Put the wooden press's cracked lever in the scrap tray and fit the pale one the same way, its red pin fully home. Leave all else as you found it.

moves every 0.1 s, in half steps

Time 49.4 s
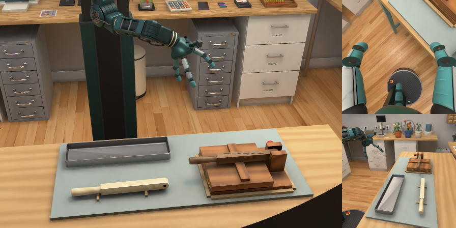C533 R527692609545588483417534455148t500416653i573542653m427542653e437649655

hold
B503500504
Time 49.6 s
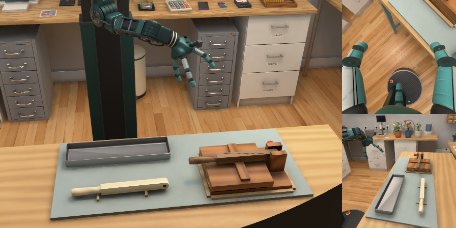C533 R527692609545588483417534455148t500416653i573542653m427542653e437649655

B510500515
B520501530
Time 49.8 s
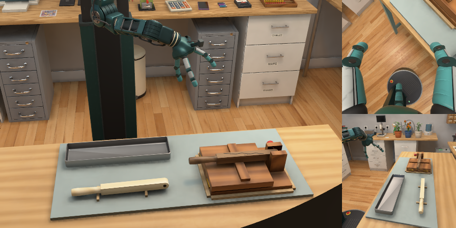C533 R529692610546587484419534453148t500416653i573542653m427542653e437649653

R502502496 B529501544
B537502555
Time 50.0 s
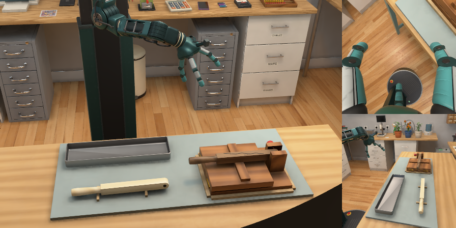C533 R534692610547587487422534447148t500416653i573542653m427542653e440649648

B544503565
B548503571
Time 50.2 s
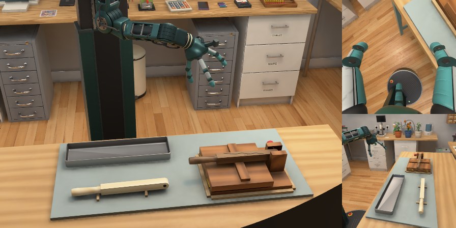C533 R540692610548587491427534441148t500416653i573542653m427542653e444649639

B549503571
R502500502 B548503571
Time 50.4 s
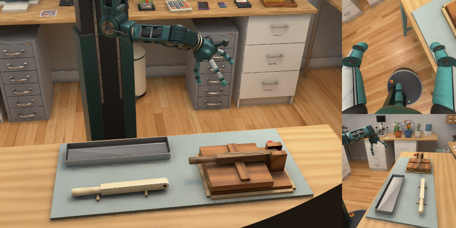C533 R551693611548588498435534432148t500416653i573542653m427542653e450649630

B546503569
B542503561
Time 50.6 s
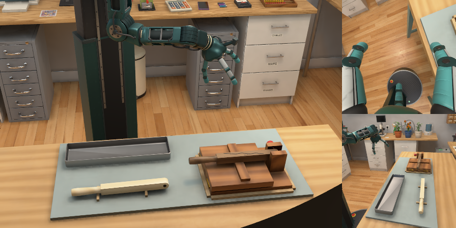C533 R559692614548588503443534426148t500416653i573542653m427542653e457649621

B535502550
B526501537
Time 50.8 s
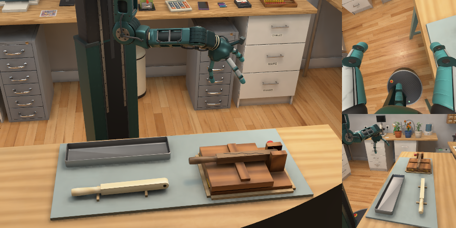C533 R564693615548588505447534422148t500416653i573542653m427542653e462649615

B516501524
R496498504 B507500510
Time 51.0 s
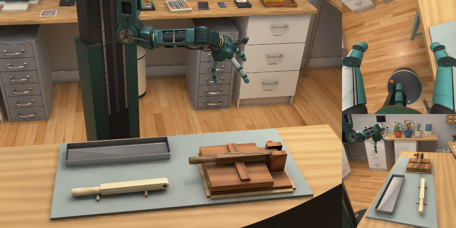C533 R567693617548588508450534420148t500416653i573542653m427542653e465649613

R496498502
hold
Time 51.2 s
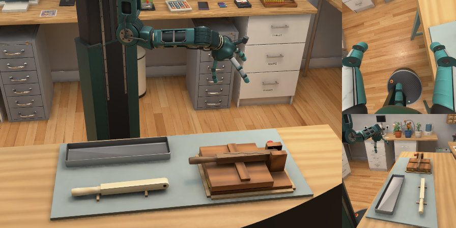C533 R567693617548588507450534420148t500416653i573542653m427542653e466649612

hold
hold
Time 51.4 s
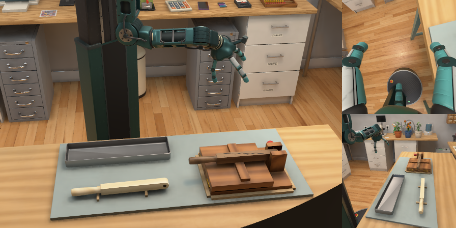C533 R566692617548587507450534420148t500416653i573542653m427542653e466649612

R502500498
hold
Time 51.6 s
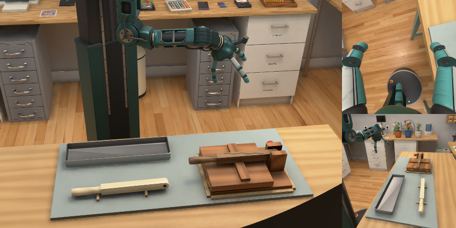C533 R567692616548588507450534420148t500416653i573542653m427542653e466649612

hold
hold
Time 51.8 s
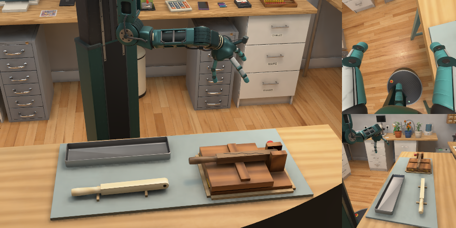C533 R567692617548588507450534420148t500416653i573542653m427542653e466649612

R501498484502508500500t500505500i495497500m505497500
R505498466504518500500t500511500i491495500m509495500
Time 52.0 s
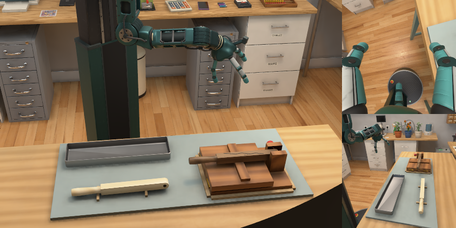C533 R567692614548587506447535423145t500419653i570540653m430540653e466649612

R506500450504528500500t500511500i490494500m510494500
R506500440504534500500t500509500i491495500m509495500
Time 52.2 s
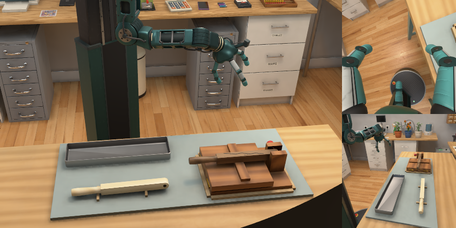C533 R567692610548587503441536428132t500426653i564537653m436537653e465648613

R506498436506536500500t500506500i491495500m509495500
R506496434506536500500t500505500i491495500m509495500
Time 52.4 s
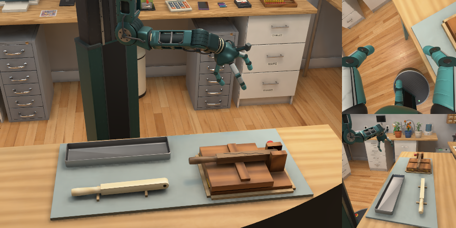C533 R568692601548588498430538440119t500431653i558533653m442533653e465648613

R508496434508536500500t500506500i491495500m509495500
R508498434508536500500t500507500i491495500m509495500
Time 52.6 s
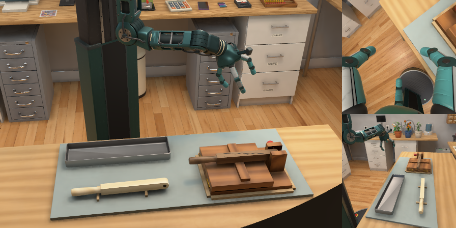C533 R569692596548588495424539448111t500433653i554531653m446531653e466649613

R508498432510536500500t500508500i490494500m510494500
R506496432510534498500t500508500i490494500m510494500
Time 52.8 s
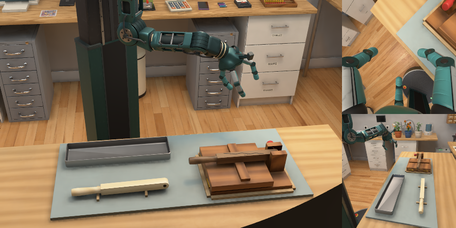C533 R570691586547588492417541464096t500439653i547527653m453527653e468649612

R506496432512534496500t500508500i490494500m510494500
R506496432514534496500t500508500i490494500m510494500
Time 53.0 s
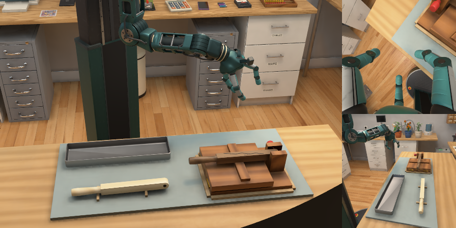C533 R571691579547588491413544477084t500444653i541524653m459524653e469649612

R506496432516532497500t500508500i490494500m510494500
R506496432516532495500t500508500i494497500m506497500
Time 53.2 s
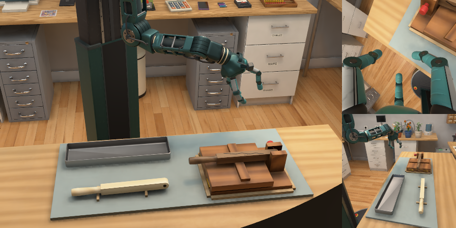C533 R571690572547588491412546490071t500449653i535520653m465520653e472649610

R506496430516532495500t500511500i495497500m505497500
R506496430518530495500t500512500i496498500m504498500
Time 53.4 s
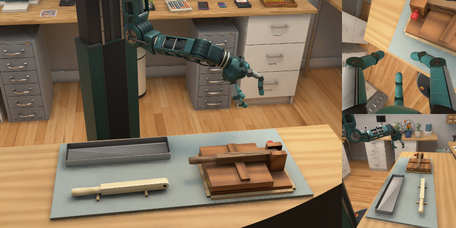C533 R572690564548587491413548503064t500456653i533519653m467519653e474648608

R506494430518530495500t500505499i498499499m502499499
R506496432516532495500t500509498i486492496m514492496
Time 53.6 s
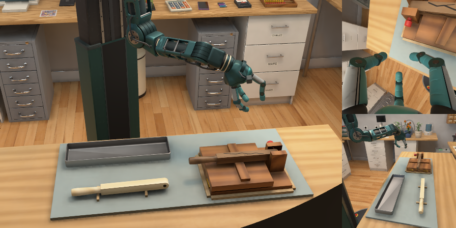C533 R573689557549587492415550517058t500460652i531518652m469518652e477648606

R506496432516532495500t500503500i499499500m501499500
R508496432516530495500t500506499i494496498m506496498
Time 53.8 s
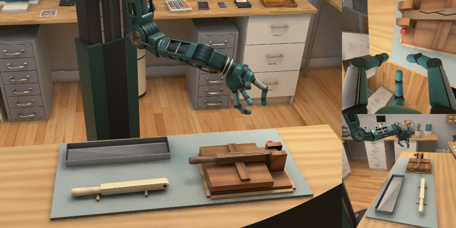C533 R573689549550586492419550530047t500464652i526515651m474515651e479648603

R518496433514524494500t500501501i506503502m494503502
R528498437508516496500
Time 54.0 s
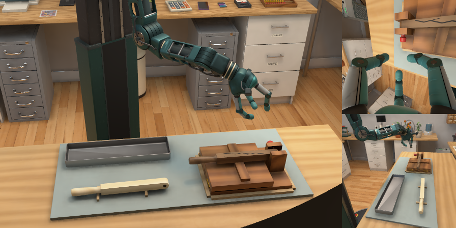C533 R576689542551586492423550539048t500465652i527516652m473516652e483647599

R530498451504508500500
R525500467i502501500m498501500
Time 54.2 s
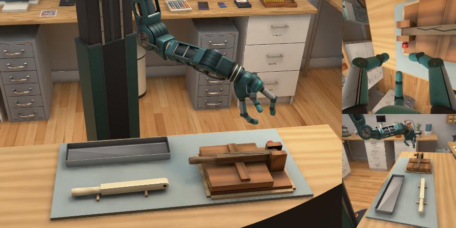C533 R579689537551586492423549541053t500465653i530517653m470517653e487645595

R515500484
hold
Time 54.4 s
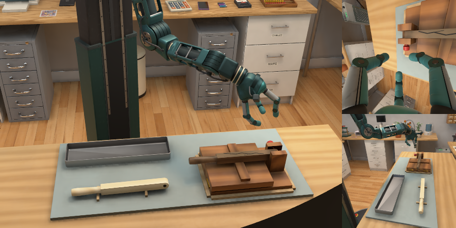C533 R580689536551586492423549541053t500465653i530518652m470517652e489644593

hold
hold
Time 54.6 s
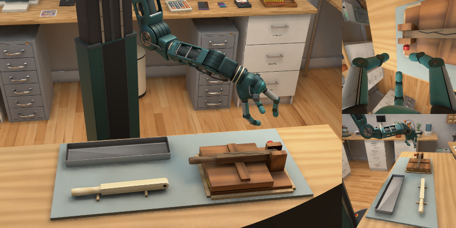C533 R580689536551586492423549541053t500465653i530518652m470518652e489644593

hold
R500504500
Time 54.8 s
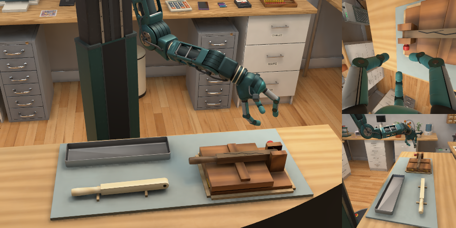C533 R580689536551586492423549541053t500465653i530518652m470518652e489644593

R500518500e500518500
R500536500e500536500
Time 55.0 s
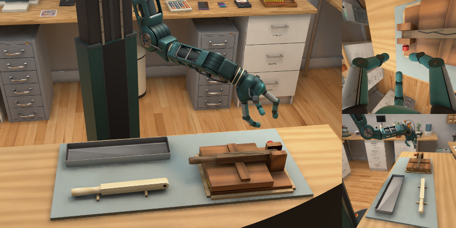C533 R580692536550586492423549541053t500465653i530518652m470518652e489645593

R500546500e500544500
R500548500e500542500
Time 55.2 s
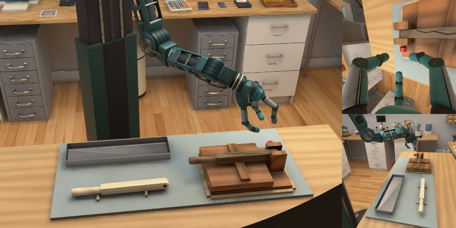C533 R580697536551586492423549541053t500465653i530518652m470518652e489650593

R500548500e500542500
R500538500e500542500
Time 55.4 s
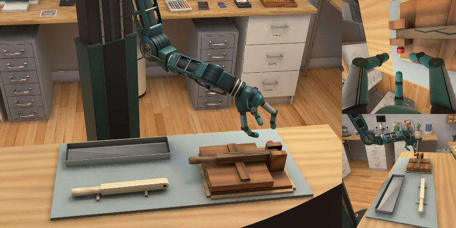C533 R580701536551586492423549541053t500465653i530518652m470518652e489655593

R500522500e498536500
hold
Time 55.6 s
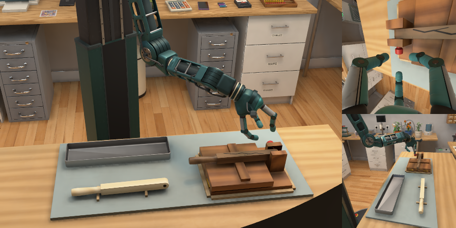C533 R580704536551586492423549541053t500465653i530518652m470518652e489659593

hold
hold
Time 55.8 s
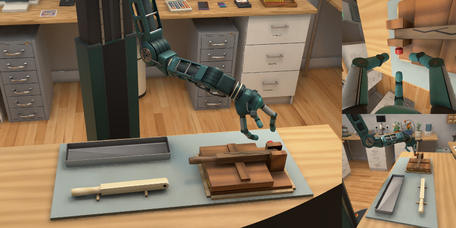C533 R580703536551586492423549541053t500465653i530518652m470518652e489659593

hold
hold
R508516500
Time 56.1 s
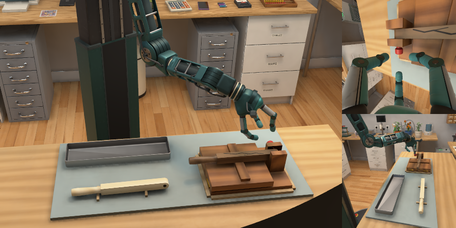C533 R580703536551586492423549541053t500465653i530518652m470518652e489659593

R516532501500498500500
R524544501
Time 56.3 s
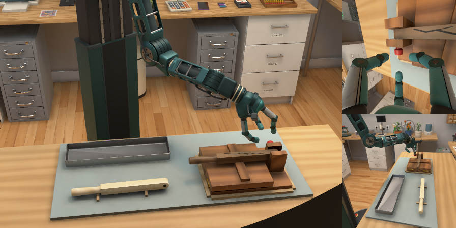C533 R581706536551586492423549541053t500465653i530518652m470518652e491659592

R528548501t500503500i498499500m502499500
R526544501t500509500i493496500m507496500
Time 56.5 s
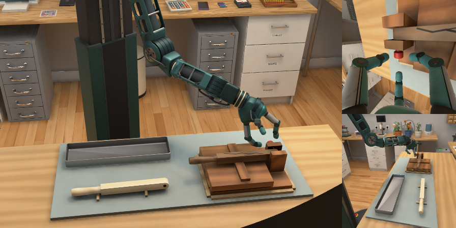C533 R584711536551586492423549540053t500465653i530518652m470518652e493657590

R520532499t500512500i490494500m510494500
R510518498t500512500i490494500m510494500
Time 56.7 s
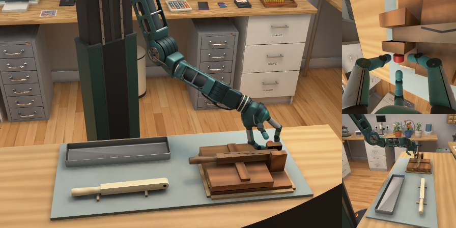C533 R587716536551586492423549540040t500473653i525515652m475515652e496656589

Rt500506500i490494500m510494500
Rt500506500i496497500m504497500
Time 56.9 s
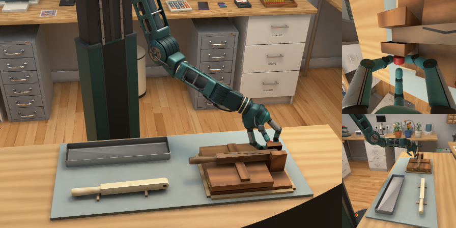C533 R588717536551586492423549540028t500478653i520511653m481511653e497656588

Rt500500499i500500499m504497500
Rt500506498i495497497m503498498
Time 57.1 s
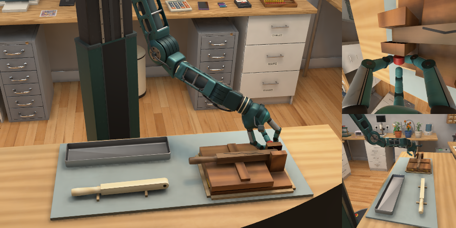C533 R588717536551586492423549540026t500478653i520511653m483510653e497656588

Rt500509496i489494495m508495496
R500500502t500513495i485491493m512493493
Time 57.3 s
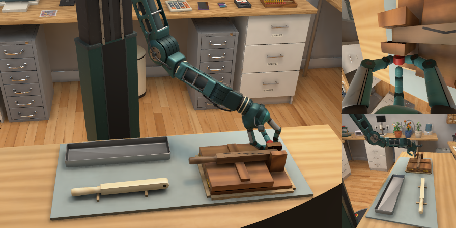C533 R588717536551586492423549540023t500479653i519511652m486508651e497656588

R498500512m509495495
R497500524t500512495m506497497
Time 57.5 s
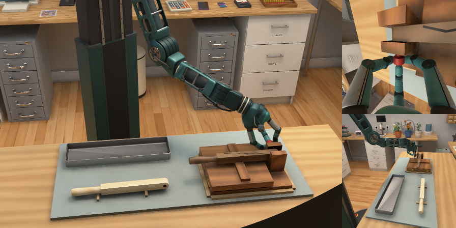C533 R587717537551586492423549540016t500480653i518510652m493504647e496656589

R495500532
R495500534
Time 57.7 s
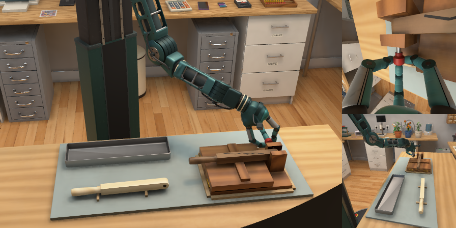C533 R587717540551586492423549540015t500480653i518510652m495503646e495657592

R495500534
R497500530t500509496i489494495
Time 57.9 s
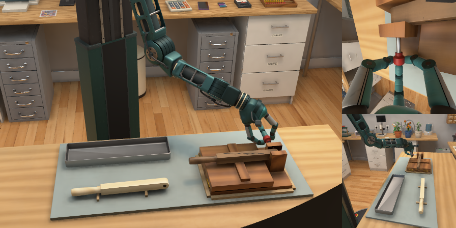C533 R586717544551586492423549540014t500480653i518510652m495503646e493659594

R497502518t500503499i496498499
R500502506t500499500i501500500m499500500
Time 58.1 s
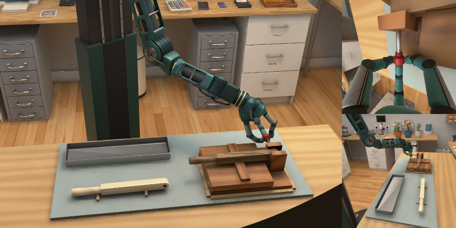C533 R586717546551586492423549540014t500480653i518510652m495503646e492659595

R500502500t500499500m498501500
Rt500498499i501501499m497501500
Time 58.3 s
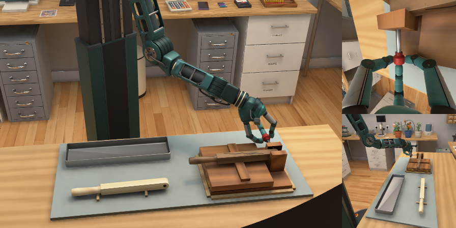C533 R586717547551586492423549540017t500478653i520511653m495503646e492659595

Rt500498499i501501499m497502500
Rt500495500i505503500m492505502
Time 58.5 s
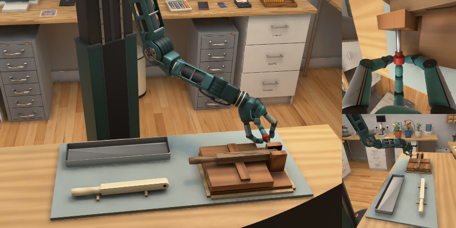C533 R586717546551586492423549540020t500477652i520512652m493504646e492659595

Rt500490500i511506500m483510505
Rt500489500i511506500m481511505
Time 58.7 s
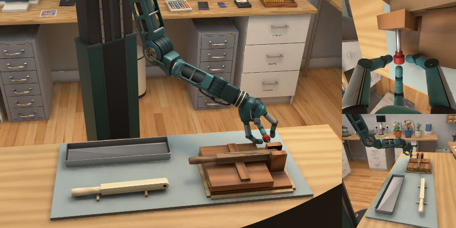C533 R586717546551586492423549540031t500472653i524514652m487508648e492659595

Ri506504500m484509504
Rm490506502
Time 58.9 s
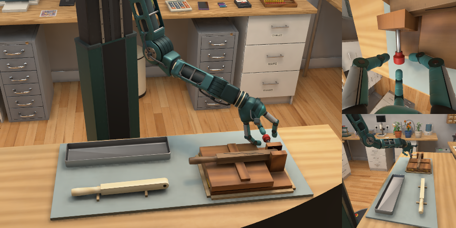C533 R586717546551586492423549540049t500466652i531518652m475514651e492659595

R498498500
R492488502
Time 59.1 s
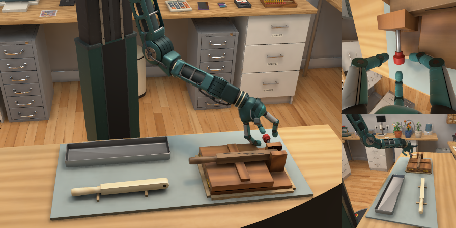C533 R586717546551586492423549540052t500465652i531518652m472516652e492659595

R486476502500498500500
R474460501
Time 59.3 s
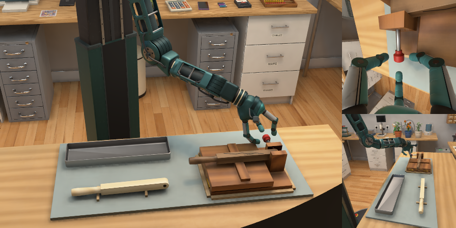C533 R585716547551586492423549540053t500465652i531518652m470517652e490660596

R464448495500500504500
R459460471501500516500
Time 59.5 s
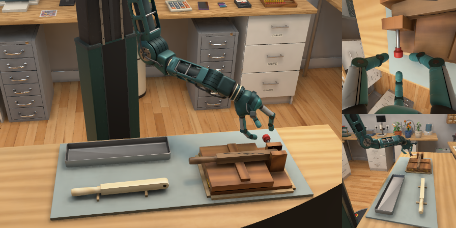C533 R581709546550586492422548540053t500465652i531518652m470517652e487661598

R458476445503498526500
R458488431505498530500
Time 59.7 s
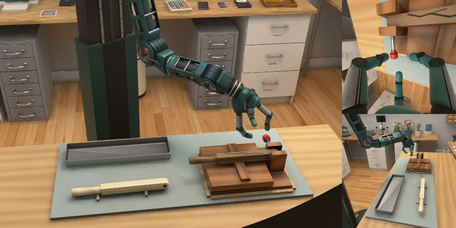C533 R577707543544589493419543540053t500465652i531518652m470517652e488660595

R460494429505498532500
R458494429505498534500
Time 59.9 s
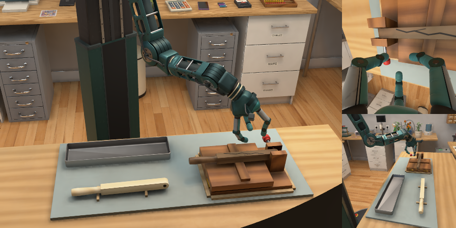C533 R571706533531595496413530540053t500465652i531518652m470517652e491658589

R458494429505498534500
R460494433503498532500
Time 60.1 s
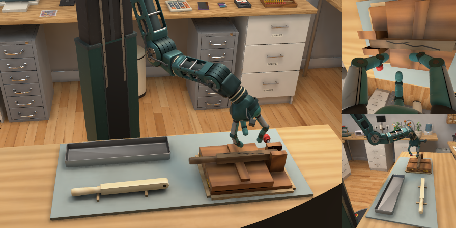C533 R566705525519598498410518539053t500465652i531518652m470517652e495654583

R464494437503498530500
R474496451503498524500
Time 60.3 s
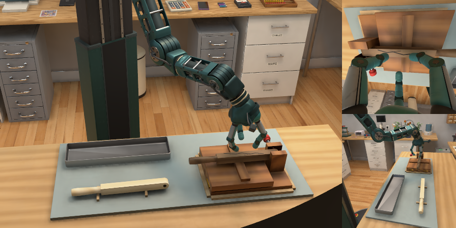C533 R563705520510599499408510539053t500465652i531518652m470517652e499650576

R483498467501498516500
R491498484
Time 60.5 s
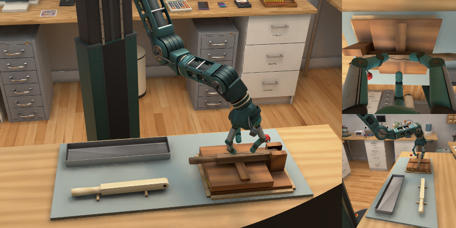C533 R560705515502600500408502538053t500465652i531518652m470517652e501648573

hold
hold
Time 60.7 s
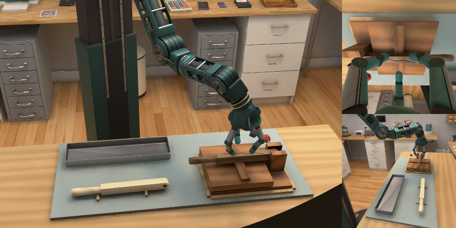C533 R559705514501600500408500538053t500465652i531518652m470517652e501647572

hold
R502514500
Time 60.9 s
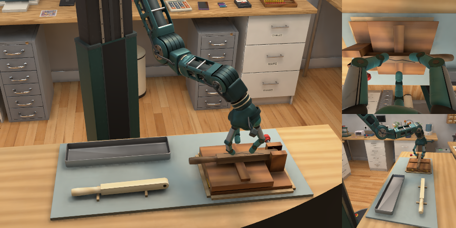C533 R559704514501600500408501538053t500465652i531518652m470517652e501647572

R502526500500500502500
R502536502
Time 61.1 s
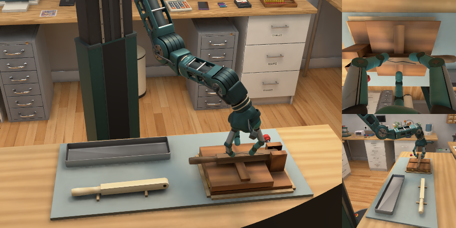C533 R559707514500600500408500538053t500465652i531518652m470517652e501647572

R502540502t500502500i498499500m501499500
R500538502t500508500i493496500m506496500
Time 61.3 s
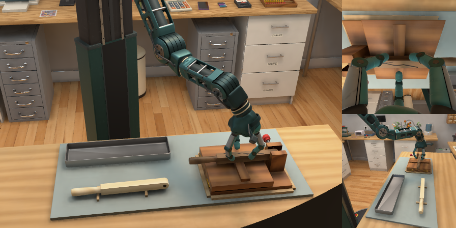C533 R559712514499600500408499538053t500465652i530518652m470517652e502647572

R500530500t500512500i490494500m509495500
R500516500t500512500i490494500m509495500
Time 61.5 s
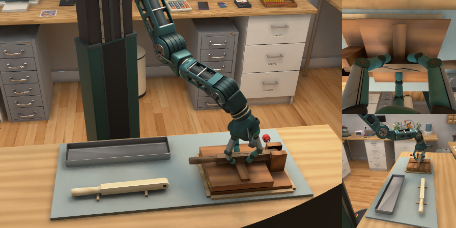C533 R559715514499600500408499538041t500472652i525515652m475515652e502646571

R500504500500500500500t500512500i490494500m509495500
Rt500501500i494496500m501499500
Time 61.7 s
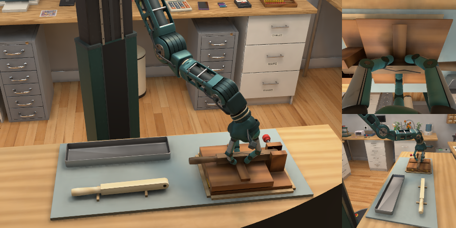C533 R559716514500600500408500538031t500477653i520512653m478513653e502646571

Rt500501498i498499498m505497497
Rt500502497i497498497
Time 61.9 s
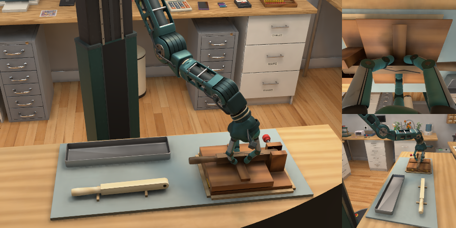C533 R559716514500600500408500538031t500477653i519511653m477513653e502646571

Rt500503498
hold
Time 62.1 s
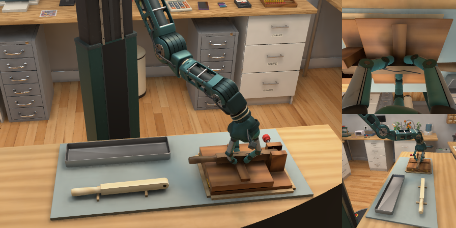C533 R559716514499600500408499538030t500478651i519511651m477513652e502646571

R500488498504500500500
R500474496508500500500
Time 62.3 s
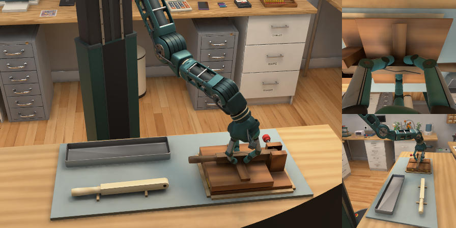C533 R559716515499600501408499538030t500478651i518511651m477513652e502646571

R502460496506500500500m506496498
R500456500
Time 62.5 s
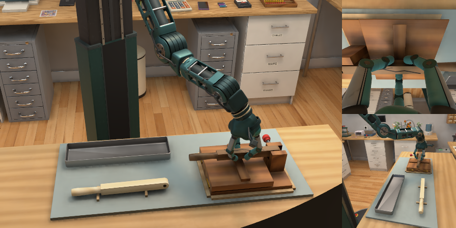C533 R559712514499600504408498538030t500478651i518511651m477513652e503645570

R500460500t500503499i497498498m507496497
R500468500t500504499i496498498m508495497
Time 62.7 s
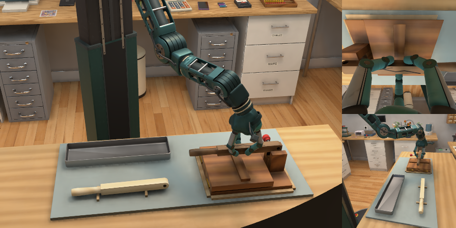C533 R559707514499600504408498538029t500478651i518511651m477513652e502645570

R500480500
hold
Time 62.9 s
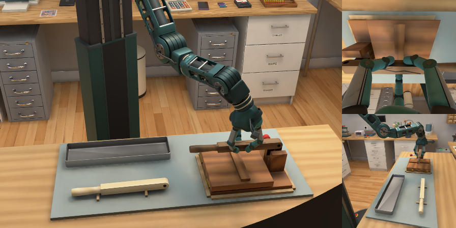C533 R560704514499600504408498538029t500479651i518510651m477513652e502645570

hold
hold
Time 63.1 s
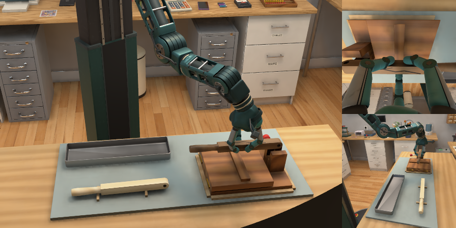C533 R559704514499600504408498538028t500479651i518510651m477513652e502645570

R486498504496500500500
R468500509492500500500
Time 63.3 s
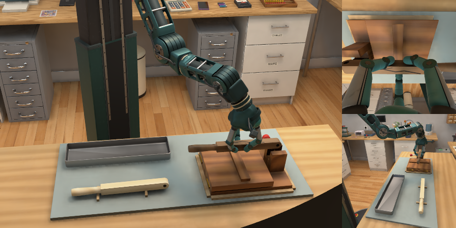C533 R558704514499600502408498538028t500479651i518510651m477513652e502646571

R443502516486498498500
R423500519478498497500
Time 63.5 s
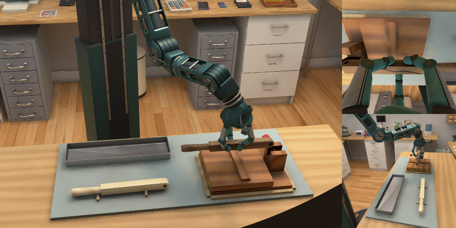C533 R551705516501600496407502537028t500479651i518510651m477513652e497651576

R407502525474498497500
R401502525472498497500
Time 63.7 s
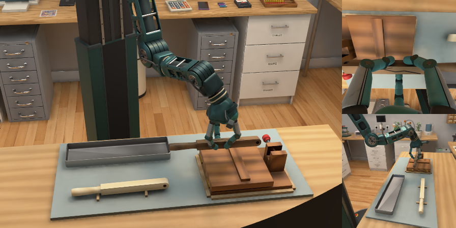C533 R543705518501599488407506537028t500479651i518510650m477513652e488657585

R401502525474498497500
R401502525476500497500
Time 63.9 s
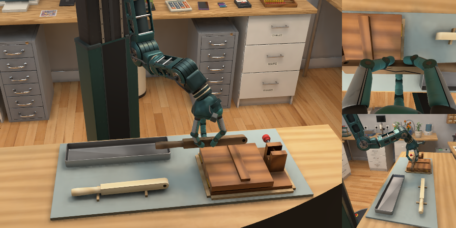C533 R530705521503597476407512535028t500480651i518510650m477513652e480661595

R401506525480500499500
R401508525486498500500
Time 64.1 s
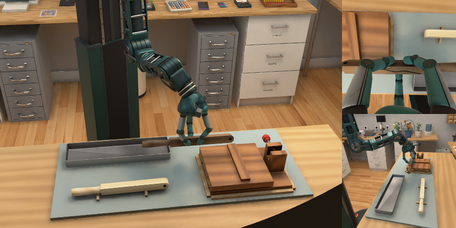C533 R519706523504595469407515534028t500480651i518510650m477513652e473663604

R401508523
R401508521500500502500
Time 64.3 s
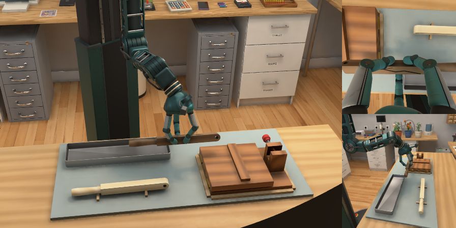C533 R508706526505594468407516533028t500480651i518510650m477513652e470664611

R403510521506500504500
R403514521514500504500
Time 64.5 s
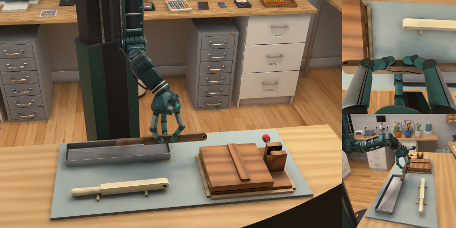C533 R497707528504595470407514533028t500480651i518510650m477513652e469664616

R403514519520500505500
R401516519526500505500
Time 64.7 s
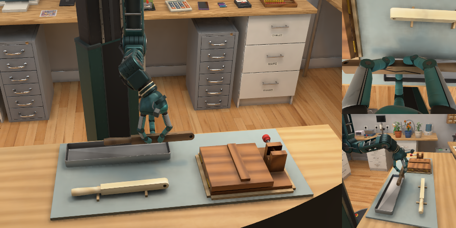C533 R487709531503597477406511534028t500480651i518510650m477513652e469664616

R401516519528500505500
R403516519528502505500
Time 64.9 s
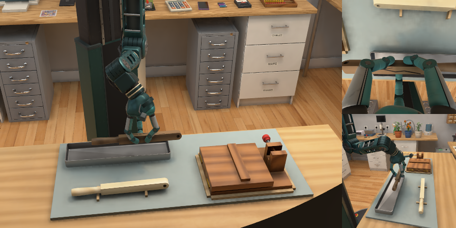C533 R476711533502599487406506535028t500480651i518510650m477513652e470664612

R411524517528502507500
R425532513526500507500
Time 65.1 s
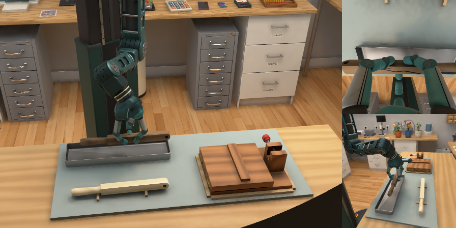C533 R467714535500600496406501535028t500480651i518510650m477513652e469664608

R448532510518500505500
R468526505512500502500
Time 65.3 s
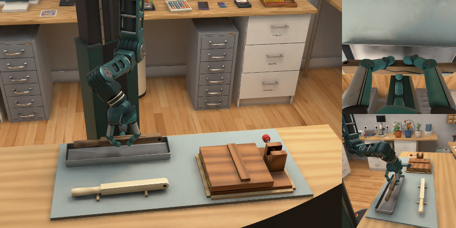C533 R463717536499600501406499535028t500480651i518510650m477513652e467663604

R486514502
hold
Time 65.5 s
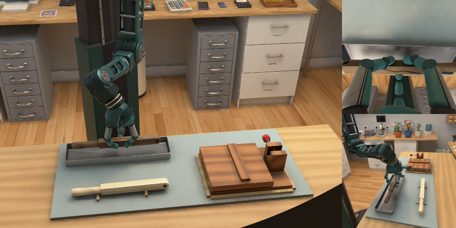C533 R461719536499600504406498535028t500480651i518510650m477513652e467663603

R500500502
hold
hold
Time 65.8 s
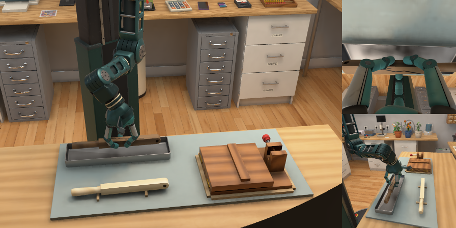C533 R461719537499600504406498535028t500480651i518510650m477513652e467663603

R500510502500502500500
R500522504500504500500
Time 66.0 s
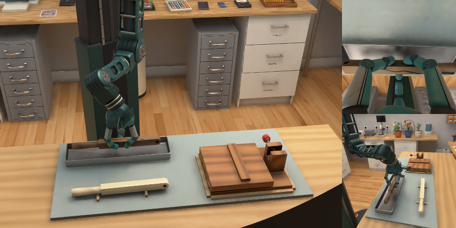C533 R461719537499600504407498536028t500480651i518510650m477513652e467663603

R500534504498504500500
R500540504498504498500
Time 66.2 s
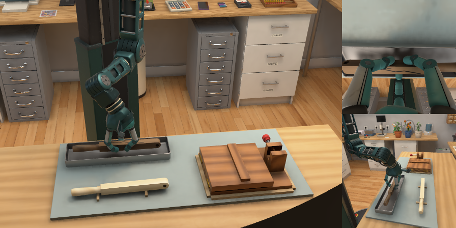C533 R461724537499600503407498537028t500480651i518510650m477513652e467663604

R500536504
R498526502
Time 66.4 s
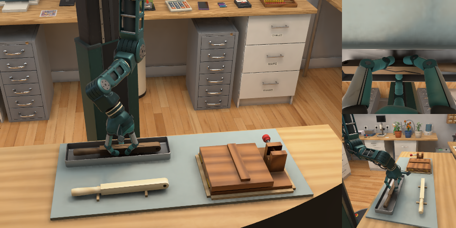C533 R461728538500600503408499538028t500480651i518510650m477513652e467663604

R500512500t500499500i499500500m506497498
Rt500494500i505503501m501500499
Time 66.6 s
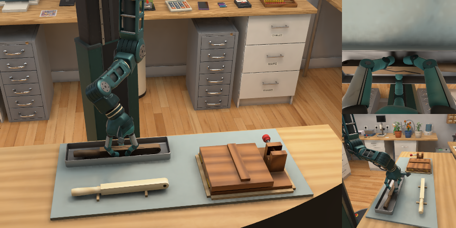C533 R461729538500600503408499538029t500479651i518510651m477513652e467663604

Rt500491501i508505502m497502500
R500498500t500491501i508505502
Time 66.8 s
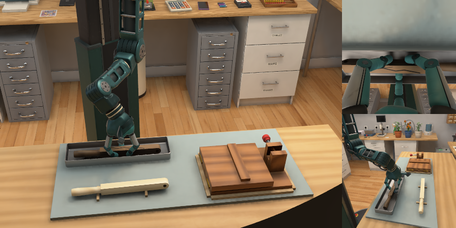C533 R461729537500600503408499538038t500473652i523513652m476514652e467663604

Rm497502500
Rt500498500
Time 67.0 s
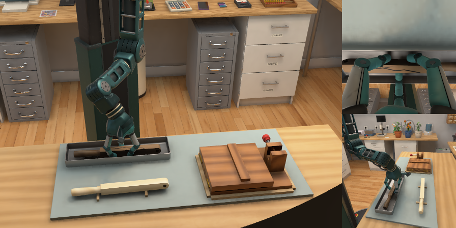C533 R461729538500600503408499538043t500470652i526515653m474515652e467663604

R500498500t500497500i503502500m497502500
R500484500498500500500t500495500i504503499m496502500
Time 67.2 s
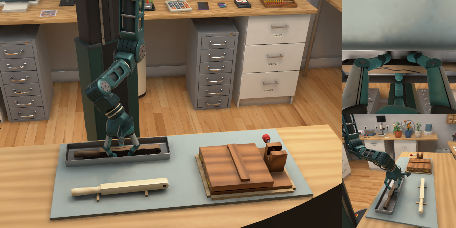C533 R461728537500600503408499538047t500468652i527516653m472516652e467663604

R500466500496500500500t500496500i504502499
R500446496492500500500i503502500
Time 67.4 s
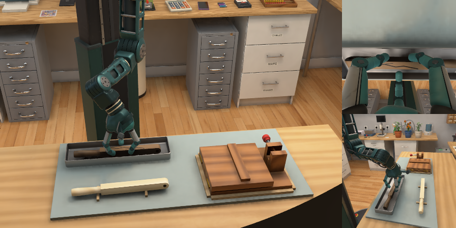C533 R461724537500600501408500538052t500465652i530517652m470517652e467663605

R502434488486500498500
R505444470476500497500
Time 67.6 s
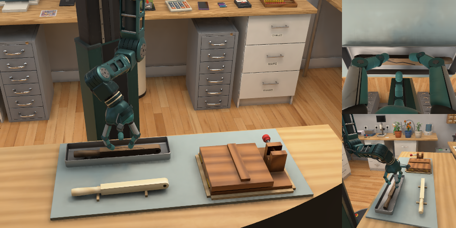C533 R461716535501600494408503538053t500465652i531518652m470517652e468663607

R508464452468500497500
R508480440466500495500
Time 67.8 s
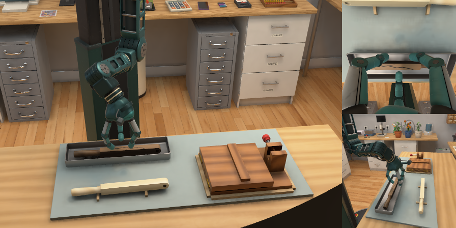C533 R462713529502598481408509537054t500465652i531518652m470517652e468664608

R510488434468500495500
R511496418478500497500
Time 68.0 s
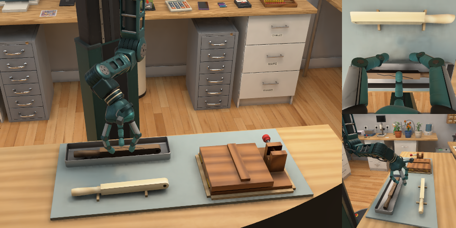C533 R463712521504596471408514536054t500465652i531518652m470517652e468664607

R513502406
R513510406510500502500
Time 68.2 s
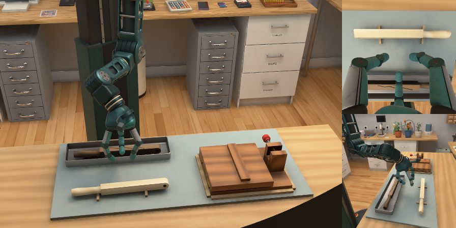C533 R465713511504595470408515536054t500465652i531518652m470517652e466663600

R511518414526500503500
R511520420532500503500
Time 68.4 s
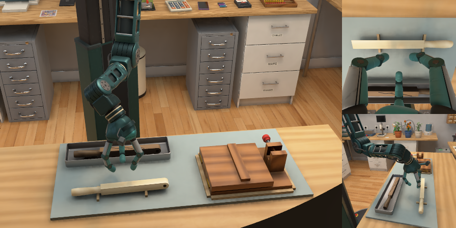C533 R466715502502598481408509537054t500465652i531518652m470517652e464660587

R510518428534500505500
R508512442528500505500
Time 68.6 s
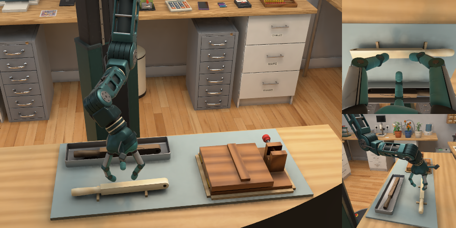C533 R467717494500600494408502538054t500465652i531518652m470517652e462654573

R505508460520500503500
R505506482510500500500
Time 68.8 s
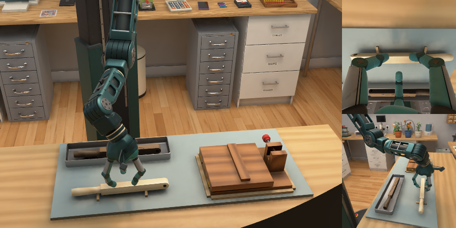C533 R467718491499600500408499538054t500465652i531518652m470517652e462648563

hold
R500500502
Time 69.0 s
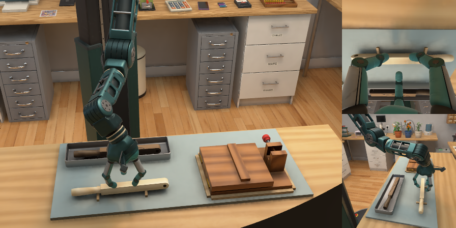C533 R468718491499600501408499538054t500465652i531518652m470517652e462647561

hold
R500502502
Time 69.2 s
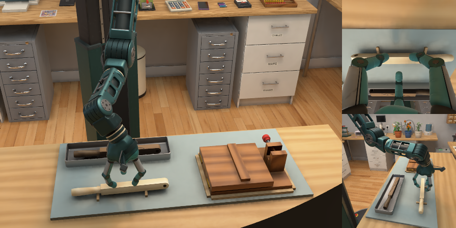C533 R467718491499600500408499538054t500465652i531518652m470517652e462647561

R500510502
R502522502
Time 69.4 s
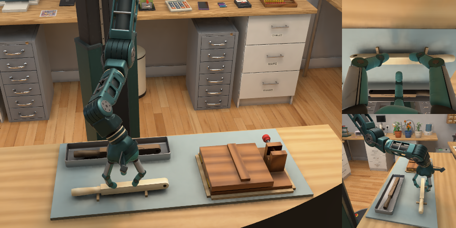C533 R467719491500600500408499538054t500465652i531518652m470517652e462647561

R502532502
R502536502t500502500i498499500m502499500
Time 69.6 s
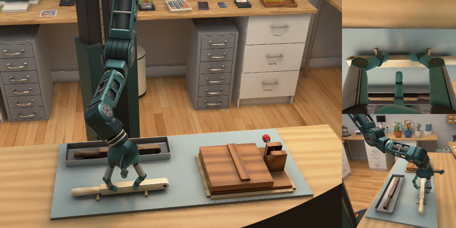C533 R468723492500600500408499538054t500465652i531518652m470517652e462647561

R500532500t500508500i493496500m507496500
R500526498498500500500t500511500i490494500m510494500
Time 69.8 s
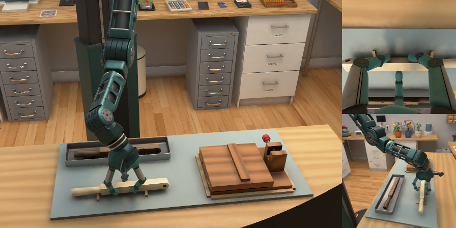C533 R468727491500600500408499538045t500470652i527516652m473515652e461645559

R500516498t500511500i490494500m510494500
R500504500t500511500i489494500m510494500
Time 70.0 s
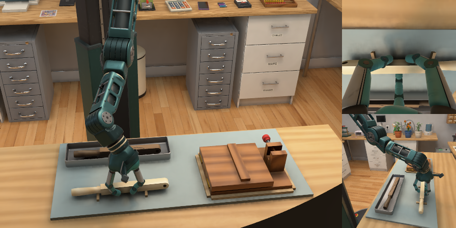C533 R468728491500600500408500538033t500476652i521512653m478513653e461645558

Rt500500499i499499499m501499499
Rt500502498i496498497m506497497
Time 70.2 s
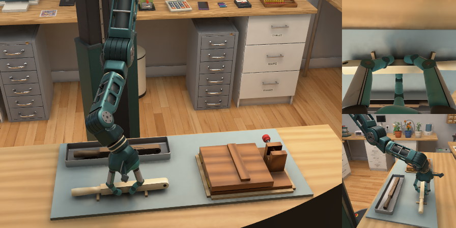C533 R468728491500600500408500538032t500477652i520512653m477513653e461645558

Rt500501498
R500500500t500504499i495497498m508496497
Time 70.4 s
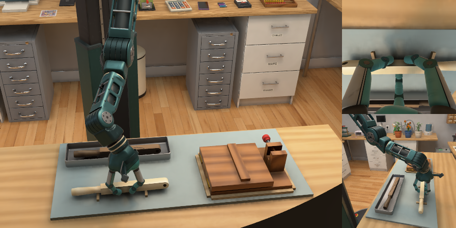C533 R468728491500600500408500538031t500477651i519511651m478513653e461645558

R500498500
R500490498504500500500
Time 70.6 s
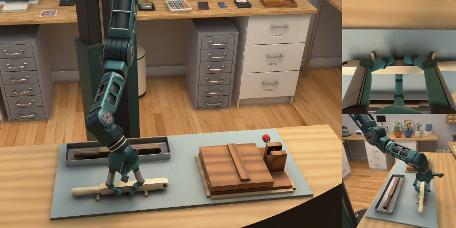C533 R468728491500600500408500538030t500478652i519511651m477513653e461645559

R500478498510500500500
R500466496
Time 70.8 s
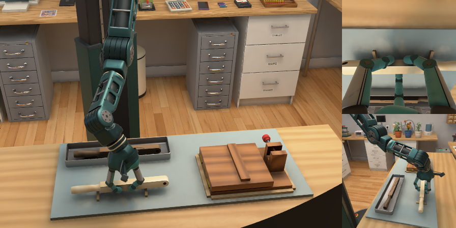C533 R468725491500600504408498538029t500478652i518511651m477513653e461643557

R500460500
R500464502t500503499i496498498m509495497
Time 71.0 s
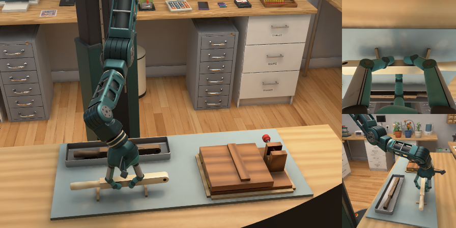C533 R468721491500600504408498538029t500478652i518511651m477513653e461644558

R500472502t500504499i495497498m510494496
R500484502i494497498
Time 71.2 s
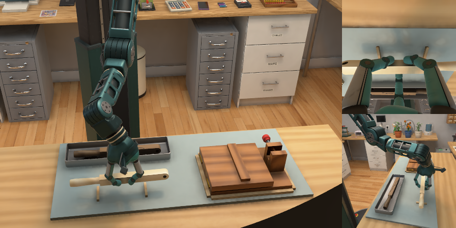C533 R468718491500600504408498538029t500479652i518510651m477513653e461645559

hold
hold
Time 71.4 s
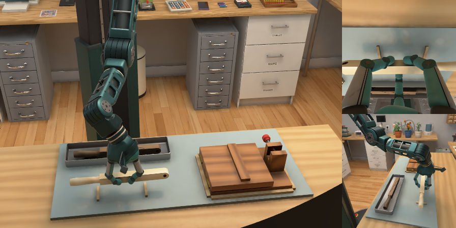C533 R468718491500600504408498538028t500479652i517510651m477513653e461646559

hold
R514492502494500500500
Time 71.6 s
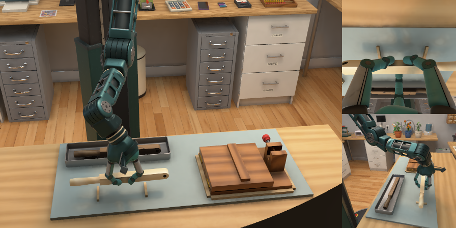C533 R468718491500600504408498538028t500479652i517510651m477513653e461646559

R530484507488500500500
R549476516478500497500
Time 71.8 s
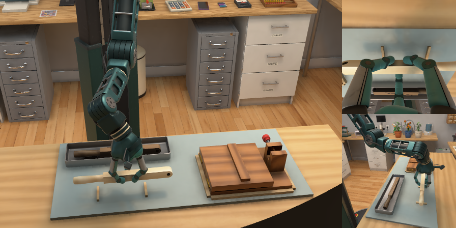C533 R472716492500600498408501538028t500479652i517510651m477513653e463649563

R565468520470500497500
R573462525468500497500
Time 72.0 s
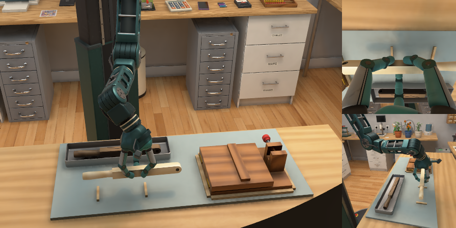C533 R480712494501599486408506538028t500479652i517510651m477513653e466654572

R577460523466500497500
R583462523468500497500
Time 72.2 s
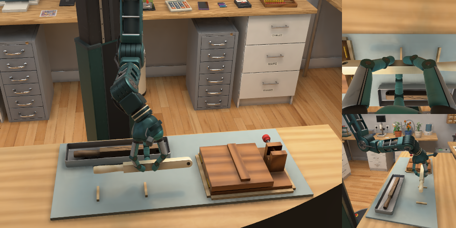C533 R486709496502597476408511537028t500479652i517510651m477513653e469658582

R587464525470500497500
R593470525476500497500
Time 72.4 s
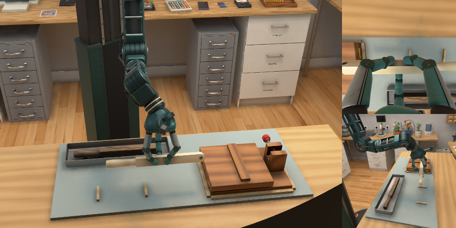C533 R495705498502594466408515536028t500479652i517510651m477513653e472661589

R595476527484500497500
R597480525
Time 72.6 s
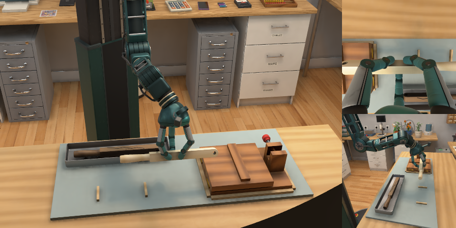C533 R508702502503591459408518535028t500479652i517510651m477513653e473662594

R597486525500500500500
R597492523508500500500
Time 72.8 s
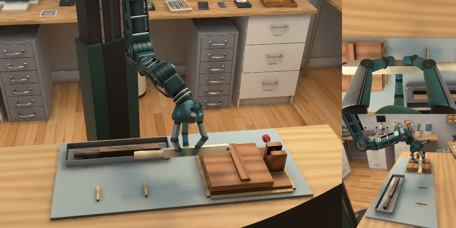C533 R519700504503592460408518535028t500479652i517510651m477513653e476662594

R597498525514498500500
R599500525516498501500
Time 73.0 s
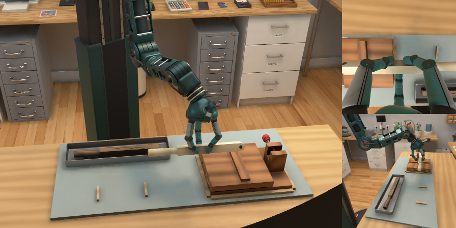C533 R527700506503593464408516535028t500479652i517510651m477513653e480661591

R599500525516500501500
R593498525516500501500
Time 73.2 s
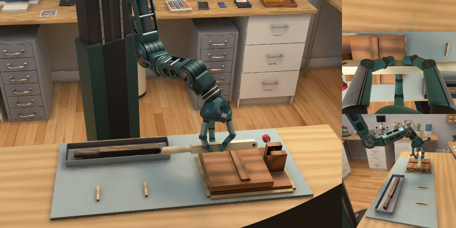C533 R540701510502596471408513536028t500479652i517510651m477513653e485659588

R587500523514500502500
R575506517512500502500
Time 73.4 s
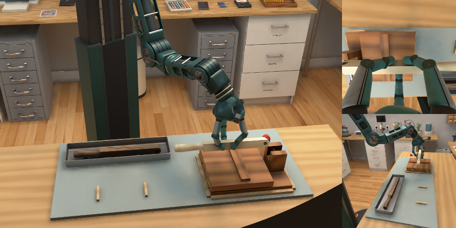C533 R550701512501597476408510537028t500479652i517510651m477513653e491656584

R564510510512500500500
R548510506510500498500
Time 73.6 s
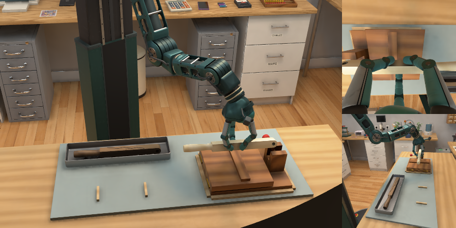C533 R556702513500598480408508538028t500479652i517510651m477513653e495654581

R536508505506500498500
R518504503504498500500
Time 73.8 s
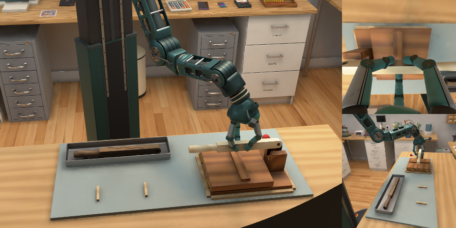C533 R559703514500598482408507538028t500479652i517510651m477513653e498652580

R506500502
R500498500
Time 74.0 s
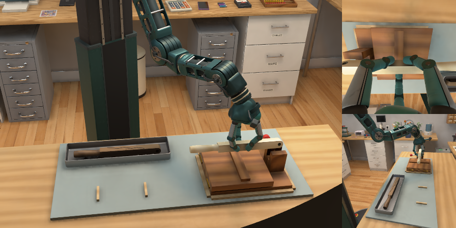C533 R560703514500598483407507537028t500479652i517510651m477513653e499652579

hold
hold
hold
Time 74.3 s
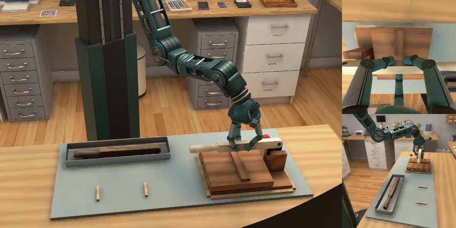C533 R559703514500598483407507537028t500479652i517510651m477513653e499652579

hold
R498500500
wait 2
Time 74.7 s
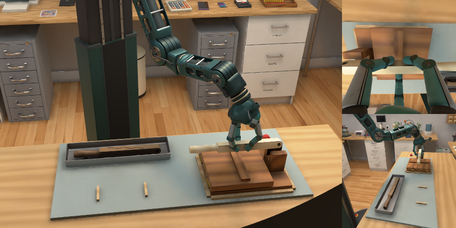C533 R559703514500598483407507537028t500479652i517510651m477513653e499652579

hold
R500504500
R502508502498502500500
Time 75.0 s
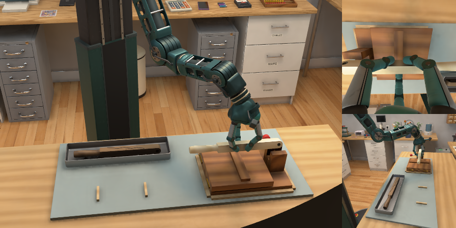C533 R559704514500598483407507537028t500479652i517510651m477513653e499652579

R502508504
R500508504
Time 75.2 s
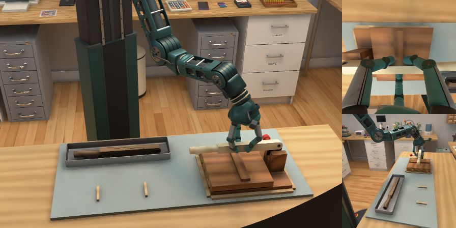C533 R559705514500598482408507538028t500479652i517510651m477513653e498652580

R500508504
R500506506502500500500
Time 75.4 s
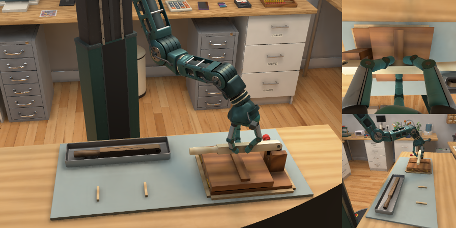C533 R559706514500598482408507538028t500479652i517510651m477513653e498652580

R500506502506500500500
R500510498512500500500
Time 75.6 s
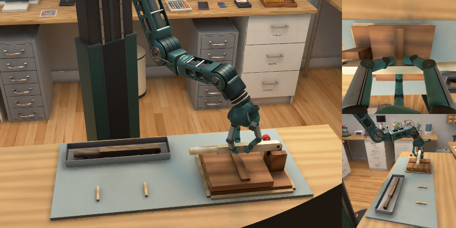C533 R559707515500599484408506538028t500479652i517510651m477513653e499652580

R500512494520500503500
R500516492524500503500
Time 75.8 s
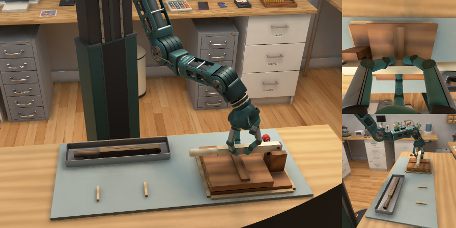C533 R559708515499600491408503538028t500479652i517510651m477513653e500650576

R500518492522500503500
R500520494516500503500
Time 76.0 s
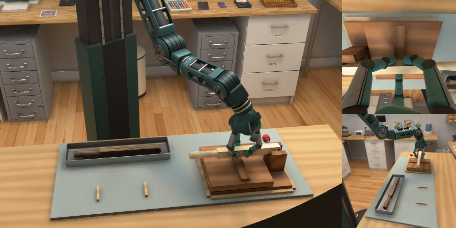C533 R559710514498600499408499538028t500479652i517510651m477513653e502647572

R500520498
R500520500502500500500
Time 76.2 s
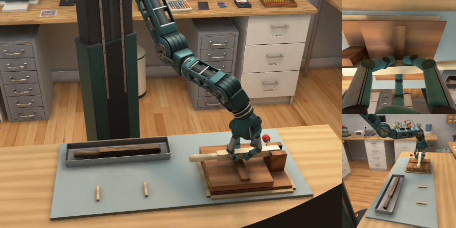C533 R559713514497600502408497538027t500480651i517510651m477513653e503645570

R500518502
R500512500
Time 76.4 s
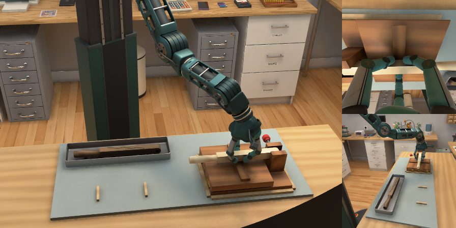C533 R559715514497600503408496538027t500480651i517510651m477513653e504644569

R500506500
hold
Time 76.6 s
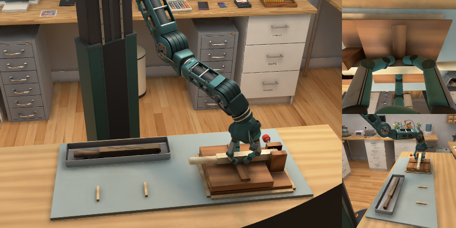C533 R559716514497600503408497538027t500480651i517510651m477513653e504644569

hold
hold
Rt500502499i498499499m505497498
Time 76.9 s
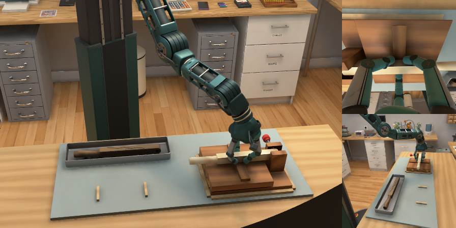C533 R559716514497600503408497538027t500480651i517510651m477513653e504644569

R500498500t500501500i499500500m501500500
Rt500499500i501501500m499500500
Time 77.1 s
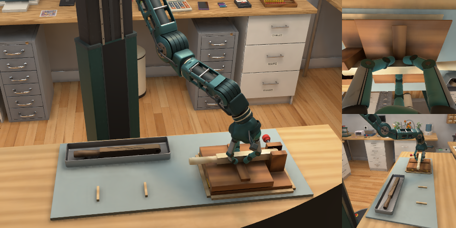C533 R559716514497600503408497538029t500480652i517510651m476514654e504644569

Rt500498500i502501500m499501500
Rt500497500i502501500m499501499
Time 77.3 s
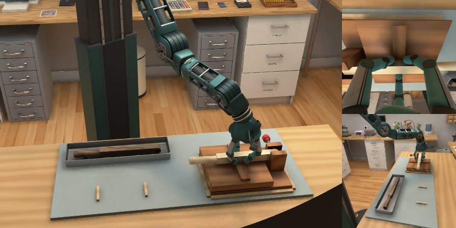C533 R559716514497600503408497538031t500478652i518511651m475515654e504644569

Rt500496500i503502500m498501499
Rt500490500i509505500m494503499
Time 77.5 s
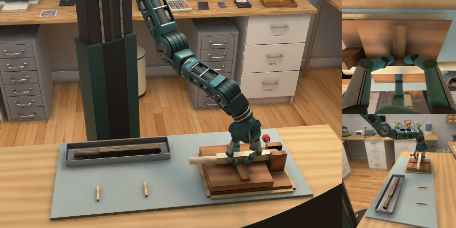C533 R559715514497600503408497538035t500476652i520511651m474515653e504644569

Rt500489501i511506501m493504500
Rt500491501m496502500
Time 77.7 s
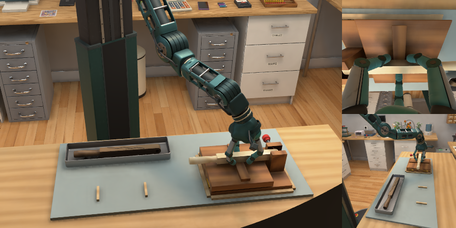C533 R559715514497600503408497538049t500468652i527516652m470518653e504644569

hold
R500496500t500498500
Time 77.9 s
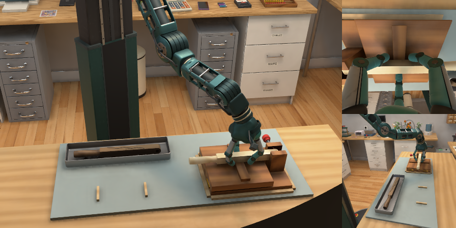C533 R559715514497600503408497538053t500466653i529517652m469518653e504644569

R500484500
R500468502
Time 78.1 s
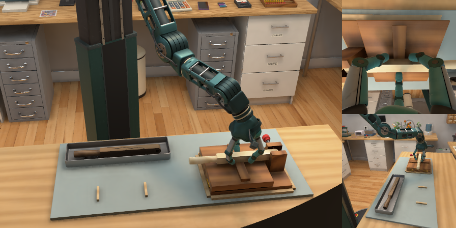C533 R559713514497600503408497538053t500465652i530517652m469518653e504644569

R504450510500500496500
R511440522498500490500
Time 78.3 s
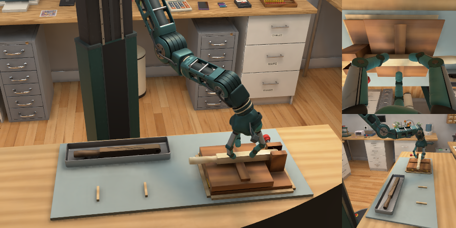C533 R560709514499600502408498538053t500465652i530517652m469518653e503646571

R522458547497502480500
R532484565495502470500
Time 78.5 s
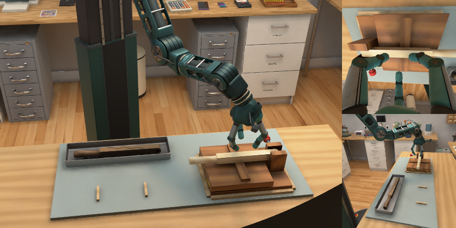C533 R563703521509600500408508539053t500465652i530517652m469518653e500649575

R535500575495502466500
R537504577495502464500
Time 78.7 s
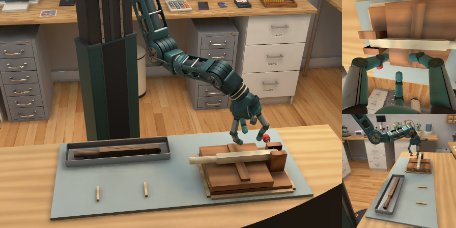C533 R567703527518598499410518539053t500465652i530517652m469518653e496654583

R537506575495502464500
R537506573495504464500
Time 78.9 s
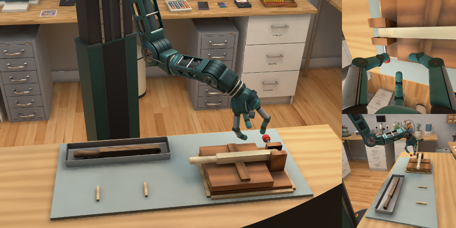C533 R571704535531595496413530539053t500465652i530517652m469518653e491658590

R540508571495504466500
R538512563495502470500
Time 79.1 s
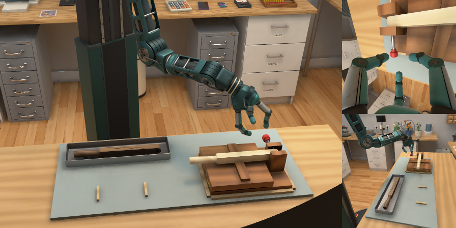C533 R577704544546589493420544540053t500465652i530517652m469518653e487661596

R529520539497500480500
R520526513
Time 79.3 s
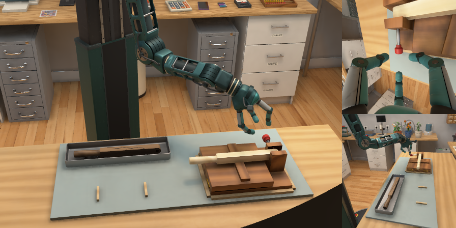C533 R580707548551586492422549539053t500465652i530517652m469518653e485661599

R512518500
hold
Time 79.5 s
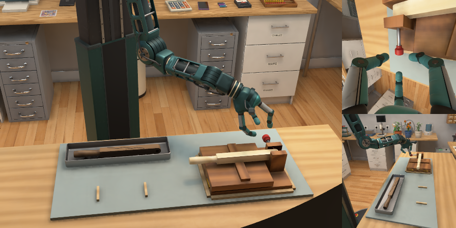C533 R581708547551586493422549539053t500465652i530517652m469518653e486661599

hold
hold
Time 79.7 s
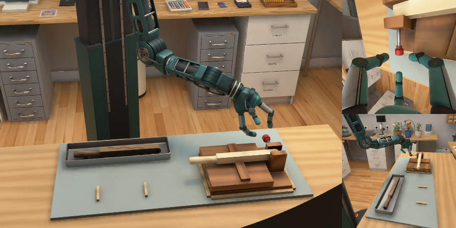C533 R581708547551586493422549539053t500465652i530517652m469518653e486661599

hold
hold
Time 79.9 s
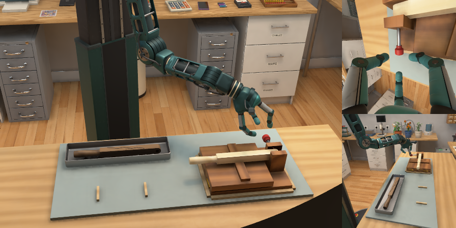C533 R581708547551586493422549539053t500465652i530517652m469518653e486661599

R506510498
R512522496
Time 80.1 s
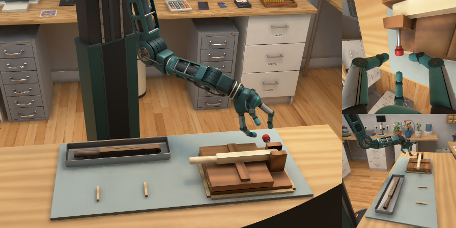C533 R582710547551586493422549539053t500465652i530517652m469518653e486661599

R516530497502502500500
R518534497t500503500i498499500m503498500
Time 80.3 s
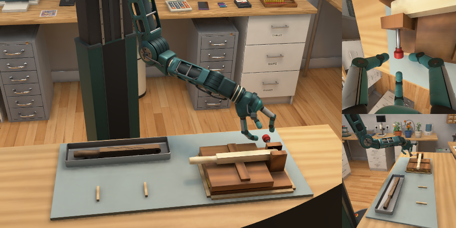C533 R583713547551586493423549540053t500465652i530517652m469518653e488660597

R518530497t500508500i493496500m508496500
R514524498t500512500i490494500m511494500
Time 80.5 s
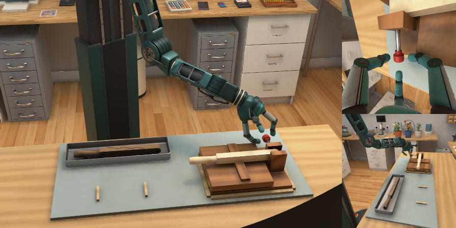C533 R585716546551586493423549540044t500470652i526515652m473515653e490660596

R508512500t500512500i490494500m511494500
R502504500i493496500
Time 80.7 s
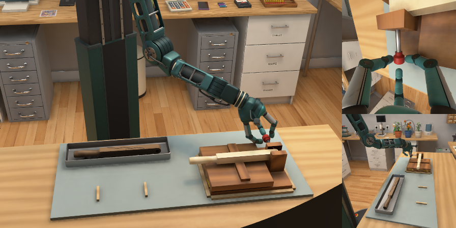C533 R586717546551586493423549540030t500477653i521512653m480512653e492659595

Rt500504499i495497498m506497498
Rt500506496i491495495m509495495
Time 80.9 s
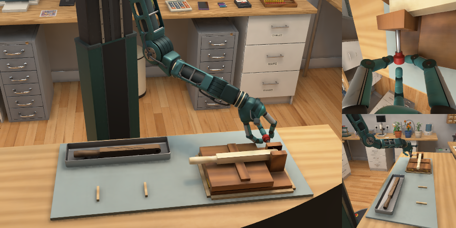C533 R586717546551586493423549540026t500478653i520511652m483510652e492659595

Rt500510495i486492493m512493493
Ri488493494
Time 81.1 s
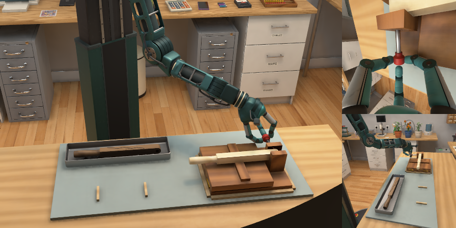C533 R586717546551586493423549540021t500479651i519511652m488507649e492659595

Rt500510496i488493494
R500498496m502499499
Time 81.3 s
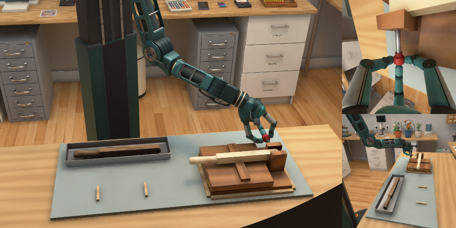C533 R586717546551586493423549540016t500479651i518511651m494504646e492659595

R500494490
R500494486
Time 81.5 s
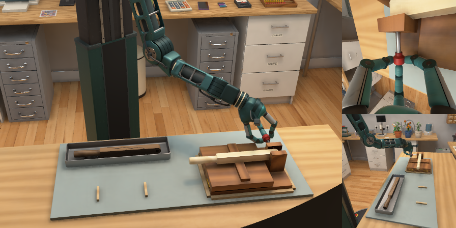C533 R586717545551586493423549540016t500479651i518511651m494504646e492659595

R503494482
R503496476
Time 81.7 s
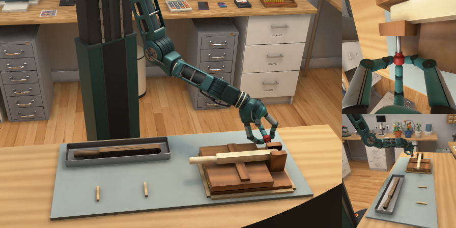C533 R586716543551586493423549540016t500479652i518511651m494504646e493659594

R503498470
R503500470
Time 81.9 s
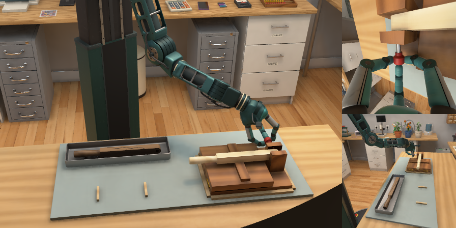C533 R587716540551586493423549540016t500479652i518511651m494504646e494658592

R505498470
R503500476
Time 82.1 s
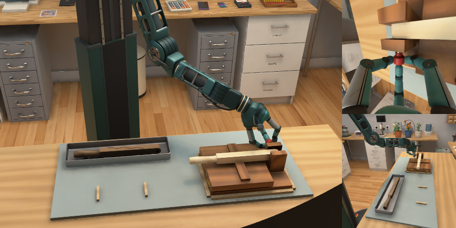C533 R587716537551586493423549540016t500479652i518511651m494504646e496656589

R501500484
R500498492
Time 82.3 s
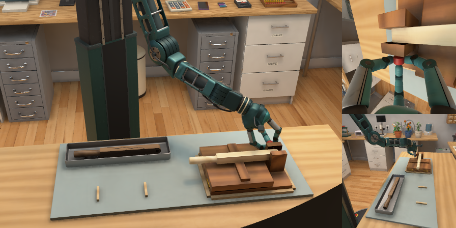C533 R587716536551586493423549540016t500479652i518510651m494504646e497656588

R500498496t500508497i491495496
Rt500503499i497498499
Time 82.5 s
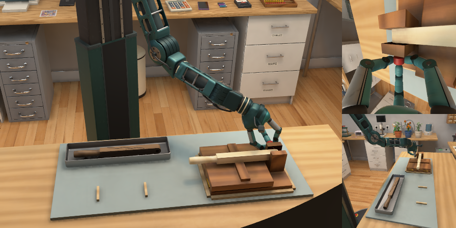C533 R587716536551586493423549540016t500479652i518511651m494504646e497656588

R500500496t500499500i501500500
Rt500499500i501501500m499501500
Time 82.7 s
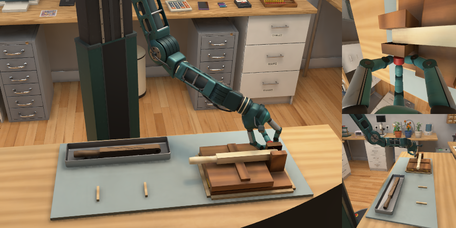C533 R587716535551586493423549540018t500477652i519511652m494504646e497656588

Rt500498500i502501500m498501501
Rt500498500i502501500m497502501
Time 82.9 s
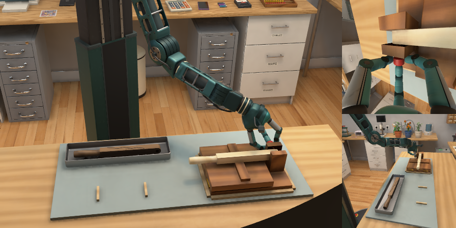C533 R587716535551586493423549540020t500477652i520512652m493504646e497655588

Rt500494500i505503500m491505502
Rt500488500i510506500m482510504
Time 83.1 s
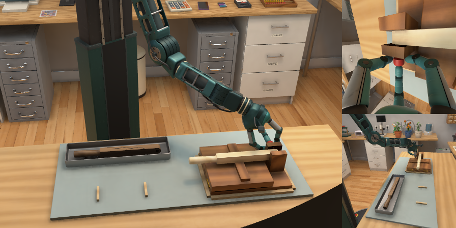C533 R587716535551586493423549540028t500473652i523513652m488507647e497655588

Rt500490500m482510504
Ri506503501m486508504
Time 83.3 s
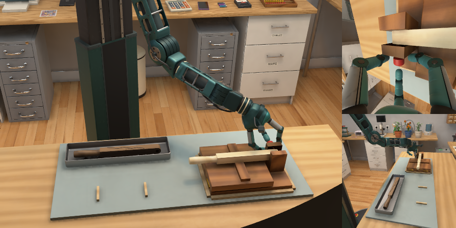C533 R587716535551586493423549540044t500466652i528516652m479512650e497655588

R500500500m492505502
R496492500
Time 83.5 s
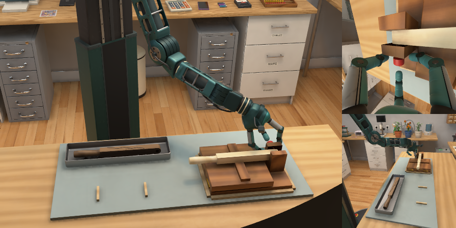C533 R587716535551586493423549540052t500465652i530518653m472516652e497655588

R488480502m497502501
R478464505t500494500i505503500m493504501
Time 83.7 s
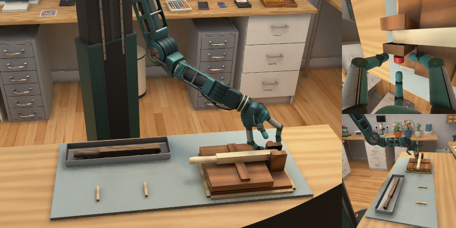C533 R586713535551586493423549540053t500464652i530518653m470517652e496656589

R468446511t500489501i510506500m489506501
R459434515t500484500i514508500m486508500
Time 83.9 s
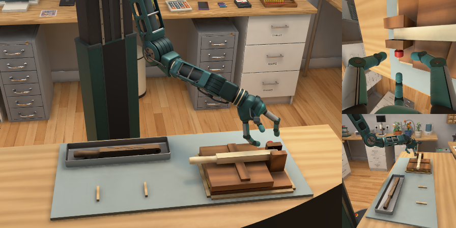C533 R582707536551586493423549540068t500457653i536521653m464521653e492658591

R455430516t500483500i516509500m484509500
R461440515t500484500i515509500m485509500
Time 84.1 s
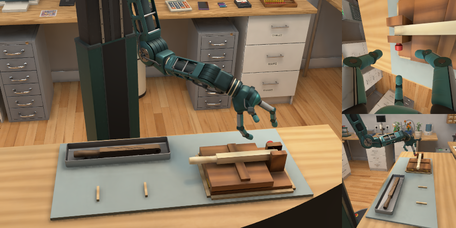C533 R577699538551586492423549540090t500446653i546526653m454526653e487660595

R474456511
R488474506t500495500
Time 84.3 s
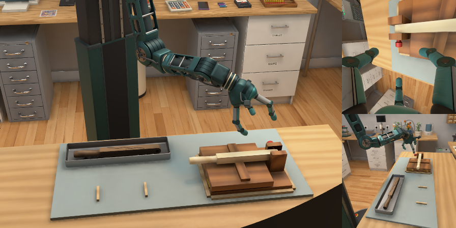C533 R575695539551586493423549540104t500439653i552530653m448530653e485661596

R496490502
hold
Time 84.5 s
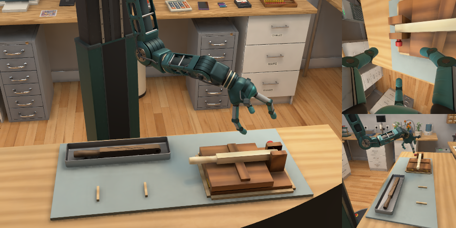C533 R574695540551586493423549540106t500439653i553531653m447531653e485661597

hold
R500500500
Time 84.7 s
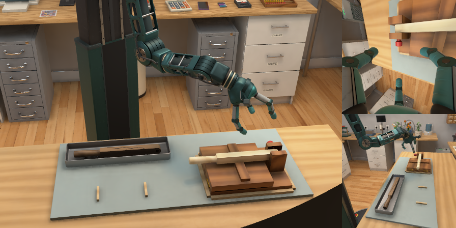C533 R574695539551586493423549540106t500439653i553531653m447531653e485661597

hold
hold
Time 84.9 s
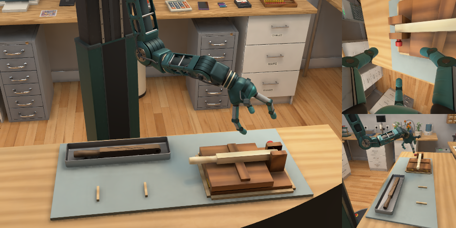C533 R574695540551586493423549540106t500439653i553531653m447531653e485661597

hold
hold
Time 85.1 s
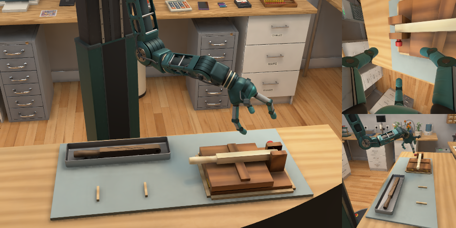C533 R574695540551586493423549540106t500439653i553531653m447531653e485661597

done
